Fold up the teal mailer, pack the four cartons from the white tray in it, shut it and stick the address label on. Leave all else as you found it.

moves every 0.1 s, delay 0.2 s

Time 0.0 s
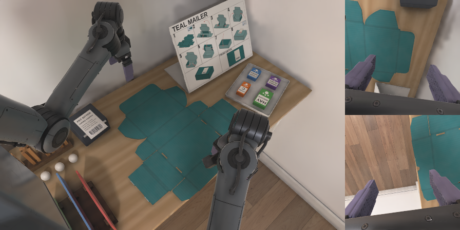C555 R539665322500600500436500577094e509627239 L454658413500600500437500577094e421628334

hold
B500499502
B501496506
B503492513
B505487520
B507483526
B508479532
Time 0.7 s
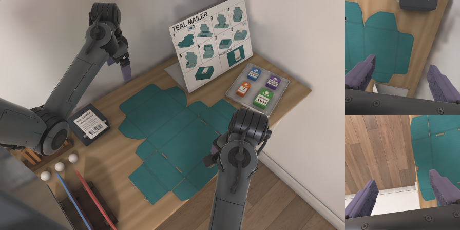C555 R539665324500600500434500575094e511627239 L452658412500600500434500575094e420628332

B510475539
B511472545
B512469549
B514465554
B516462560
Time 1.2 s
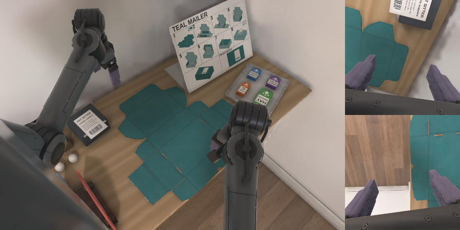C555 R540665329500600500424500565094e523627241 L441658404500600500424500565094e421628322

B517460564
B518458568
B519455572
B520453575
B521451577
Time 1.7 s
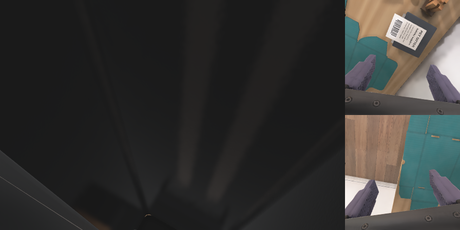C555 R539665339500600500411500545094e544627249 L425658387500600500411500545094e426628304

B522450579
B522449581
B522449582
B523448583
B523448583
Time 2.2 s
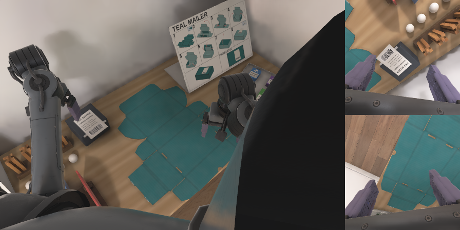C555 R536665350500600500401500516094e567627266 L413658362500600500401500516094e438628283

B523448583
B522449582
B522450580
B521451578
B520453576
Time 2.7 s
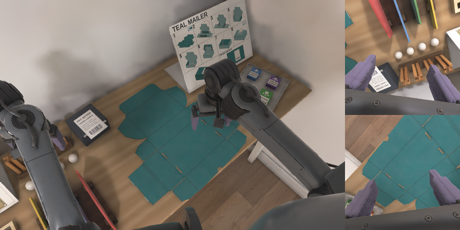C555 R528665361500600500401500484094e585627290 L408658333500600500401500484094e457628266

B520454573
B519456569
B517459565
B516462562
B515464557
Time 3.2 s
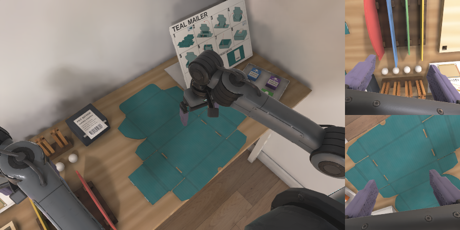C555 R519665368500600500410500457094e593627316 L411658308500600500410500457094e478628256

B513467552
B512471546
B510474541
B508478535
B507481529
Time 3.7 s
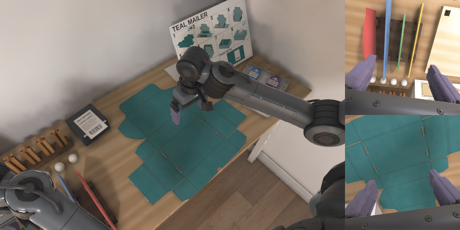C555 R512665371500600500420500440094e594627336 L418658290500600500420500440094e494628253

B506485523
B504490516
B502494509
hold
hold
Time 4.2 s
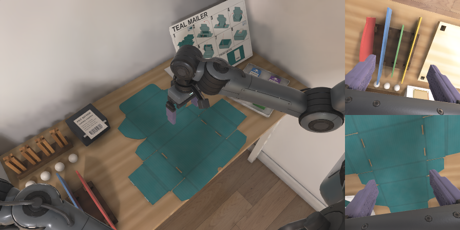C555 R508665372500600500426500433094e593627346 L422658283500600500426500433094e503628253

hold
hold
hold
R505504503508487500460 L517504511495510508460
R510507505516475500460 L535508523489521515460
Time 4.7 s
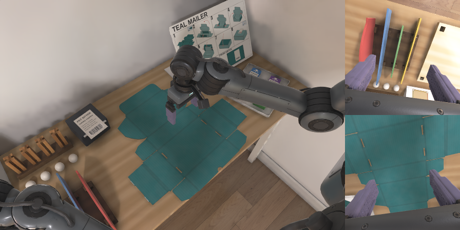C555 R508665372500600500426500432094e593627347 L422658282500600500426500432094e503628253

R515509505518471498460 L545512528487525516460
R511508505517470497500 L540508529487526517500
R510508506517470497500 L537507529487527516460
R512509506516470497460 L537508528487527514460
R512509507515469496460 L534508527488528513460
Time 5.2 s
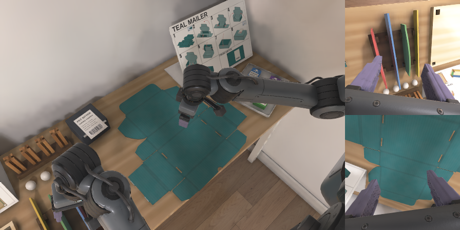C555 R513669374496596528465525410079e604629357 L441662295469594485411466470066e510629234

R510508507515469496460 L529507526489530512460
R511509507514469497460 L525507525489531511470
R512510509513469498460 L522506524490532511500
R512511511512469498473 L519506523490532510500
R512511515511469497500 L515507522490532509500
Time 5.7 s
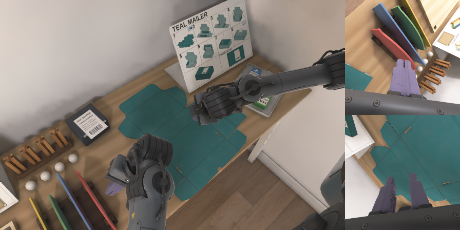C555 R520674378479585548522552418020e616623377 L458666309440579491422444529000e486613224

R514512521510470496500 L511509522491533507500
R515511526507470495500 L507510521491533504500
R514510532504470492500 L503512521490533501500
R514509536501470490500 L501514520489534498500
R512507537500470488500e515469518 L497515519489533495500
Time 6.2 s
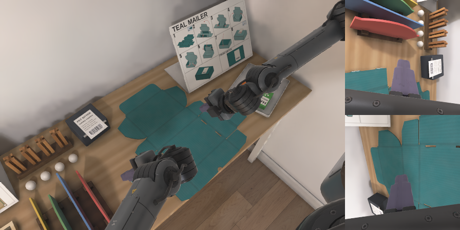C555 R528680389457579544565561455000e621600403 L465671321432571519464445576000e465596238

R511504536499471487500e507470516 L495515519488533492500
R509501533499471486500 L496513520487532491500
R509500530499471484500 L497510521486531491500
R508498526500471483500 L499507524484531491500
R506496522500471483500 L499504526481530491500
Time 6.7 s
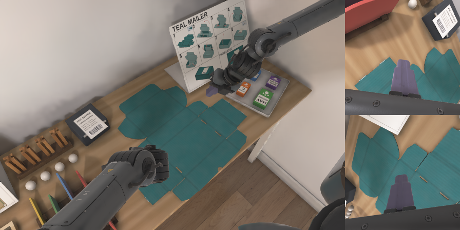C555 R534683408459589519591541501000e627584413 L464679332460584536514466593000e454578250

R506494520500471482500 L501500527480528491500
R506493518500471481500 L502498527479526491500
R506494516499471481500 L502496527478525491500
R505493515498473482500e455485494 L503495527479524490500
R503494510499483488500e468488495 L503496517486515493500
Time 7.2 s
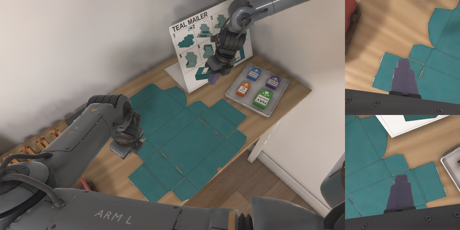C555 R538680420486599503585510552000e614574416 L464680347490598515560493580000e455572271

L501498506
R502502498500499499500
hold
hold
hold
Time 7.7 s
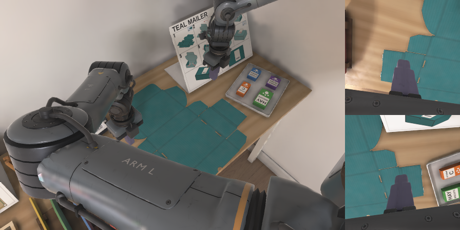C555 R540678423500600500573500569000e601569414 L464678353500600500573500568000e461570290

R499502500 L500502499
R499507500e500508500 L500507500e500505501
R500515500e501516500 L500515500e500513501
R501523500e500521500 L501522500e500520501
R500526500e499524499 L501526500e501524501
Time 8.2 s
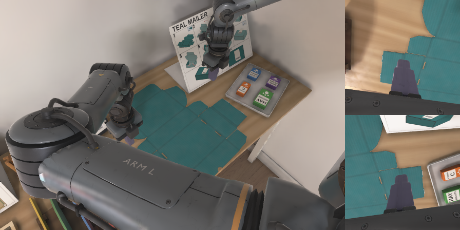C555 R539681423500600500573500569000e601571414 L464681353499600500573500569000e461571290

R500525500e499524499 L500525500e501524500
R500520500e500520500 L500521500e500521500
R500519500e500519500 L500520501e500520500
R500517500e501519501 L500518500e499518499
R500512500e502514502 L500511500e498514498
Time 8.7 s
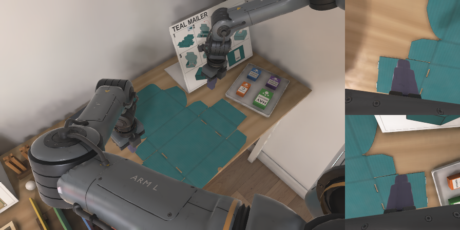C555 R539694423500600500573500569000e600583414 L464694353500600500573500569000e462583291

Le499506500
hold
hold
hold
hold
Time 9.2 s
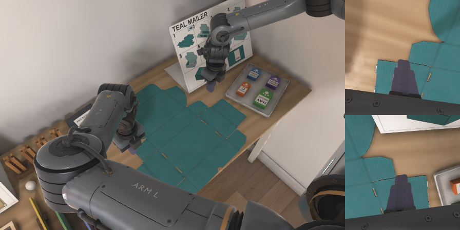C555 R539697424500600500573500569000e601588414 L464697353500600500573500569000e461589291

R498529498 L501529500500500499500
R497555496 L503556500
R500550493 L505551498
R499528497 L502528502
R497512501 L499511503
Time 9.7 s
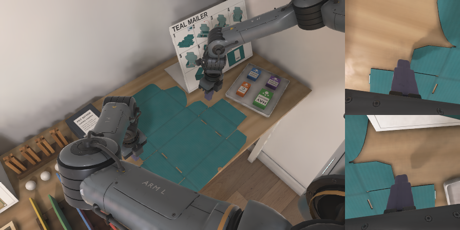C555 R539712422501600499573500569000e596596410 L466713352501600499573500569000e466597294

L500504500
hold
hold
R496503496 L504503504
R492500493 L508500507
R490490492 L509490509
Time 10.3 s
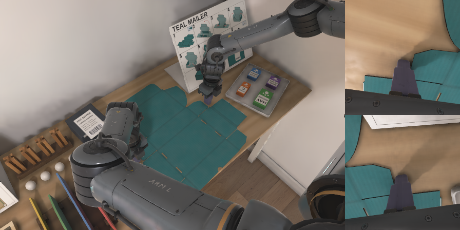C555 R539716422500600500573500569000e594600408 L465716353500600500573500569000e469601295

R494479494 L506479505
R489472490 L510472511
R488475489 L512475512
R497491498 L503491503
R509511508 L492511491
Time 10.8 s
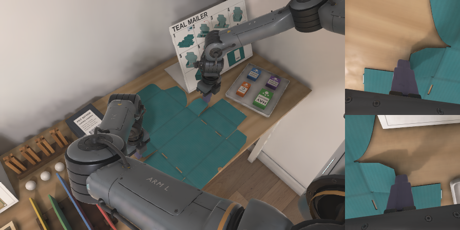C555 R536709420501600501573498568000e594596409 L468709356499600499573501569000e467597296

R512524509 L491524488
R505526504 L496526495
R497516498 L502516503
R494503494 L506503506
R492490493 L507490508
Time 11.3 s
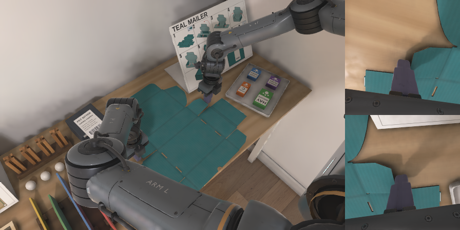C555 R538714421500600500573500569000e594599408 L466714354501600500573500569000e468600295

R490481491 L509481510
R485478487499500502500 L514478514502500499500
R482479483498500502500 L518479517503500498500
R477483478497500503500 L524483522503500497500
R473490474497500504500 L527490525504500496500
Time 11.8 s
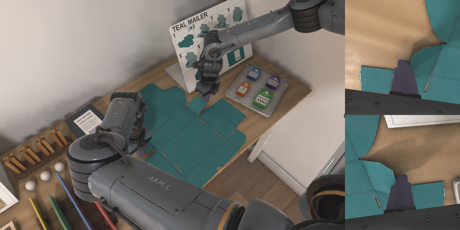C555 R534708418500600500573500568000e594596409 L469709357500600500573500568000e468597297

R476498476497500504500 L526497523503500496500
R475505476496500504500 L524504522503500497500
R478513479496500504500 L522513521504500497500
R482520482497500503500 L518520517504500497500
R489520489498500503500 L512520511502500497500
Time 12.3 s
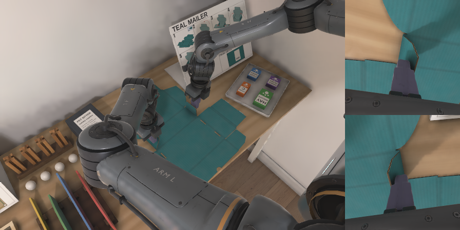C555 R521705406494600495573508568000e588597406 L483704369506600505573492568000e472597303

R494517494498500502500 L507516506502500498500
R498512499 L503512503
R499508500 L499509499
R500504500 L499505499
hold
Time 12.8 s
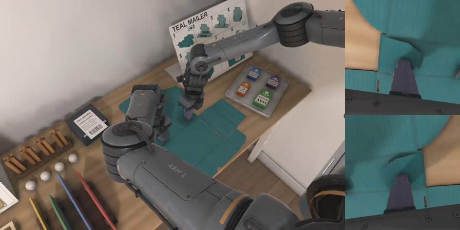C555 R516714400490599490572514568000e583603401 L489714375510599510572486568000e479604306

hold
R501499500 L499499499
R503478501 L498478497e485484495
R508456501e518472524 L498456492
R523458499502500499500 L500458477499500501500
R543476491502500498500 L507476457497500502500
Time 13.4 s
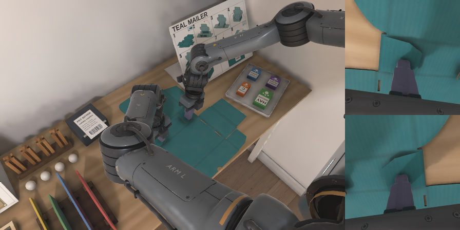C555 R516711400490599490572514568000e585601403 L489711374510599510572486568000e477601305

R556494485502500497500 L512494443496500502500
R559503486502500496500 L512503441497500503500
R558507485502500496500 L511507441497500503500
R558508485503500497500 L512508441497500503500
R558509485503500497500 L512509441496500503500e490502470
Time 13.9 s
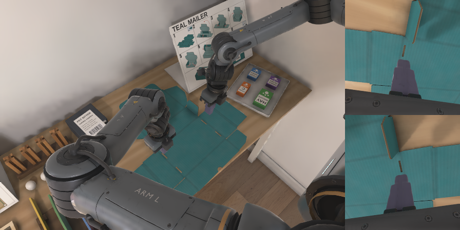C555 R538699396494600495573508568000e605594414 L492699352506600506573491568000e462595288

R556512485503500496500 L511512443497500502500e493503473
R546524487 L510524453498500502500
R534536489501500498500 L510536464498500501500
R519531493e502513495 L508531483
R503519497 L503519497
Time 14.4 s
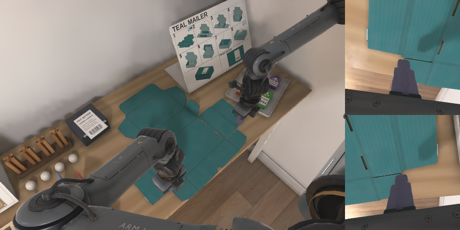C555 R568707387499600500573501568000e624596416 L498707321501600501573499568000e457598272

R497509500 L499509503
hold
L500501500
hold
R500501498
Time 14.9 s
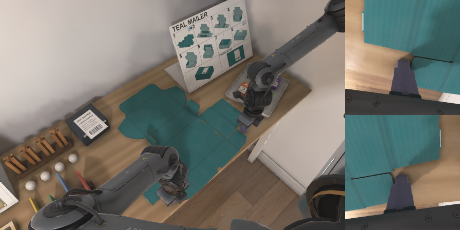C555 R573716386500600500573500568000e624600414 L500716317501600500573499568000e459603271

R497501495 L504501503
R493499491 L507499506
R492490491 L507490507
R493479494 L506478506
R488472491 L510471511
R487475489 L511475513
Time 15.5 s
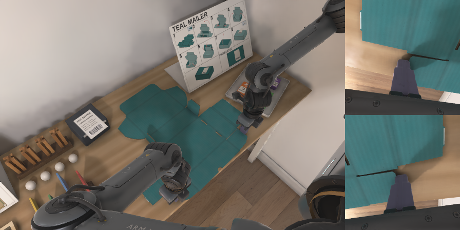C555 R572714384501600501573498568000e622601414 L501714318500600499573501569000e459603273

R497491498 L502492503
R508510509 L491510492501500499500
R511523510 L490523490
R504526504 L496526496
R497516498 L502516502
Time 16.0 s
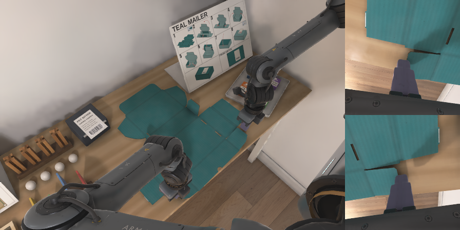C555 R571710384501600500573499568000e624598415 L501709318500600500573500568000e458600272

R494503494 L506503506
R492490494 L507490509e500495509
R490481491 L509481510e498491510
R485477487499500502500e491492503 L514477514502500499500
R481479483498500503500e488493502 L518478518503500498500
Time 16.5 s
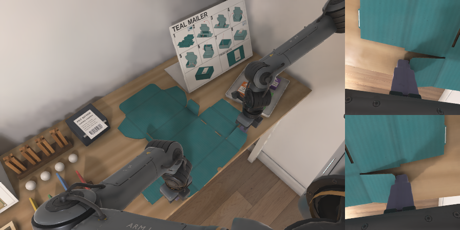C555 R570712383501600501573499568000e623601414 L502712319500600499573501568000e460603273

R477484479497500504500e486497500 L523483523503500497500
R474490475496500504500 L526490525504500496500
R476496476496500503500 L525497523503500496500
R474504476497500504500 L524504523503500496500
R478513480497500504500 L523513521504500496500
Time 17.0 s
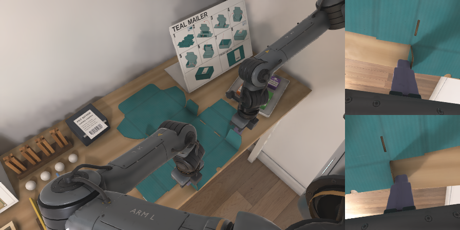C555 R560704373496600496573505568000e616599414 L513704329504600504573494568000e461601280

R483520483497500503500 L519519516503500497500
R489520489497500502500 L512519510502500498500
R494517494498500502500 L506517506502500498500
R498512498 L502513502
R500508500 L500508500
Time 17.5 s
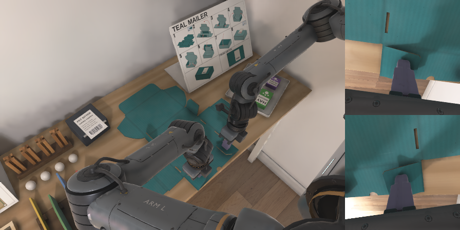C555 R550712364491599491573513568000e609606410 L522712338510599509572487568000e467607287

R500504501 L499504500
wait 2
R500499501500500500540 L500499500
R500479501500500500540 L501479502
R501457501500501500540e503477511 L503458505500498500540
R501452503501508500540e504476511 L502455511500490499540
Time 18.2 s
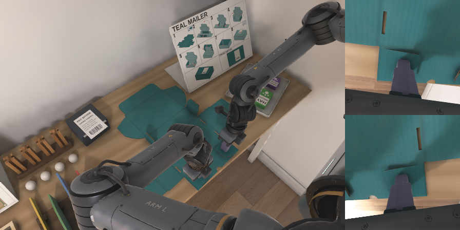C555 R550714364490599490572514567000e609608409 L523714338510599509572486568000e468609286

R504460503500517498540e504482508 L502464515498481497540
R507478504499527497540 L500480518497473496540
R508493506500534496540 L498492522497467495540e505501508
R509501506500536496540 L498499522496464495540
R508502506500537496535 L497500522496464495540
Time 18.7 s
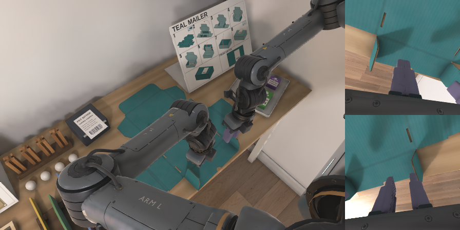C555 R551694365490599493587512548035e612598414 L523695345511599510551485584006e466603289

R509502507500537496500 L498504523496464495540
R509502506500537496500 L497510523496464495535
R509501506500537496500 L497517525497465495500
R509501506500537497500e503501500 L497524525497465495500
R509502506500537497500e498494502 L497528525497464494500
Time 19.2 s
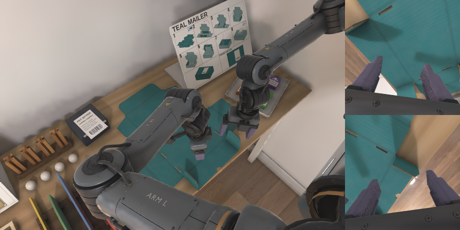C555 R556695368494600498598505480084e615602413 L522697357514598511484491598078e471608293

R509501506500534496500e497493503 L498528524497467494500
R504500503500521498500e498497501 L498518514498480497500
hold
L499500500
R500500500
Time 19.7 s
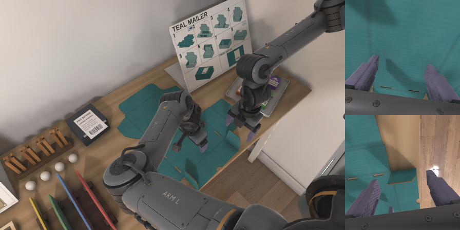C555 R560695371500600500569501428084e615600413 L521710369516598514432500573084e480617296

R500502500 L500501501
R495512497 L499508501
R490524494 L498515501
R493532495 L498515500
R498534499500501500500 L500511500
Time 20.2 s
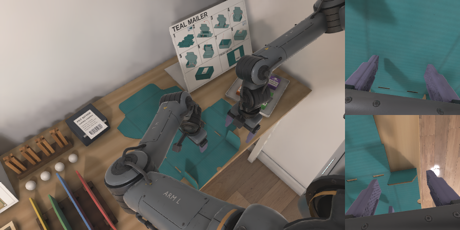C555 R560697371500600500569501427084e614602413 L521711370515598515432500573084e481618297

R498521502 L501508501
R496506505500500500500 L501511500
R495496507 L501512500
R495492507
R494487508
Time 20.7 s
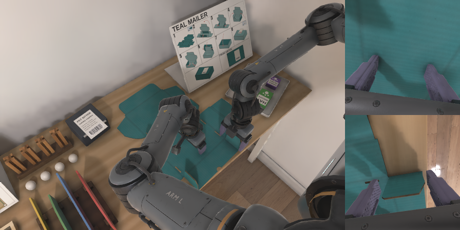C555 R556710370500600500568500427084e611608409 L520715370515598514432500573084e482619297

R492484511
R488483514
R486484516e493486505
R483486519
R481489521
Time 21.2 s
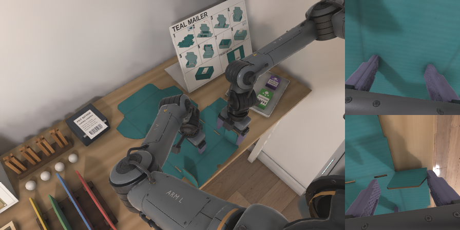C555 R553704374501600499568499427085e610605411 L520715370515598514431500572084e483619297

R481494521
R481498521501500501495
R482503521
R484508519502500502483
R491511511
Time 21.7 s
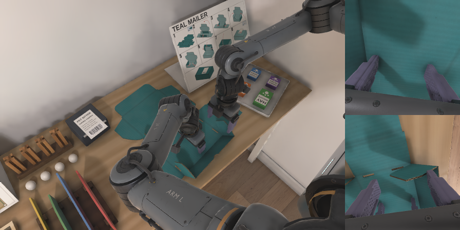C555 R544698384502600498568497427085e605600412 L519715371515598514431500573084e483619298

R497513502 L503511496
R501511498 L503507496
L502499495500501500460
L498481489497501503460
L493461484494500507460e487480506
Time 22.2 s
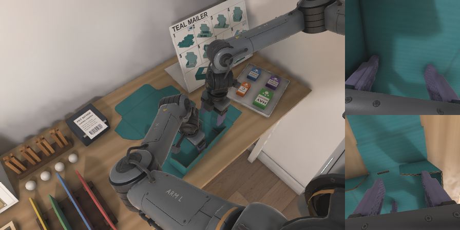C555 R538699390501600499568499427068e601600411 L519715371515598514431500573084e483619297

L491452482492500509500e486470512
L495455477491501508461e487462517
L509468470493500506500e489464514
L521487464496500504500e493472511
L523513469e500490507
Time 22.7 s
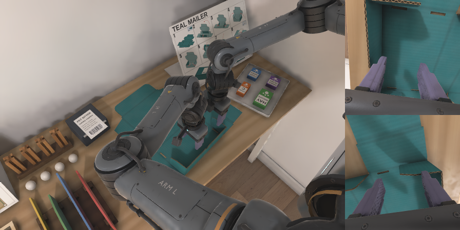C555 R538699390501600499568499427068e601600411 L517696363504600504432500573050e476607301

L516530480e506508502
L509524490
hold
hold
hold
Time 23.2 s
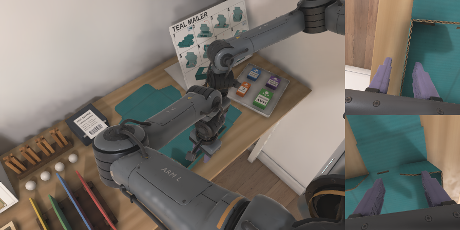C555 R538699390501600499568499427068e601600411 L526701350500600501432500573040e476603304

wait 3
L501501498
L501501497
hold
L501501497
hold
hold
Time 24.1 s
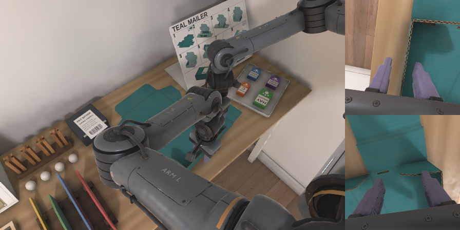C555 R538699390501600499568499427068e601600411 L525701350500600501432500573040e476603303

L501506502499497500474
L502510505499494500460
L502508504500495500500
hold
hold
hold
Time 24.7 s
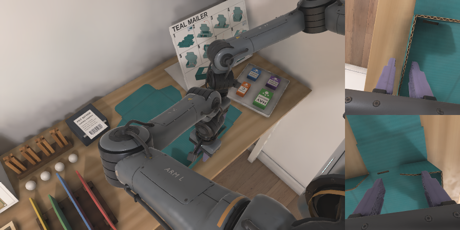C555 R538699390501600499568499427068e601600411 L526704352500600500428500569020e478605304

hold
R503506497
R501496500 L501503498
R495486505501500501516 L501505498
R478487522501499501500 L501508499
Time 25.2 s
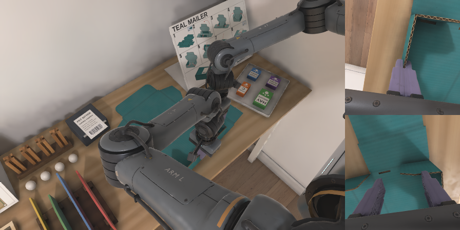C555 R538699390501600499568499427068e601600410 L526704352500600501428499569003e478605304

R464495537500497500500 L501511499
R458502544500497500500
R461509541500497500500 L501511498
R475529526e465509477
R490545511501499501500e475519477
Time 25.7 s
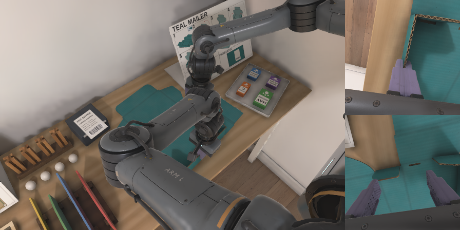C555 R522696406500600500571500430084e591596408 L526704352500600500428500569003e478605304

R501535500
R505512496
R507498496
R508493493
R509489492
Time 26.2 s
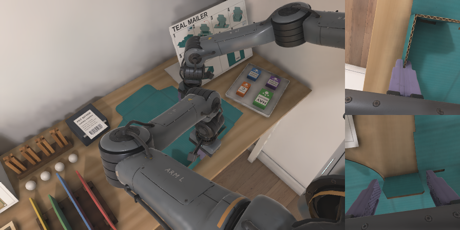C555 R519709410500600500572500431084e581602399 L526704352500600500428500569003e478605305

R510486491
R514486488
R517487485
R521490482
R524494479
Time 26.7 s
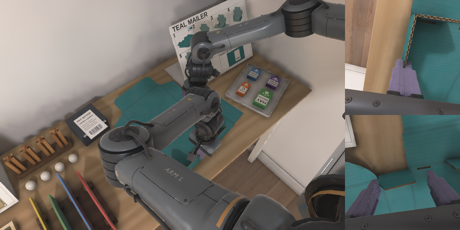C555 R522702406498600501572502431085e588599405 L526704352500600500428500570003e478605304

R526502476
R526507476497499497495
R527511475
R527515476496500495483
R520519482
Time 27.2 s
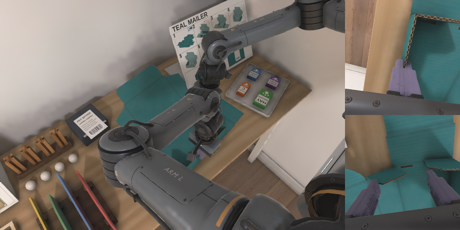C555 R531696398496600504572506431085e598597411 L525704352501600500428500570003e478605304

R512520489 L502511498500499500516
R507518494
R506518495496499496500
hold
hold
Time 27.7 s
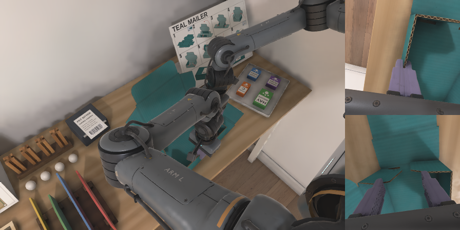C555 R535697393497600504572505430067e602598411 L526705352501600500428500570010e478605304

hold
L499505499
L497484499501501501500
L491463496501504502500e485469503
L473466487503515505500e476460495
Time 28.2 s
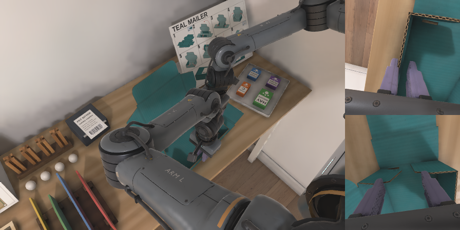C555 R536697393497600504572505431067e602598411 L526704351501600500428501570019e478606304

L454483476504528509481
L448495469503535508500
L449498470501537506500
L451501472497538504500e475478465
L454504473493538502500e481479471
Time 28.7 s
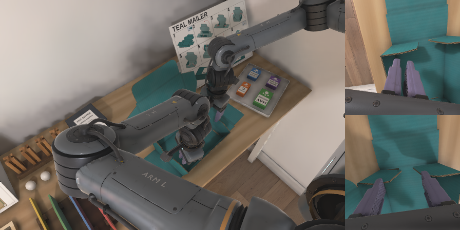C555 R536697393497600503572504431067e602598411 L507693342491599507466490593005e465591296

L456506474491538500500e487483477
L457507474489538499500e491484484
L457507475489538499500e494490487
L459510476489536500500e495500486
L467525479491528500500e499517489
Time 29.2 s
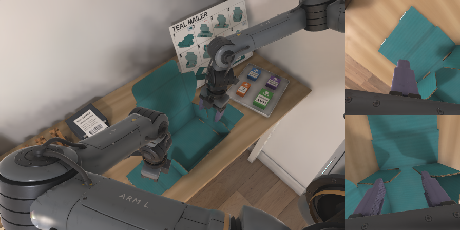C555 R536697393497600503572504431067e602598411 L482695328493600499537504593000e455580281

L478536484494519500500e503526495
L489526490497510500500
L496509496
hold
hold
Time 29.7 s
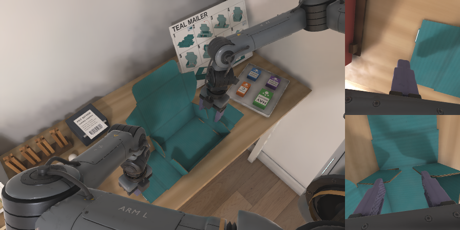C555 R536697393497600503572504431067e601599411 L469707320491599490569513571000e455587277

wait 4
L499500499
hold
hold
L500500498
R503515496497500498489
R503512496499500499500
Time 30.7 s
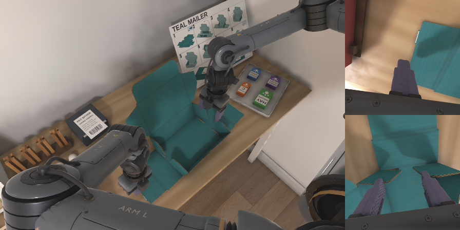C555 R536697393497600503572504431067e601598411 L468707320491599490568513572000e455587277

R504510496500499500477
R504510496500499500500
R503509498500500500487
R503509498501500501500
R503509498501500501500
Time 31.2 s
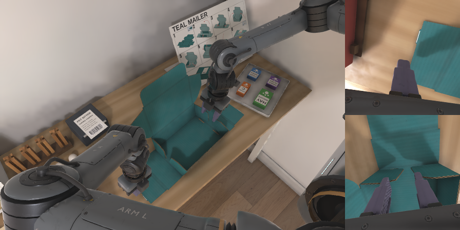C555 R536698392495600505572507431038e603599411 L468707320491599490568513572000e455587277

R504510497501500501500
R504510497501500501500
hold
hold
hold
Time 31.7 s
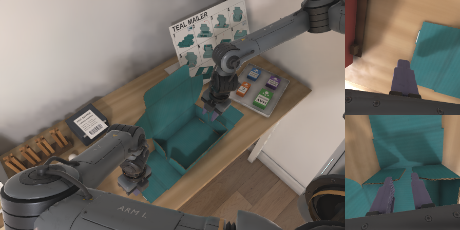C555 R536699392491599509572513431033e604600411 L468707320491599490568513572000e455587277

R505512495500500500493
R506514494501500500487
R507516493500500500500
R507517493500500500481
R506515494500500500500e500504498
R506513495500500500500
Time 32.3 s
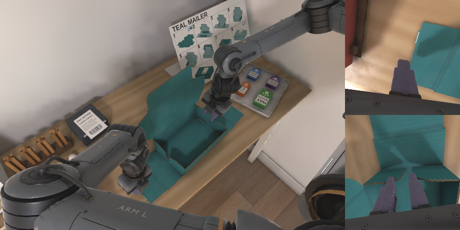C555 R536700392489599511571516432018e605601411 L468707320491599490568513572000e455587277

hold
hold
hold
L497513502500502500500
L493524504500505500500
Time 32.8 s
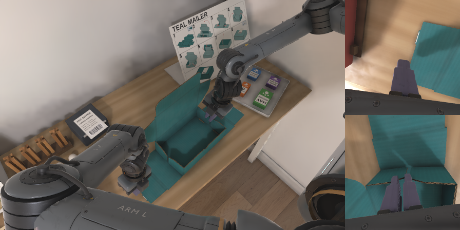C555 R536702392487598514571519432010e606601411 L468707320491599490568513572000e455587277

L496523503
L501515501
L505508502
L506502503502501502500
L505497503511503511500e495503483
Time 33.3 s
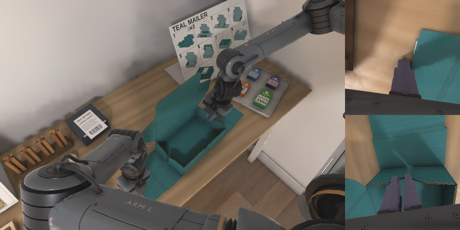C555 R536702392487598514571519432010e606601411 L466716323491599491572513569000e458592280

L503492500520504519500e490505463
L505488500523503518500e490506455
L506485501521503513500e493503459
R506512495 L507484503516501503500e493497461
L509484505512500494500e495495464
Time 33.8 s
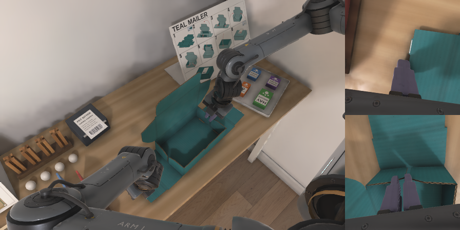C555 R536702392487598514571519432010e606601411 L467713324469594515572513569000e455595269

L511484508507500489500e496493476
L513485510503501488540
L515485513499501491540
L516484514497500495540
L516484513500500496540
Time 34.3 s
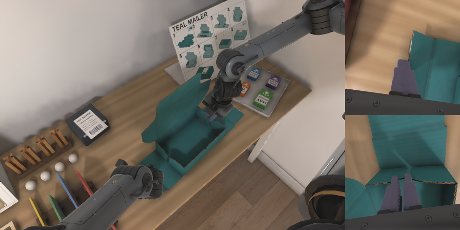C555 R536702392487598514571519432010e606601411 L470704326476592531572495569000e453592254

L513488509504501494540
L509499506508500491536
L507509503511500488500
L501520498511500488500
L497528494509500490500
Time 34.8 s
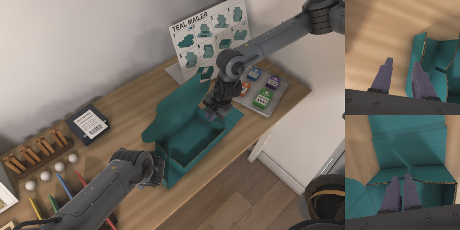C555 R536702392487598514571519432010e606601411 L477698333487593535571485569043e452590254

L497528494506500494500
L500523497
L504507501
L508491503e498494504
L509483505
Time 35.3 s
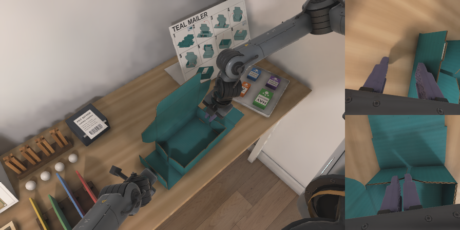C555 R536702392487598514571519432010e606601411 L475710332500588547567465565050e454597247

L511482506
L512482508
L514484510
L516486513
L518488514
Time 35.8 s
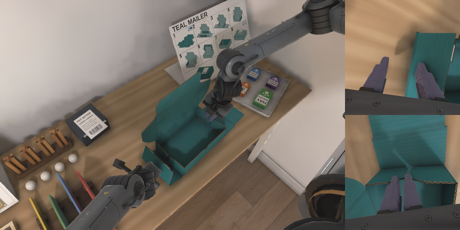C555 R536702392487598514571519432011e606601411 L479702335500588547567465565050e453593248

L520490516
L521492517
L520494516
L518496514e502501521
L516499512
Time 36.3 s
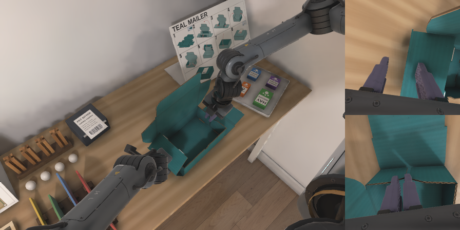C555 R536702392487598514571519432010e606601411 L488696344500588547567465565050e453594256

L513503510
L511507508
L509510507500500501500
L504511510501499504500
L498512514501498509500
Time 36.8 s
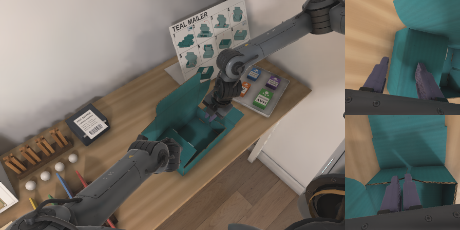C555 R536702392487598514571519432011e606601411 L495696350500588547567465565050e455596265

L493513515501497514500
L490513514501496517500
L489513510499497519500
L488513507497498519500
L490514501494499517500
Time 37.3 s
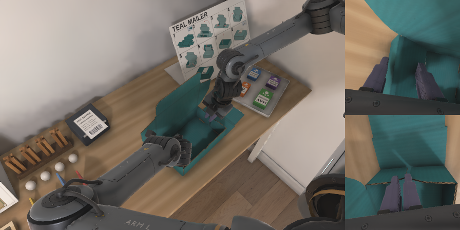C555 R536702392486598514571519432011e606601411 L494702358481585549570477567051e460602275

L492512496492499514465
L494507494495500508500
L495502493498500503460
L496500494499500501460
L498500496499499500460
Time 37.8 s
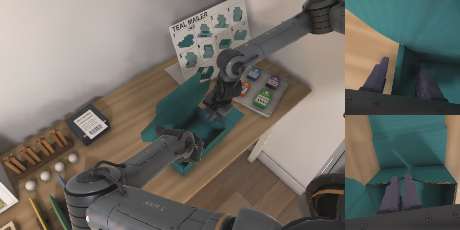C555 R536702392486598514571519432011e606601411 L489707360458581542572502569051e466608285

L499500497
hold
hold
hold
hold
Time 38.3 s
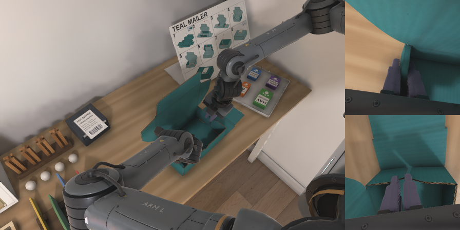C555 R537702392487598514571519432011e606601411 L488707359458581541572503569013e466608284

L499505498500500501507
L499509498
L499510498499500501500
L500513498
L500517498
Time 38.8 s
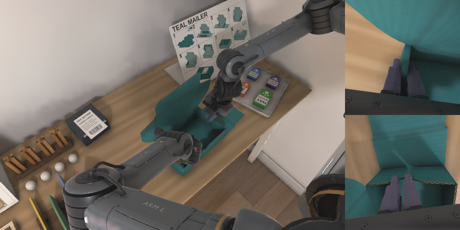C555 R536702392487598514571519432011e606601411 L488708359458581541572502569013e466608284

L500517497499500501507
L500518497
L500518497
L500517498
L499518498
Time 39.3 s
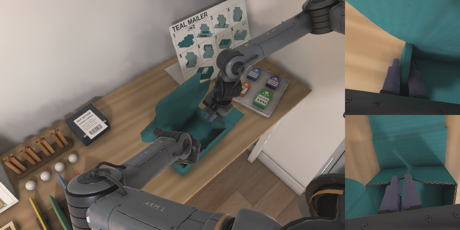C555 R536702392487598514571519432011e606601411 L488710359460583539572502569015e467609285

L499518498
L499518498
hold
hold
hold
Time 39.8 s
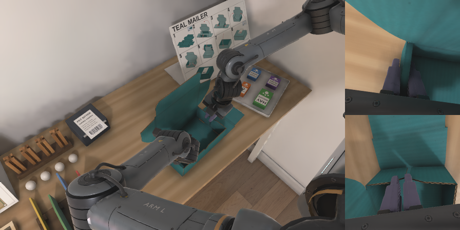C555 R536702392487598514571519432011e606601411 L488711359461584538572502569014e467609284

hold
hold
R506499496 L499509498502500503504
R509486498498498497489 L500503498501500500500
R520481511495487493500 L499501498
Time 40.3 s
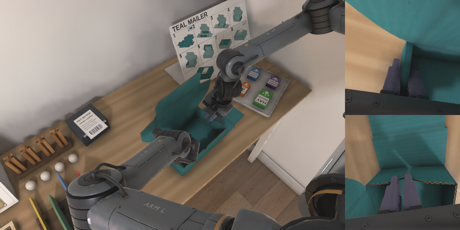C555 R536701392487598514571519432011e606601411 L488711359462584538572502569014e467609284

R528482527492475489500 L499501499
R532490532493469489500 L497501497
R528497526496466491500 L493501493
R522504520499464493500e502487504 L494502494
R518507517500464494500 L498502498500501501500e499497503
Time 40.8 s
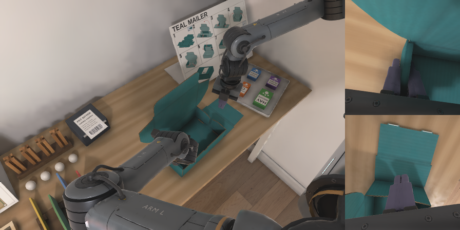C555 R550694402499600502593501463000e613593416 L487711357462584538572501570014e466609283

R517508517501464495500 L500502500
R516509517501464496500
R517510516501464495500
R516510516501465495500
R514517514501468496500
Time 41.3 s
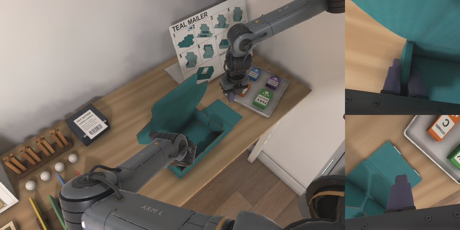C555 R560697411508600505595491531000e614588417 L486711356463585538572501569014e465607283

R513523512500474497500
R508517506500485499500
R502506502
hold
hold
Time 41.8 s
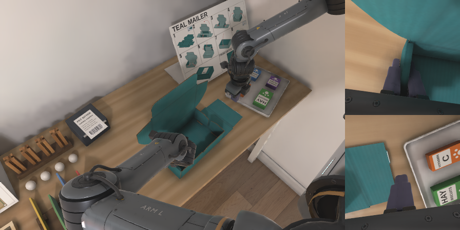C555 R566705417510599510571486569000e615588417 L486711356463585538572501569014e465607283

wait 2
R500516499
R499531498e488515494
R499528497
R498516498
R497507497
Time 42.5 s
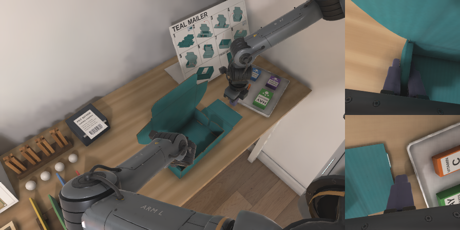C555 R565713417510599510571486569000e612592416 L486711356463585538572501569014e465607283

R495502495502500502500
R496498496511497511500
R497492496519495520500
R498487496519496522500
R497484496514498520500e544500501
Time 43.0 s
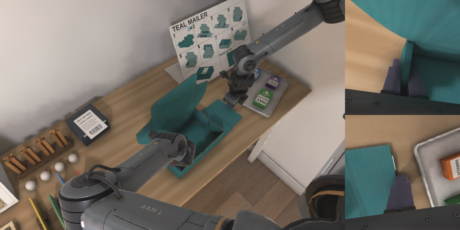C555 R564715416499598521571486569000e613594415 L486711356463585538573501569014e465607283

R495484495504499516500e540498500
R494484493495500512500e529491501
R490484491489500508500
R488485488488499503540
R486484486491499499540 L501501501
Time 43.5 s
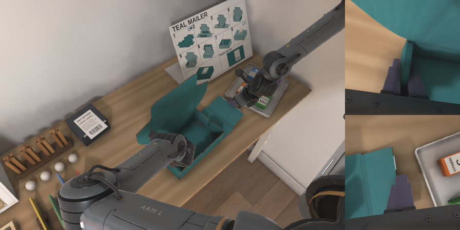C555 R562707414471590532573499569000e634592417 L486711356463585538573501568014e465607283

R485483484494499498540
R486485486496499500540
R489489489495499503533
R492498491491500508500
R496508495488500511500
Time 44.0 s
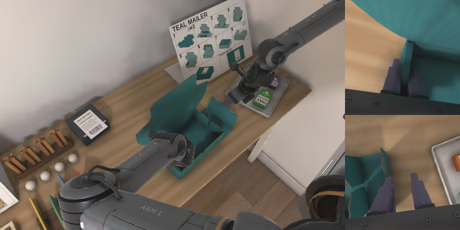C555 R556699408470593520572508569039e633587418 L486711356463585537573501569014e465607283

R502520501489500512500
R505527505491500510500
R505528504495500506500
R501522501
R497506496
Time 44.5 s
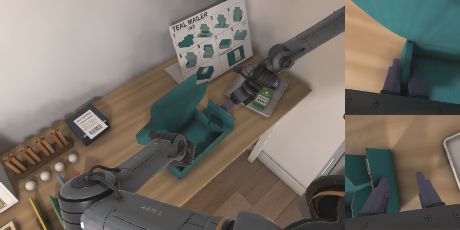C555 R556707408454589503568533565050e641591416 L486711356463585537573501569014e465607283

R495491494e497495502
R493482492e498490503
R492481491
R490482490
R488483488
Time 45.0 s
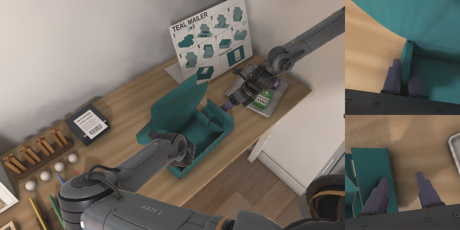C555 R554705406453588503568534565050e640592415 L486711356463585538573501569014e465607283

R485484486
R483487484
R482490482
R481492481
R482494482
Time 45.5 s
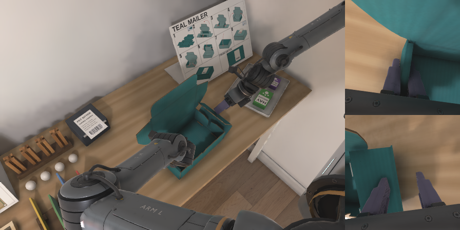C555 R546698399453588503568534565050e637590417 L486711356463585538573501568014e465607283

R483496483e479502501
R486499486
R489502489
R491506491
R490509492
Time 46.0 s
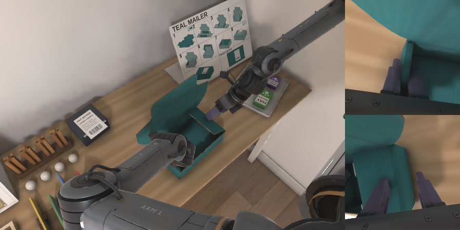C555 R537696390453588503568534565050e628591417 L486711356463585538573501568014e465607283

R488511498504501501500
R485511504509502501500
R484512509514503501500
R485512511517503501500
R489512512519503499500
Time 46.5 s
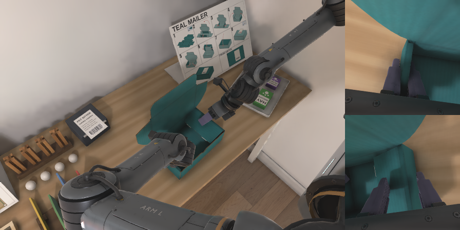C555 R531700389452587511569529567050e620596415 L486711356463585537572501569014e465607283

R492513513520503496500
R498513512518502493500
R503511510514501492465
R505505508508500495500
R506501506503500498460
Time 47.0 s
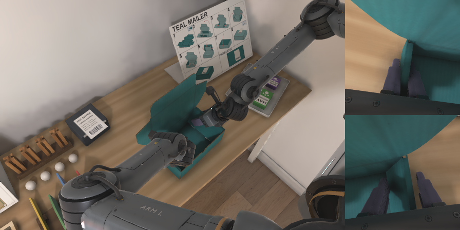C555 R526707394458581541572502569050e607604410 L486711356463585537572501569014e465607283

R505500505501500499460
R502500502500500499460
hold
R501500501
hold
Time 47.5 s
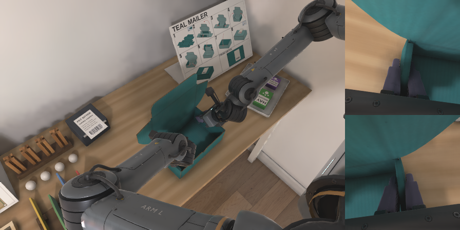C555 R528707396461581544572497569014e605605409 L486711356463585538572501569014e465607283

hold
hold
R501504501501500500507
R501508501
R501511500
R501514500
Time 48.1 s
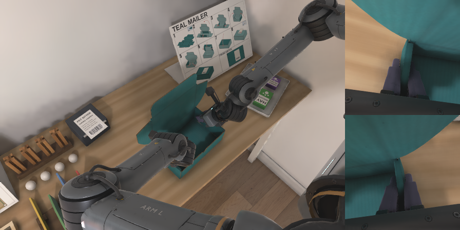C555 R528708396460581543572498569013e605605410 L486711356463585538572501569014e465607283

R502516500501500499507
R502518500
R502517500
R501517500e489504495
R501518501
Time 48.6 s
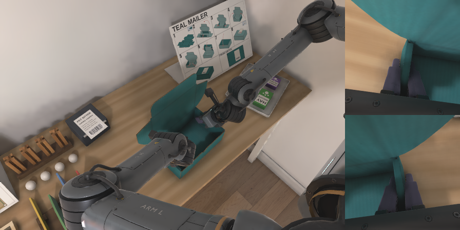C555 R528710396462582542572498569015e605606409 L486711356463585537572501569014e465607283

R501519501
R500519501
hold
R500518501
hold
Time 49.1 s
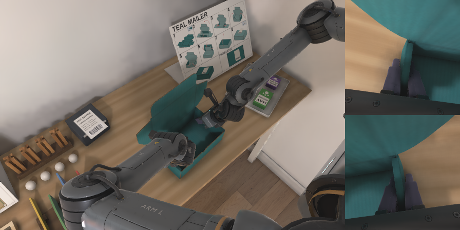C555 R528711396464584541572498569014e604606409 L486711356463585537572501569014e465607283

hold
R500508501503500502490 L500499499501500501500
R500500500501500500514 L500498498500500500515
R499498500501500501500 L500498498500500500500
hold
hold
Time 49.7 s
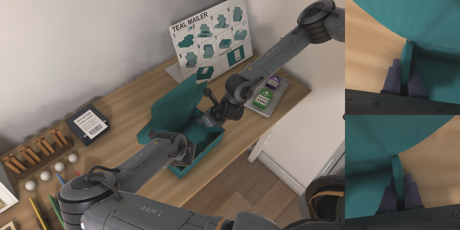C555 R528711396465585539572499569014e605606409 L486711356464585537572500569014e465607282

hold
hold
R501496498 L501496499
R505475494 L504476495
R510453492500501500540 L508455492
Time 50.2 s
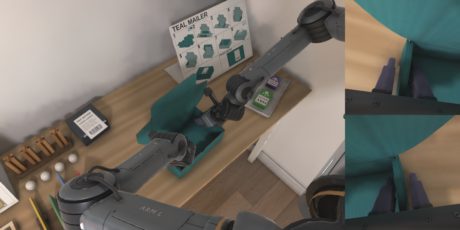C555 R528710396464584540572498569028e605606409 L486710356463585537572501569029e465607282

R517447495499505500540e521489509 L510445492499502500500e490487491
R527454501497511499528e520495506 L511444493496506500512
R543474515495521499500e525501503 L513449497490517501500
R557495527493531498500e531503502 L516454501485527501500e496465523
R563505532491535498500e535500502 L517459504482532501500e498446531
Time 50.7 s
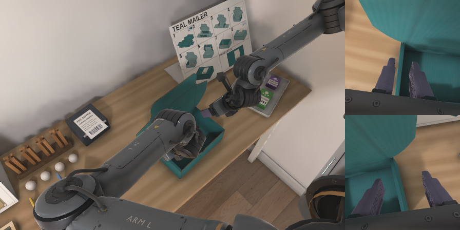C555 R538688394468585541580501560070e614601413 L491685352466587537578503563029e460601278

R564506531491536498500e534490504 L515462505481534501500e501432535
R564507530491535497500e533483505 L513464507481535501500e506432530
R562507529491535498500e536484502 L511463509483536500500e509439522
R560510528493535498500e537489499 L508463512484537498500e511449514
R556515527494534499500 L505463515485537497500e511462512
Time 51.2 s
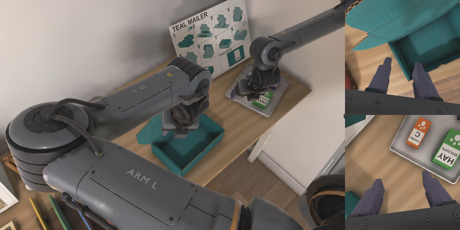C555 R572690411498593537600503499070e633598415 L500663354483596523599517502041e460572293

R551520525497533500500 L503464518487537496500e512468511
R545523522499530500500 L499466521489535495500e518463514
R526515513500518500500 L487473528491528496500e521470518
R508505505 L476485534494519498500e521486521
L479515525497510499500
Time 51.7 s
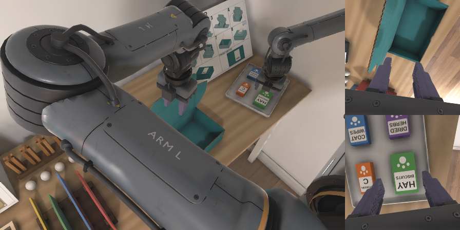C555 R600699424518595525582500442070e650594412 L500644364499600504578504437041e467549300

R500500499 L489539513499503500460
L497540504
L500526500
L500513498
hold
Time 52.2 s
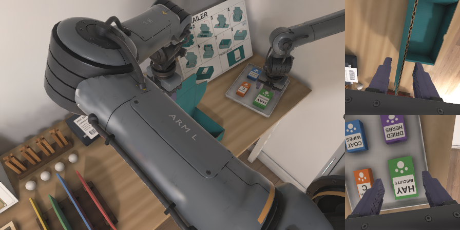C555 R601700424518595525581501441070e651594412 L493655374501600500569499428041e474553309

hold
hold
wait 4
L500500501
L500500502
hold
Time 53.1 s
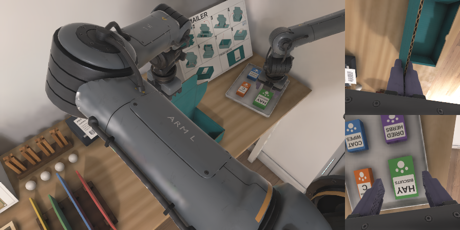C555 R600700424518595525581501441070e650594412 L493657373500600500569500428007e473555310

hold
hold
R500522500499500500497
R500542499
R499535498 L500500499
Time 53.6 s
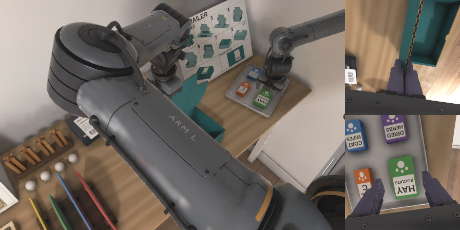C555 R600701424518595525581501441070e650594412 L493657374500600500569500428007e474555310

R499516500501500500497
R500505501
R500501500500500500497
hold
R500500500500500500497
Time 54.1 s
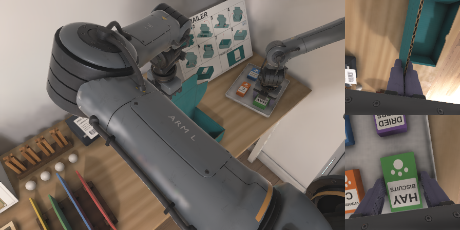C555 R600713424518595525581500441062e646601411 L493657374500600500569500428007e473555310

R500500500
R500500500500500500497
hold
R500500500500500500497
hold
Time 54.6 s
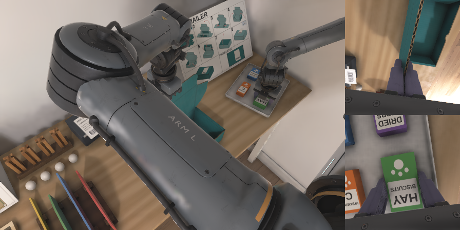C555 R600713424518595525581500441056e646601411 L493657374500600500569500428007e473555310

hold
R500500500500500500497
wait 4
R499476500500499500500
R496454498500497500500
R481453492500486500500
R464464481500475500500e487490507
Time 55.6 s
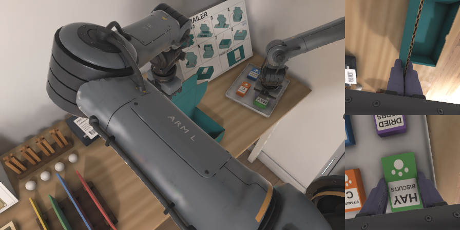C555 R600709424518595525581500441053e648599411 L493657373500600500569500428007e473555310

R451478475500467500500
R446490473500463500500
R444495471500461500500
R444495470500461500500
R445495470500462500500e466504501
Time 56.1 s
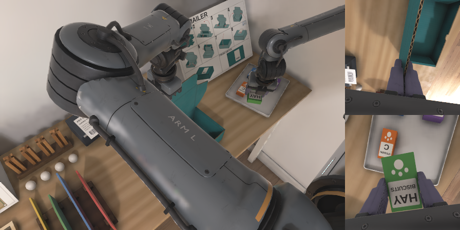C555 R580693414504595531599500486053e641596414 L493657374500600500569500428007e473555310

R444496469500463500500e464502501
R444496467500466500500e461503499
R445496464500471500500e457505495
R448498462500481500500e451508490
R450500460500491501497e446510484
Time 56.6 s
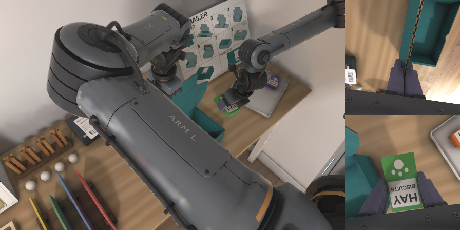C555 R549690397484595526584500554053e620598415 L493657374500600500569500428007e473555310

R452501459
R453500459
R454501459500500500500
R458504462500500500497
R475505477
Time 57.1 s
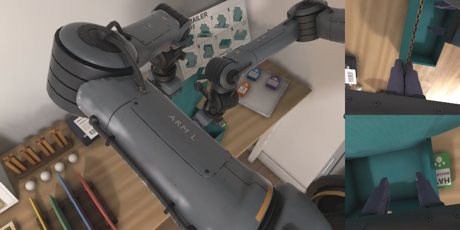C555 R521690375479595523573500569048e591604405 L493657374500600500569500428007e473555310

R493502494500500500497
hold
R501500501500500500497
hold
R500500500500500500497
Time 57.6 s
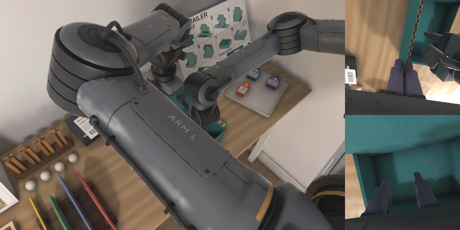C555 R510691365479595523572500569042e578606395 L494657374500600500569500428007e474555310

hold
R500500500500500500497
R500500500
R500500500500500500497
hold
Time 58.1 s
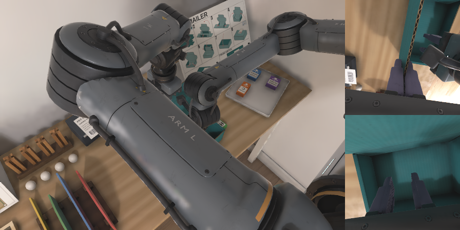C555 R510691365479595523572500569033e578606395 L493657374500600500569500428007e473555310

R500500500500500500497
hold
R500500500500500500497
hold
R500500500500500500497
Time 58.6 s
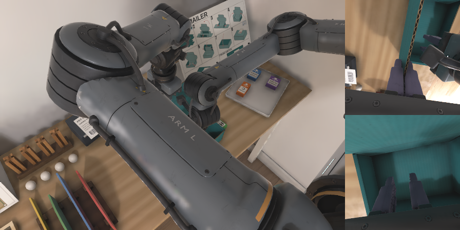C555 R510691365479595523572499569027e578606395 L493657374500600500569500428007e473555310

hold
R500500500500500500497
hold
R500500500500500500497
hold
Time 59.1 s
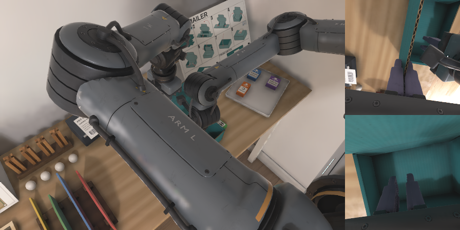C555 R510692365479595523572499569018e578606395 L493657374500600500569500428007e473555310

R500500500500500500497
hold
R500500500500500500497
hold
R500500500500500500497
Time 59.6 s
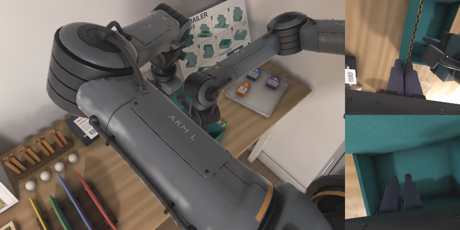C555 R510692365479595523572499569012e578606395 L493657374500600500569500428007e473555310

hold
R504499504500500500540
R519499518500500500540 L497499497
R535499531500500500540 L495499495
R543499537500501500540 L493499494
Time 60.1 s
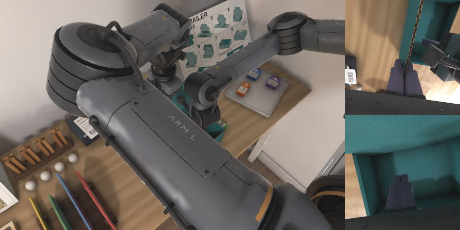C555 R510691365479595523572500569000e579606396 L493657374500600500569500428007e473555310

R542499537500501500540 L491500492
R541499536500500500540 L490500490
R540502534499500500540 L492500491
R533514528499500500532 L493500494
R523523520 L495501496
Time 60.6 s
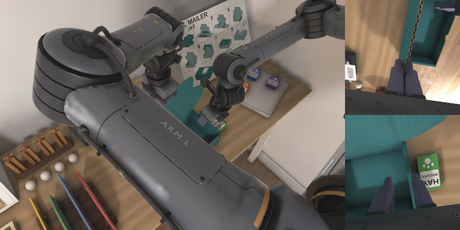C555 R532691384479595523573500568040e603602410 L489657370500600500569500428007e470554306

R511517510
L499500499
R500500501
hold
hold
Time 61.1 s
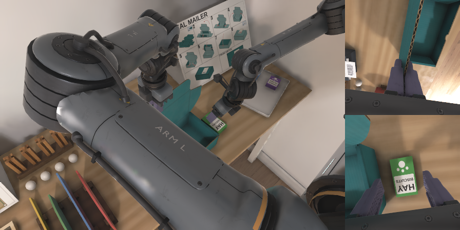C555 R542697393479595522573500568072e618602413 L487657368500600500569500428007e469554304

hold
R500515499500501500497
R500530499
R500534499e495512494
R499530500
R500521500
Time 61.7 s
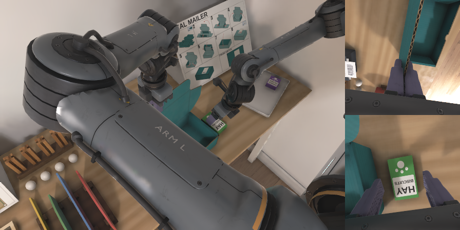C555 R543704393480595522574500568069e617605411 L487657368500600500569500428007e469554304

R501513499500500500497
hold
R500501500500500500497
hold
R500500500500500501497
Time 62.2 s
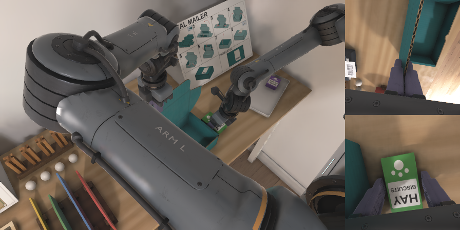C555 R542714393479595523574500568066e615609409 L487657368500600500569500428007e469554304

hold
R500500500500500500497
R500500500
R500500500500500500497
hold
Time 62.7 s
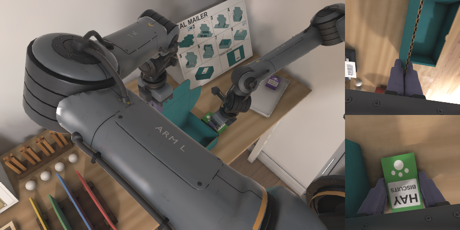C555 R542714393479595523574500568057e616609409 L487657368500600500569500428007e469554304

R500500500500500500497
hold
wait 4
R500477500
R500454500
R496445499
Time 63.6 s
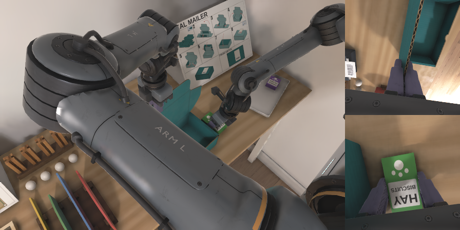C555 R542714393479595523574500568054e616609409 L487657368500600500569500428007e469554304

R492450493
R477466480e468490499
R463484468
R455494461500499499500
R455499459
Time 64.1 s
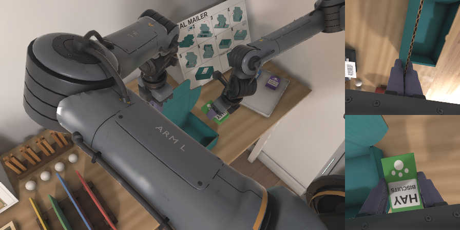C555 R538690389478595522574501568054e612601413 L487657368500600500569500428007e469554304

R455500460e441497473
R456501460e444494470
R456502462501499501500e452500465
R460508463
R472522474
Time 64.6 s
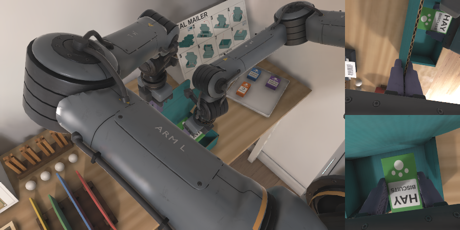C555 R513689368479595522573500568054e580602399 L487657368500600500569500428007e468554304

R485537486
R495545495e501523483
R499544499
R501531501
R501517501499499500513
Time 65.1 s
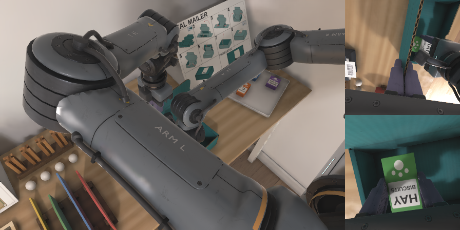C555 R499704355479595523572500569054e568610383 L487657368500600500569500428007e469554304

L500500500
R501502501500500500500
hold
hold
hold
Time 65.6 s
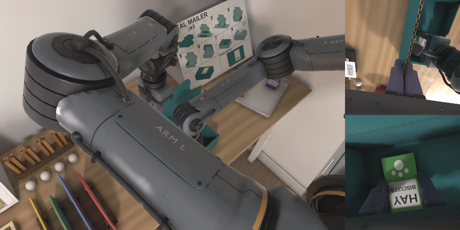C555 R500713356479595522572500569054e569613380 L487657368500600500569500428007e468554304

hold
hold
R500474500
R502449502500500500497
R509447511
R522459520
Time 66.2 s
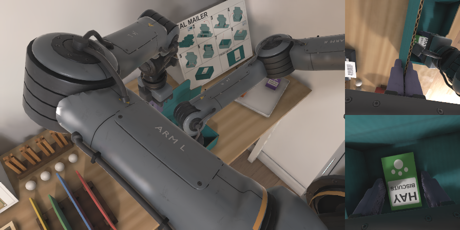C555 R500709355479595522572500569067e569612382 L487657368500600500569500428007e469554304

R535476532
R544490541
R550498544
R550499544500501500500
R549499544500504500500
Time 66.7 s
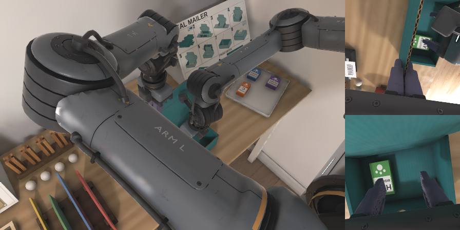C555 R514690368478595522572500569064e583604399 L487657368500600500569500428007e468554304

R550500543500507500500e556488523
R551501542500513500500e552487517
R552502542500520500500e549491510
R552503540500524499500
R553504540500525499500
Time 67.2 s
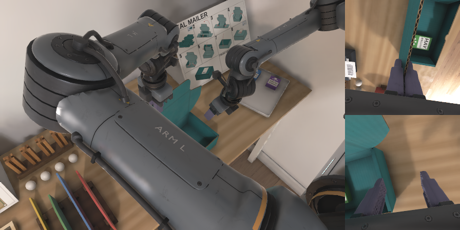C555 R542690392481595525580500560064e614599414 L487657368500600500569500428007e468554304

R553503541500526500500
R554504540500526500500
R553504540500526500500
R553504540500526500500
R553504539500526500500e531487495
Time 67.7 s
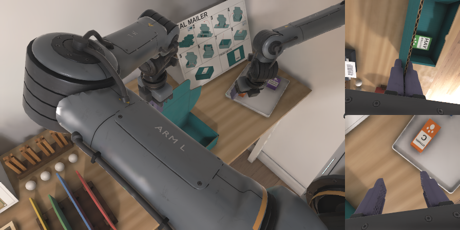C555 R571692414495595530599500517064e639594415 L487657368500600500569500428007e468554304

R551504538500525500500
R549506537500524500500
R548510535500523499500
R546513533500522499500
R541514530500520500500
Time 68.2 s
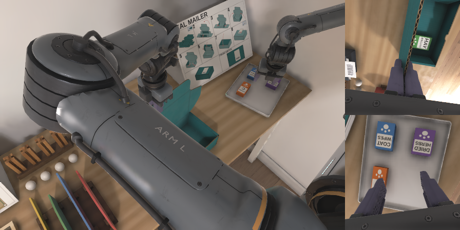C555 R600695436509595529595501468064e657589412 L487657368500600500569500428007e468554304

R525509518501512500500
R509503506501504500500
hold
R499499499500500500500
R499500499
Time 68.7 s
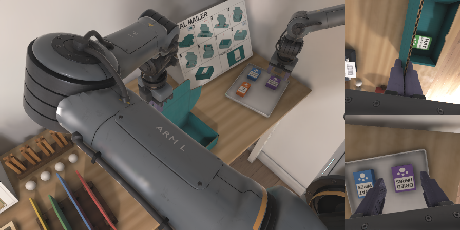C555 R617700448517595525582500443064e661589410 L487657368500600500569500428007e469554304

R499504500500500500497
R500522499500501500500
R500539498500502500500
R499533498e484515502
R499516500500500500497
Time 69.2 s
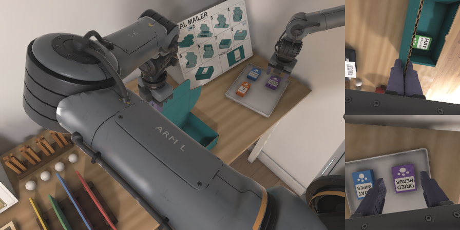C555 R617704448518595525581500442063e659591410 L487657368500600500569500428007e469554304

R500505501
R501502499500500500497
R500500500
R500499501500500500497
hold
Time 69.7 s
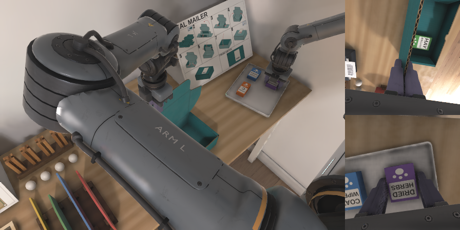C555 R617714447518595525581500441055e655595410 L487657368500600500569500428007e469554304

R500500500500500500497
hold
R500500500500500500497
hold
hold
R500500500500500500497
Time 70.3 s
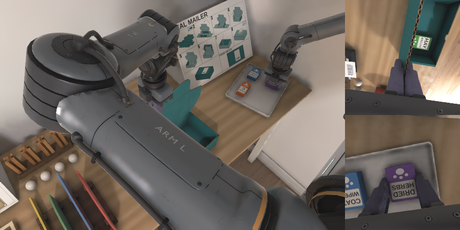C555 R617713447518595525581500441047e655595411 L487657368500600500569500428007e469554304

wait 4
R500477500
R497455498500498500500
R484454490500492500500
R468465477500485500500
R456479467500479500500
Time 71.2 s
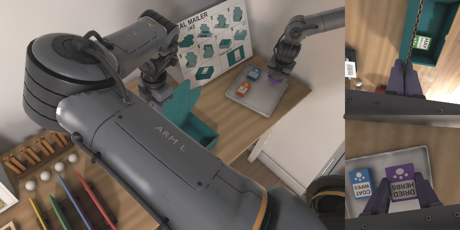C555 R616701447517595526582500443046e659590410 L487657368500600500569500428007e468554304

R450491464500475500500
R447497462500474500500e473507508
R447497461500474500500
R447497461500474500500
R447497460500474500500
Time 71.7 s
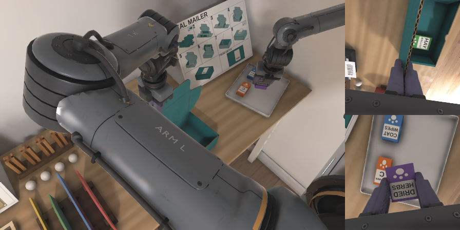C555 R590693428505595531599500483046e653590413 L487657368500600500569500428007e469554304

R447497461500474500500
R448497461500474500500e458509503
R448497461500474500500
R448496461500474500500
R448497460499476500500
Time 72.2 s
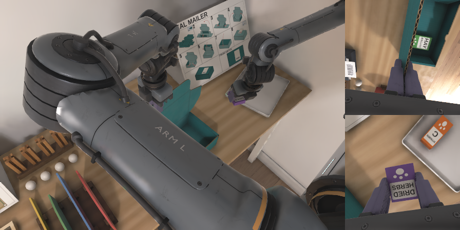C555 R561691406490595530594500533046e633596415 L487657368500600500569500428007e469554304

R449498460499478500500
R450498461500484500500
R452499462500490500500e447506483
R453502462500494501500e447506478
R458507464
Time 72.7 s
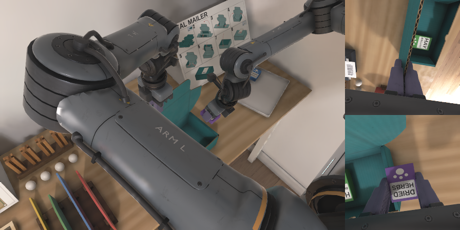C555 R532690385480595523575500567046e606601412 L487657368500600500569500428007e469554304

R470521474
R483536486
R494544495
R500544499
R502531501
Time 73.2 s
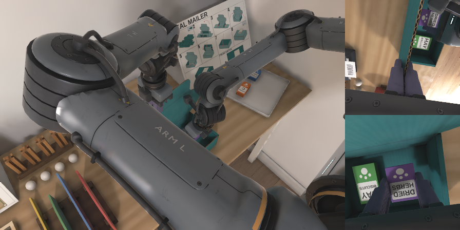C555 R515702371479595522572500569046e585607400 L487657368500600500569500428007e468554304

R502517502500500500513
R500507502
hold
hold
R501500500
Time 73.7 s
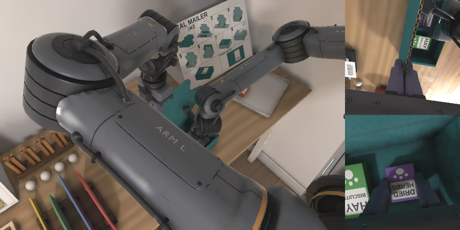C555 R515713371479595522572500569046e585613396 L487657368500600500569500428007e469554304

hold
hold
hold
R500473500
R502448502500500500492
R511446512e510475521
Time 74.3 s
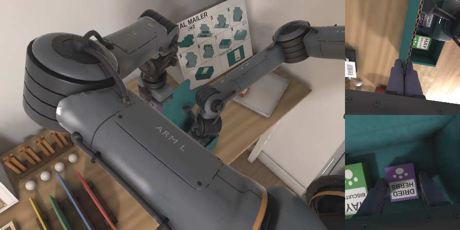C555 R515713371478595522572500569059e585613396 L487657368500600500569500428007e469554304

R525459521
R539476533500502499500
R548491542500506500500
R550498548500515500500
R549501550500524500500
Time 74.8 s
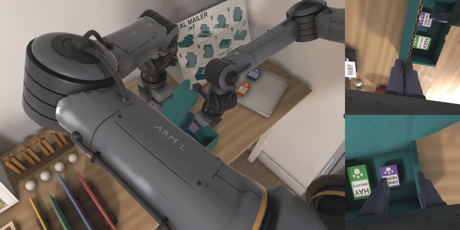C555 R525691379479595523573500569051e596602407 L487657368500600500569500428007e468554304

R546503550500532500500
R545505549500537499500e529494506
R543506549500538499500
R543505549500538500500
R544507548500539500500
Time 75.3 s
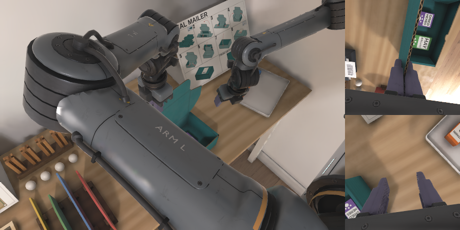C555 R552692406492595530597500526051e620599415 L487657368500600500569500428007e469554304

R542509547500538499500
R539515544500536500500
R535518539501532500500
R522512523501519500500
R506504507500506500500
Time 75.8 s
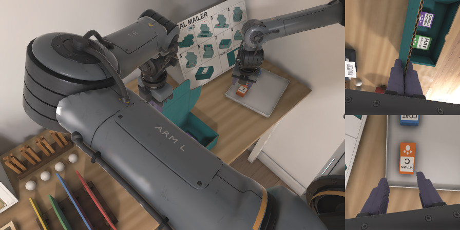C555 R575697432513595527589500455051e632598415 L487657368500600500569500428007e469554304

R500500500
hold
hold
hold
R499522500500499500497
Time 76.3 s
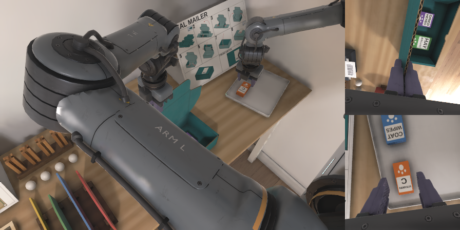C555 R581700438518595525580500440051e633599414 L487657368500600500569500428007e469554304

R499542499e487516494
R499535498500499500500
R499516500
R501506500500500500497
hold
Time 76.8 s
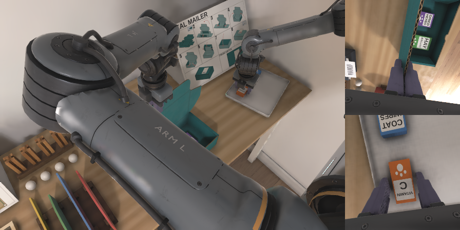C555 R580712438518595525581500442048e629604412 L487657367500600500569500428007e468554304

R499500500500500500497
hold
R500499500500500500497
hold
R500500501500500500497
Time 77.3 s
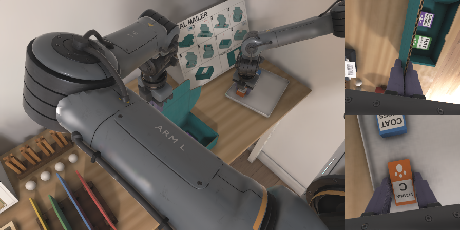C555 R581713438518595525581500441039e628605412 L487657368500600500569500428007e469554304

hold
R500500500500500500497
hold
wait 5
R499477499
R497455497500497500500
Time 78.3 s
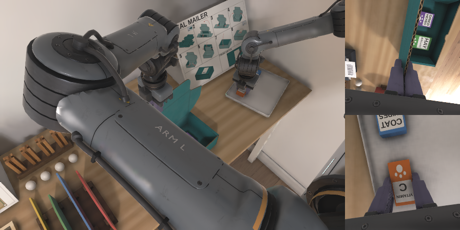C555 R581713438518595525581500441035e628605412 L487657368500600500569500428007e469554304

R487453488500488500500
R475464472500477500500
R465478460500469500500
R461490456500465500500
R458495454500463500500e478502500
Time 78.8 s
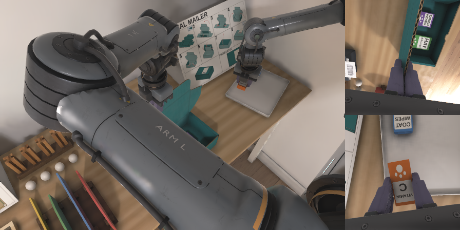C555 R575695432513595528590500457035e632597415 L487657368500600500569500428007e469554304

R458496454500463500500e475501500
R458495453500463500500
R459495453500464500500
R458496452499466500500
R457497453500469500500
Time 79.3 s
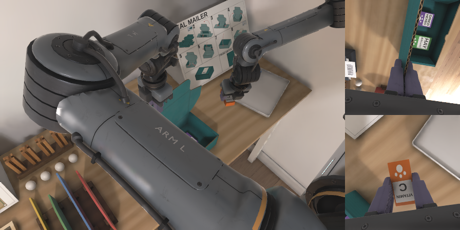C555 R552691407492595530597500525035e620598415 L487657368500600500569500428007e469554304

R456498455500478500500
R456499457500487500500
R455499458500494500500
R456500459e448506472
R455500460499500501500e450502469
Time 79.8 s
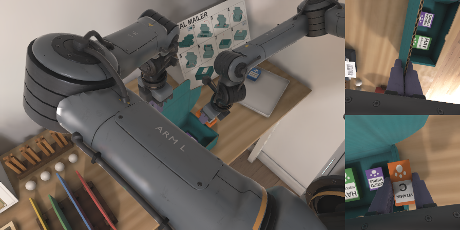C555 R528690381479595523573500568035e599602409 L487657368500600500569500428007e469554304

R456502462e455504466
R461511466500500500500
R469521471
R483533483
R495541495
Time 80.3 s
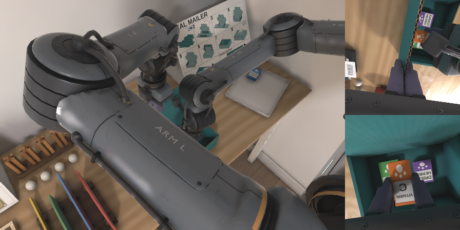C555 R504692360479595522572500569035e573606391 L487657368500600500569500428007e469554304

R501532500
R501517501500500500513
R500507501
hold
hold
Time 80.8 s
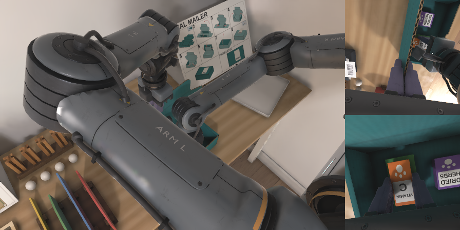C555 R499708356479595522572500569035e569612382 L487657368500600500569500428007e469554304

hold
hold
R501473501
R504450504500500500511
R519456519
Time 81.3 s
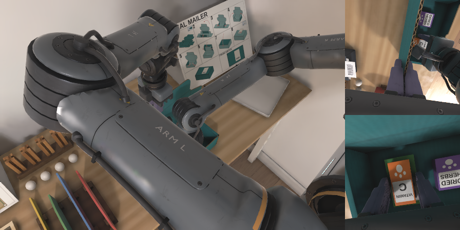C555 R500707356479595522572500569048e569612382 L487657368500600500569500428007e469554304

R537475533
R548489543
R549495545
R550499545500501500500e556488536
R550499545500503500500
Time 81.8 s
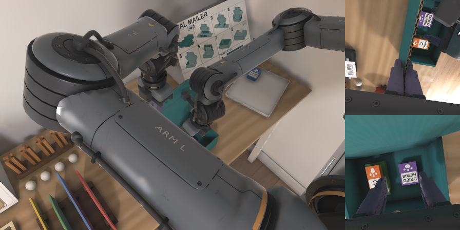C555 R516690371479595522572500569059e582605399 L487657368500600500569500428007e469554304

R548500547500508500500
R547501549500514500500
R545502551500521500500
R544504553500526499500
R543504553500528499500
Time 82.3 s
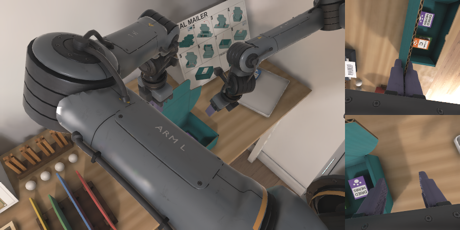C555 R543690397482595526583500556059e613599414 L487657368500600500569500428007e469554304

R544504552500529500500e533490503
R544504553500529500500
R543503553500528500500
R543504551500528500500
R543505551500528500500
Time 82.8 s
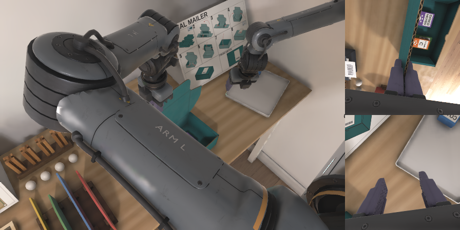C555 R567692426498595531600500505059e633595416 L487657368500600500569500428007e469554304

R541507549500526500500
R540510546500525500500
R538513544501525500500
R534514540501522499500
R520509523500513500500e494502501
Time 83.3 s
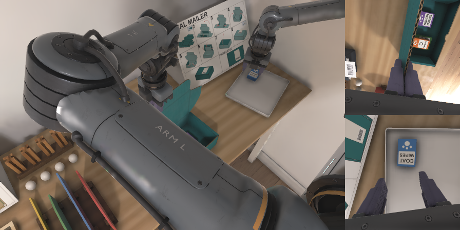C555 R590697453513595527589500455059e642593415 L487657368500600500569500428007e469554304

R505503507500504500500
hold
hold
R500522500500500500497
R500541500
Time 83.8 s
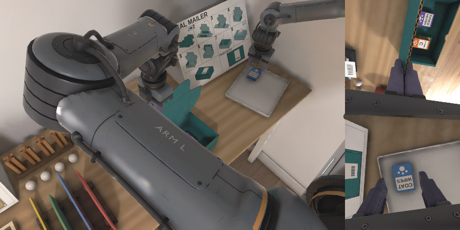C555 R598700461518595525581500441059e640595415 L487657368500600500569500428007e469554304

R499535497
R499516499501499500497
R500505501
R500502500500500500497
hold
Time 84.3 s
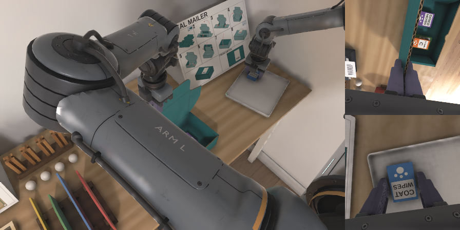C555 R598713461518595525581500441053e635601413 L487657368500600500569500428007e469554304

R500500500500500500497
hold
R500500500500500500497
hold
R500500500500500500497
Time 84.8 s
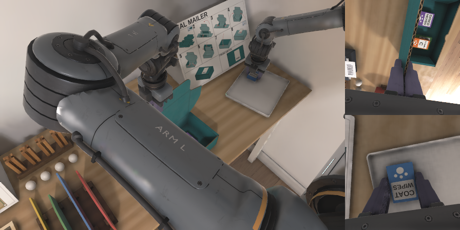C555 R597713461518595525581500441044e635602413 L487657368500600500569500428007e469554304

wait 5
R500476500
R497454497500498500500
R487453486500491500500
R474466469500483500500
R464480457500477500500e502489503
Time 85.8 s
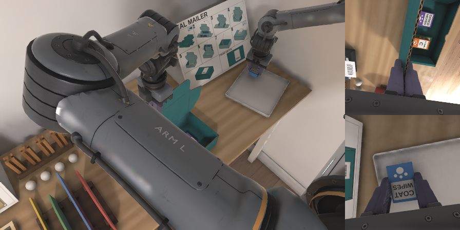C555 R597703461518595525582500442043e639597414 L487657368500600500569500428007e469554304

R459491452500474500500
R457496449499472500500
R457497449499472500500
R457497449500473500500
R457497448500473500500
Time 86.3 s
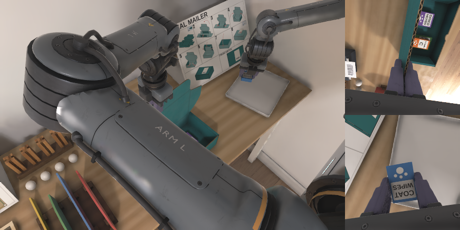C555 R578693438505595531598500482043e640593415 L487657368500600500569500428007e469554304

R457497448500472500500
R457497449500472500500e467506499
R457497449499473500500e464505498
R458496449499473500500e462506495
R458497450500477500500e458508492
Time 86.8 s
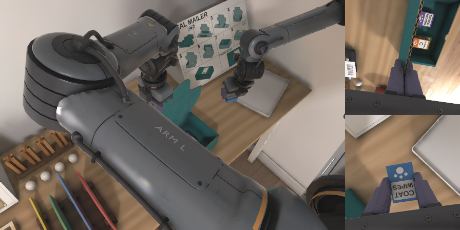C555 R554691410489595529594500535043e625597415 L487657368500600500569500428007e469554304

R456498452500482500500e453508488
R455500455500488500500
R455502459500494500500
R460511465
R466521472
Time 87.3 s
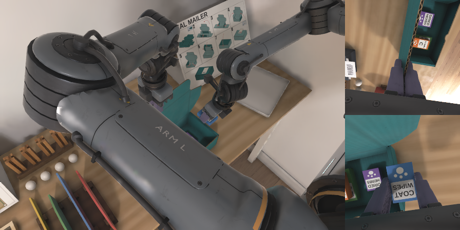C555 R530690383479595523574500568043e601601410 L487657368500600500569500428007e469554304

R481534484
R494540495500500501500
R501531501
R501517501500500501513
R500507501
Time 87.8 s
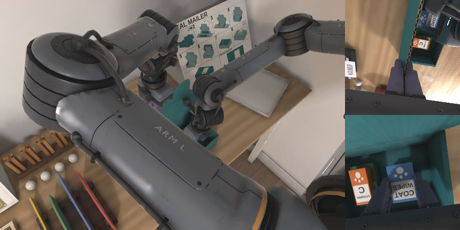C555 R515704371479595523572499569043e585610398 L487657368500600500569500428007e469554304

hold
hold
hold
hold
hold
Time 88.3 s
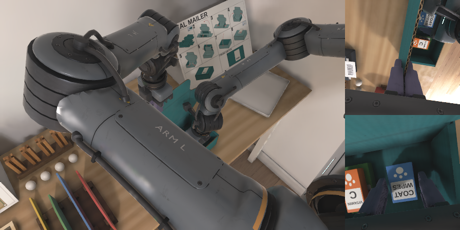C555 R515708371478595523572500569056e586612397 L487657368500600500569500428007e469554304

hold
R500474500
R502450501499498500516
R512451511498490502500
R526464520496481505500
R538477527494475507500
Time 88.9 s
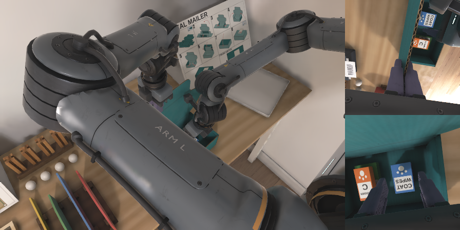C555 R516695371476595521570502571056e587608400 L487657368500600500569500428007e469554304

R542486529493471508500
R543489530492468509500
R540488532493466511500
R525489536495466514500e556479501
R506491538497467517500e528485500
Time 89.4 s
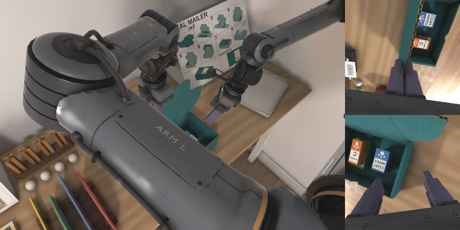C555 R537684387460591493524518595072e626595416 L487657368500600500569500428007e469554304

R484493540499469521500e502495501
R471495540500471523500
R464495540501472523500
R463495537501473523500
R462495522501477520500
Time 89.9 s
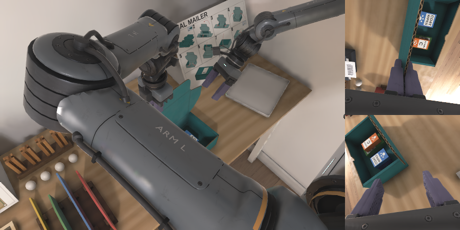C555 R533680408443573461460517590072e637589417 L487657368500600500569500428007e469554304

R462496504501483515500
R474498491501491508500
R491500485
R505500481500500500500
R509500479
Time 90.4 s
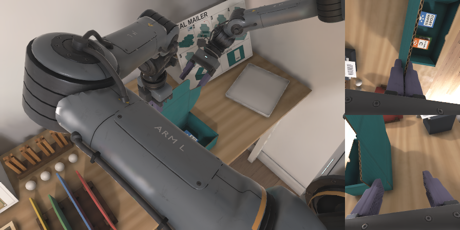C555 R515678413441557443431500572072e613594416 L487657368500600500569500428007e469554304

R507500477
R503500474
R497500472
R491500472
R485500474500499500500
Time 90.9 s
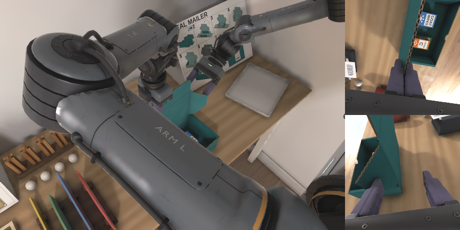C555 R518678402441558443431500572072e620594416 L487657367500600500568499427007e468554304

R481500475500497500468
R479500476500496500500
R480500479499497500460
R488500487499498500460
R496500496500499500460
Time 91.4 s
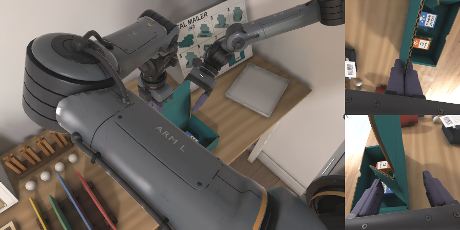C555 R509678388444558441427500569066e615596415 L487657367500600500569500428007e468554304

R500500501501500500460
R500500501500501500470
hold
hold
hold
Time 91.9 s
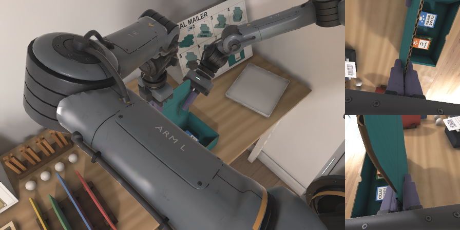C555 R507678386444557440427500568010e612597414 L487657368500600500569500428007e469554304

L500500500500500500516
hold
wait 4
L493499493502500497540
L479497480507500493540
L466496471511500489536
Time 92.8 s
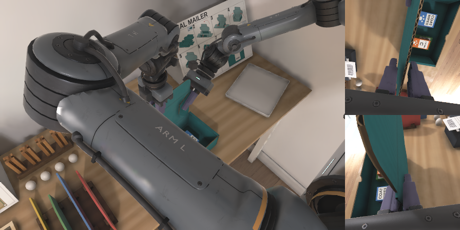C555 R507678386444557440427500568010e612597414 L487657368500600500569500428023e469554304

L462497470513500487500
L462501480514500485500
L460506497517500482500
L459513509520500479500
L464522512521500478500
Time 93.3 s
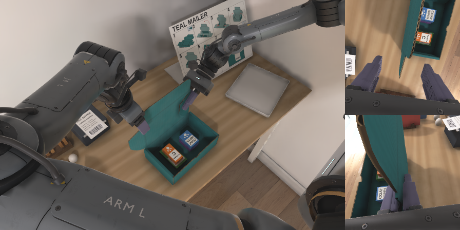C555 R508678386444557440427500568010e612597414 L471656355521596520569500428072e453558274

L476531510521500478500
L493540505519500480500
L505540499515499485500
L513530495509499491500
L516517492505500496500
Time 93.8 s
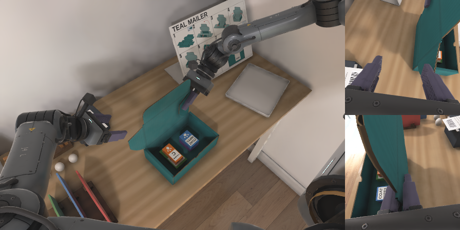C555 R507678386444557440427500568010e612597414 L455669360554567550569499427072e451581264

L519506490
L522502489
L525501494
L527500500
L529500506
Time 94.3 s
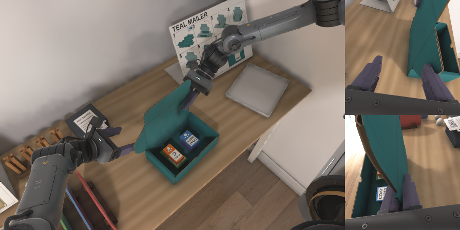C555 R508678386445557439426500567010e611597414 L463678355559558557569501428072e452589258

R498500500 L528500511
L527500517500502499500
L526500520500504499468
L524500521500504500500
L518500516500503500460
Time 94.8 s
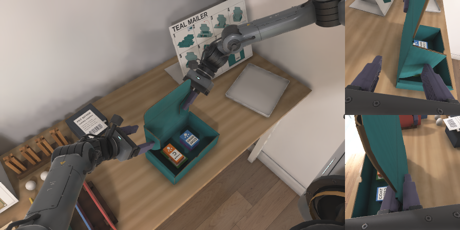C555 R508678386445557439426500568010e611597414 L477678358560557556568500427073e452591258

L508500508500501500460
L502500502500500500460
L499500500500500500460
L499499500500500500460
hold
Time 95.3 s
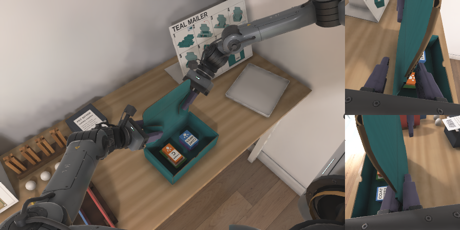C555 R507678386444557440427500568010e612597414 L485678364563557553564500423042e453592264

hold
hold
L500500500
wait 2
R500500501500500500540
hold
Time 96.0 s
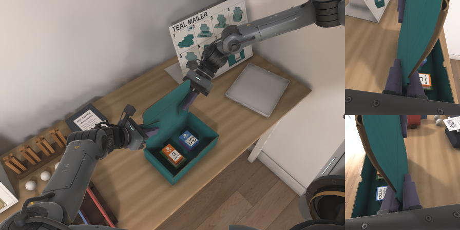C555 R507678386445557440426500568010e611597414 L485678365563557553564500423010e454592264

hold
hold
hold
hold
hold
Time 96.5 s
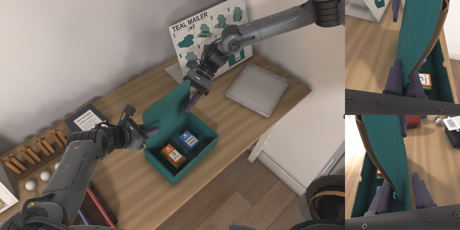C555 R507678386445557440426500568043e611597414 L485678364563557553564500424010e454592264

hold
R502491502503501498522
R505473506507503494500
R507457510511504490500
R506452509513504487500
R501453503514503485489
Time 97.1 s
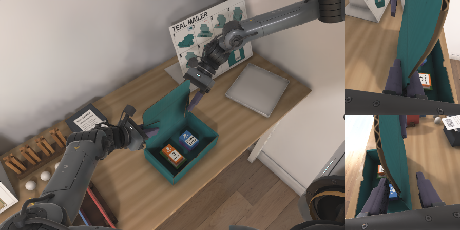C555 R509673387446562444428500569050e614592416 L485678364563557553565500424010e453592264

R493455497516501482500
R486457494519500480500
R480460493521500479500
R475470495520500479500
R467484499518500481500
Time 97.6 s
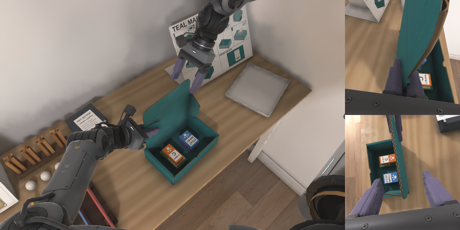C555 R507648388467589468431500572071e602568417 L485678365563557553564500423010e454592264

R464499500516500484500e425478442
R473519498512500488500e442494448
R485532497507500493500e464509465
R498527495503500497500
R506514491
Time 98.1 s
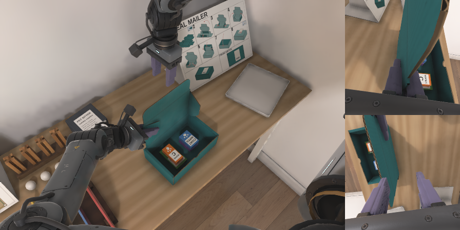C555 R491643387497600497431500572050e565553393 L485678364563557553564500423010e454592264

R512507488
R515507484
R516511483
R516517482
R514524485
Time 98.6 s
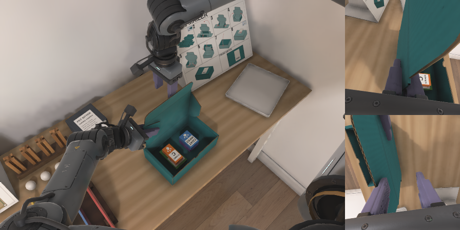C555 R495651382499600500431500572049e564556392 L485678364563557553564501423010e453592264

R511527488
R508524491
R507519493
R505514495
R503510498 L499499501499498499535
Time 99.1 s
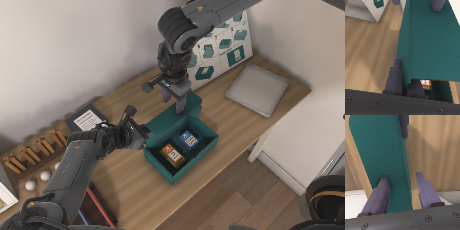C555 R501661375500600500431500572049e565561395 L485678364563557553563502423010e453592264

R501506499
hold
hold
hold
hold
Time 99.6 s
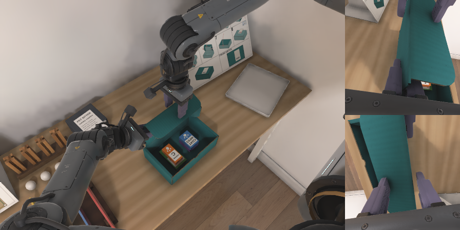C555 R502665374500600500431500572050e565564395 L485678364563557553564501423011e453592264

hold
L500501500
hold
hold
L497500497500500500527
L482501485500499500500
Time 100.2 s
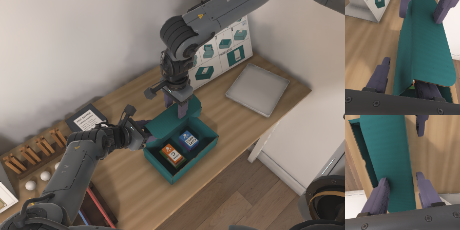C555 R502665374500600500431500572050e565564395 L485678365563557553565500424045e453592264

L467502474498496500460
L464504479492490498460
R501503499 L471506492485485495460
R506506494501501500500 L479508506479482493460
R512510488501502500500 L486510516475479492460
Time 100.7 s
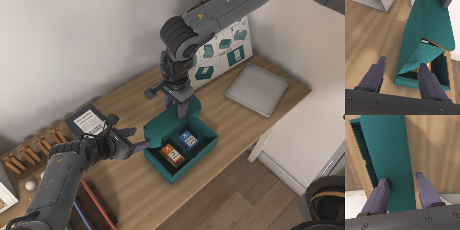C555 R502665374500600500431500572050e565564395 L472679356558560555572493431066e452590258

R515514485500502500500 L494512519473477493460e504499531
R516517484 L501513519474477493460
R515518485 L509515520475476493468
R514520486501500501500 L517518520475475493500
R513520488504500504500 L521519520475475494500
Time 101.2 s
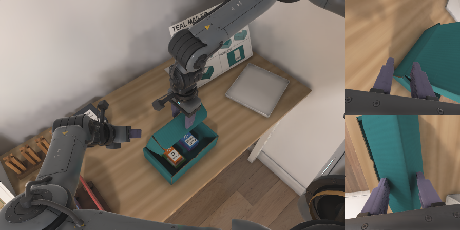C555 R509671367500600500433500574050e566567396 L467686365547576544588458478029e454591270

R512521489509500508500 L522519519475475494500
R511523489513500512500 L524519520476474494500
R509521490514500513500 L526519519477475495500
R505513494509500508500 L533520517481481496500
R502505498503500503500 L537519514487487497500
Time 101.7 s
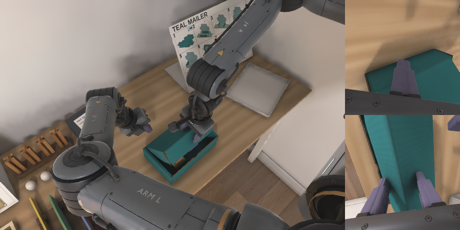C555 R515681360486598515434480572051e566572396 L480696376540588526577452542000e465597291

L527513505494493498500
L512505497
L502501495
hold
hold
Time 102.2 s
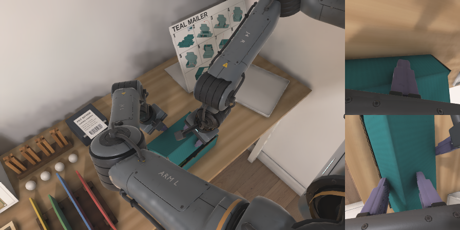C555 R516683359481596520435473571051e564575394 L493703379540590518566457561000e475603303

R500506500505500504500 L501500500
R501511500510500508500 L500500500
R502514498511500510500
R502514498511500510500
R502513498510500509500
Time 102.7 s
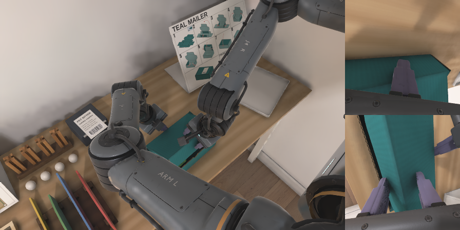C555 R516686359475592528438462568050e562577392 L493703379540590518567457561000e475603303

R502511498508500507500e495521488
R505506495500500500500e506516503
R507502492492500493500e512505514
R507503493487500488500
R505506494486500487500 L500500500
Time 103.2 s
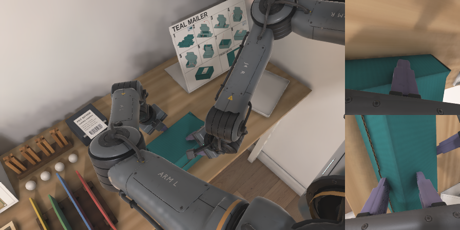C555 R518691356467587536441451565050e560586387 L493703379541590518567457561000e475603303

R502504497491500492500
hold
hold
R500500500
hold
hold
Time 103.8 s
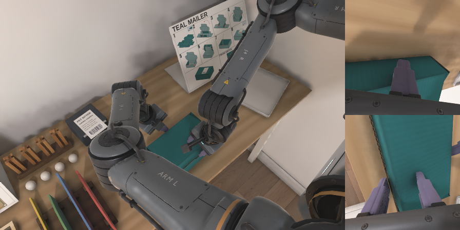C555 R520693355480595522436470571050e565585393 L493703379541590518567457561000e475603303

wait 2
R503510497489500490500
R505518495480500481500
R503516497484500485500
R501510498491500493500
R501505499
hold
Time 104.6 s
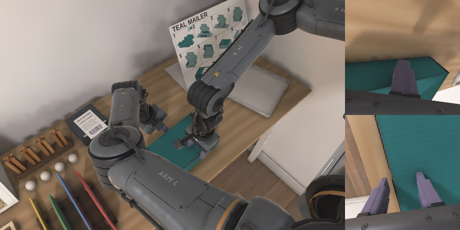C555 R521698354498600503433496574050e567588394 L493703380541590518567457561000e475603303

hold
R502484505500507500478 L485484497500500500540
R503468512500516500500 L468468494500499500540
R500474521500526500500 L457466494503491499540
R503490526500534499500 L458476493506482497540
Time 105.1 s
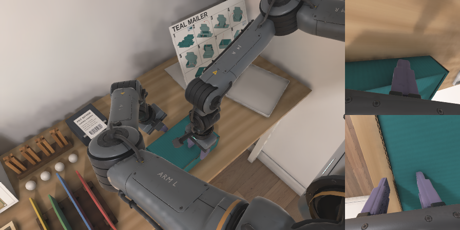C555 R522696354500600500436500577050e568587396 L491700379541590518567457561000e473602302

R506499527500537500500 L460488491509474496540
R505500530500537500500 L462495494511469495540
R505499530500537500500 L462499494512467495526
R505499529500537500500 L462499494512467495500
R505499529500537500500 L461499493512467495500
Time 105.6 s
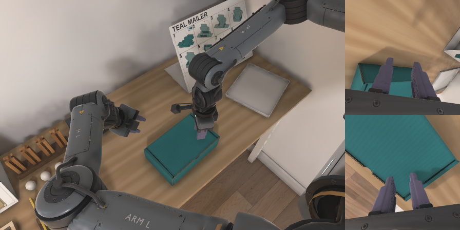C555 R524689368500600500492500600028e578586404 L468689375534584543538446575042e460601278

R504499529500537500500 L461499493512467495500
R504499529501537500500 L460499491512466495500
R504499527501535500500 L460499491513466495500
R502500516500522500500 L460500490513467496500
R501500506 L463500490511469496500e510514484
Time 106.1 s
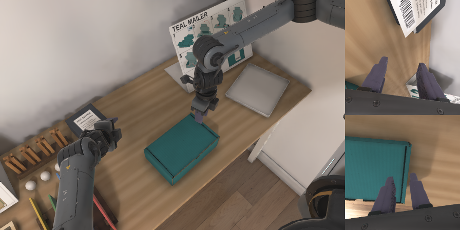C555 R526688384500600500560500580028e588589409 L446688372503569573484428568054e460611253

L477500493507480497500
hold
L500500501
hold
L500502502
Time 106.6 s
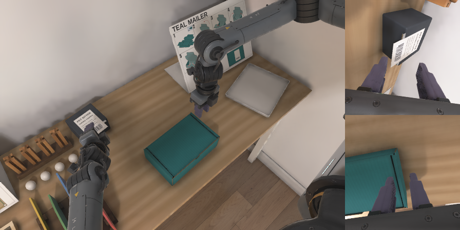C555 R527688388500600500574500567028e590590410 L431688367474557578455421543054e464617246

L496508513
L492514523500500500490
L493513521
L496509511500500500460
L498504504500500500460
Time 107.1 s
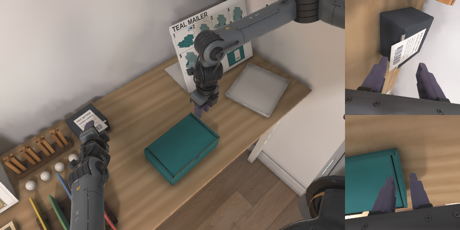C555 R527688388500600500574500567028e590590410 L429691373474557578455421543054e466619252

L500501501500500500460
L500500500500500501460
hold
hold
hold
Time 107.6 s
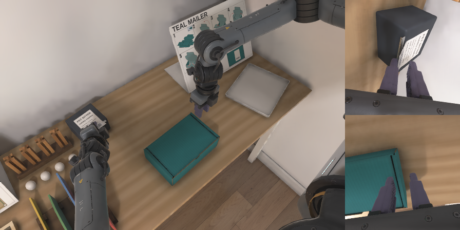C555 R527688388500600500574500567028e590590410 L428694376474557578456421543012e467620256

hold
hold
hold
L499500501
hold
L499499501500500500500
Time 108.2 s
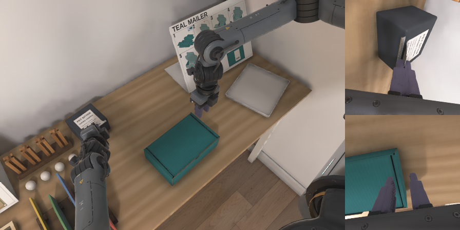C555 R527688388500600500574500567028e590590410 L428694376474557578456421543000e467620256

hold
hold
L499500501500500500500
L501489499
L504469496
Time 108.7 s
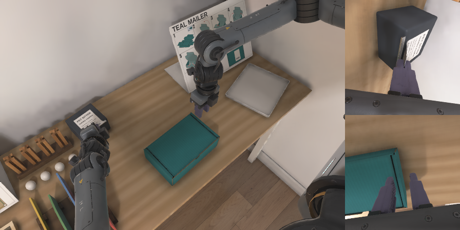C555 R527688388500600500574500567028e590590410 L428694376474557578456421543000e467620256

L510457491
L514453489
L525461491501501500500
L542475492502501501500e497492479
Re498497500 L556490492502501502500
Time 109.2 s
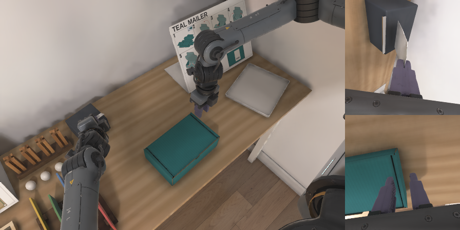C555 R527688388500600500574500567028e590590410 L433674372473557578456421543000e462614247

L561499493502502502500
L562503495502502502500
L562505495502501502500
L563505494503501502500
L562505494503502502500
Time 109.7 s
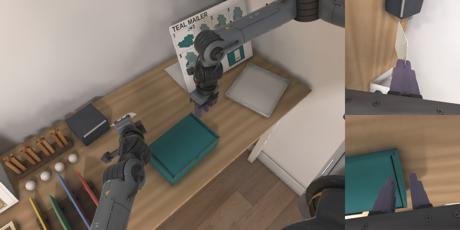C555 R527688388500600500574500567028e590589410 L464671368474553580460418541000e464615238

L562505494502502502500
L562504494502501502500
L563505494503501502500e526529513
L562505494503501503500
L546503496
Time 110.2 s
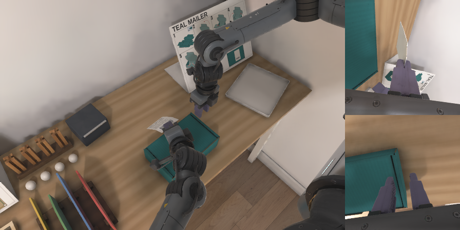C555 R527688388500600500574500567028e590589410 L499673364474549583464415539000e475628239

L521501498
L503500500
hold
hold
hold
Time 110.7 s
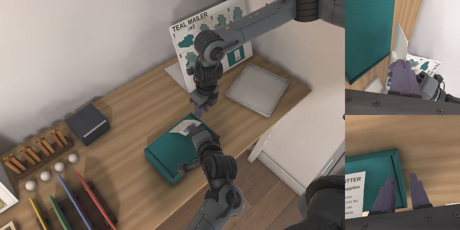C555 R527688388500600500574500567028e590589410 L515674363473547584466414537000e485638244

L501511498500501500500
L502520496
L502518496
R498500498 L502513498
R485502488 L503511497
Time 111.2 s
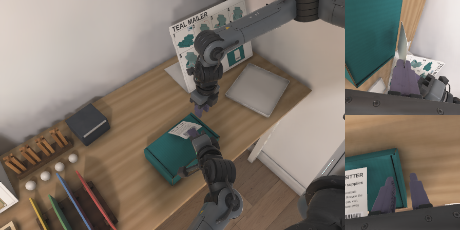C555 R527688388500600500574500567028e590589410 L515680362474547585467414537000e486638243

R471505477 L505513494
R465506472 L505516493
R466507473 L505518494
R471514477 L505518496
R477520481 L503517496
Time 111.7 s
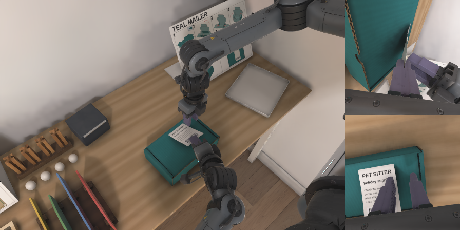C555 R515690379500600500574500567028e579592403 L518688359474547585467413537000e489640242

R487519490 L502510498
R496514497 L501503499500500500514
R500507501
hold
hold
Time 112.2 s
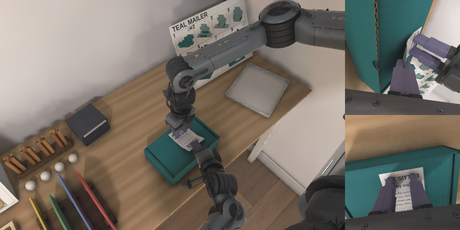C555 R506698372500600500574500567028e569597392 L519693358474546585467413537000e491641242

hold
hold
hold
hold
L512489486e501499494
R501503500 L520479472500500500536
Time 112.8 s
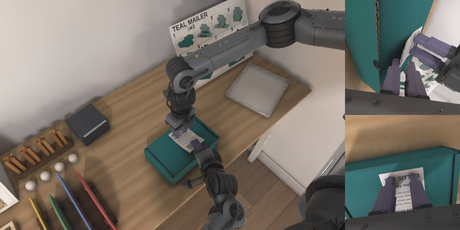C555 R506698372500600500574500567028e569597393 L519693358474546585467413537014e491642242

R502497499 L499482465
R504490496 L469488466
R510489487 L452489470
R519496479 L448490476e465459473
R516507484 L447491482e467458478
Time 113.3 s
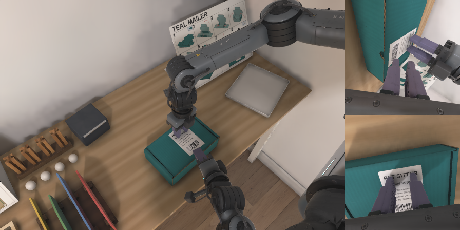C555 R507696371500600500574500567028e570596394 L517686344474547585466414538014e487636231

R506513493 L449492488e474462482
R501512499 L468495494
L490498498
R502497500
R505489497
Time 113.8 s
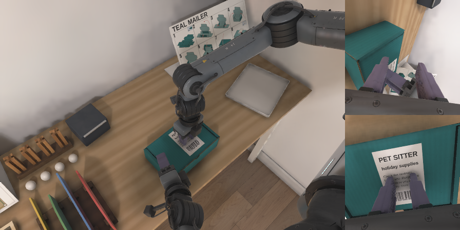C555 R512698365500600500574500567028e572598395 L492681336474547585467413537050e472617220

R512489487
R519496480
R516507483
R506513493
R501512499
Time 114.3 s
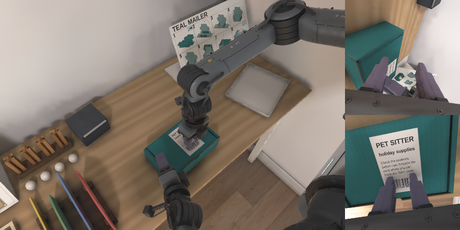C555 R518695360500600500574500567028e574598397 L492681336474546585467413537050e472616220

R500507500
R500505500
hold
hold
hold
hold
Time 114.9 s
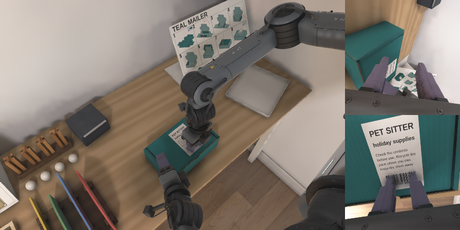C555 R519698358500600501574500567028e575600396 L492681336474546585467413537050e472616220

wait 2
R503483502500500500522e501486507
R508463506501500501500e502467516
R520460515503500502500e511458524
R533469521504500503500e524463528 L501500500
R539475524504500504500e534472528
R540477525505500505500e540479526
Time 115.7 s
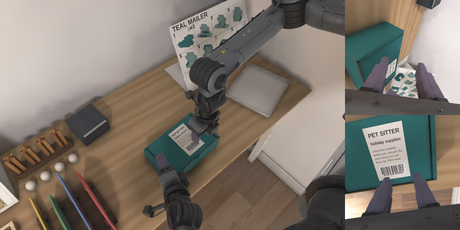C555 R525685362497600504574500567048e577589402 L492681336474546585467413537050e472617220

R540478525505500505500e542481522
R537479523505500504500
R522487515
hold
hold
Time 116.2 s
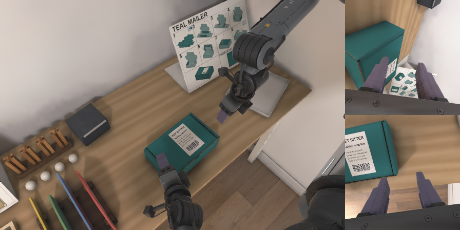C555 R546673375488598513574500567050e598576415 L492681336474546585466413537050e472616220

hold
hold
hold
hold
hold
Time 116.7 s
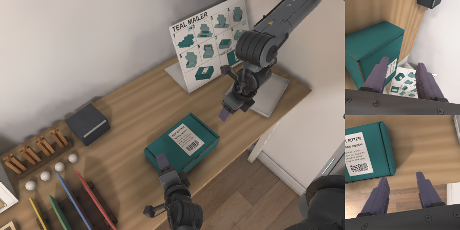C555 R547672376488599513574500567050e600575416 L492681335474546585467413537050e472616220

hold
hold
hold
hold
hold
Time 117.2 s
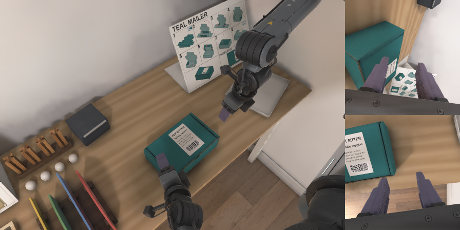C555 R547672376489599513574500567050e600575416 L492681335474546585467413537050e472616220

done
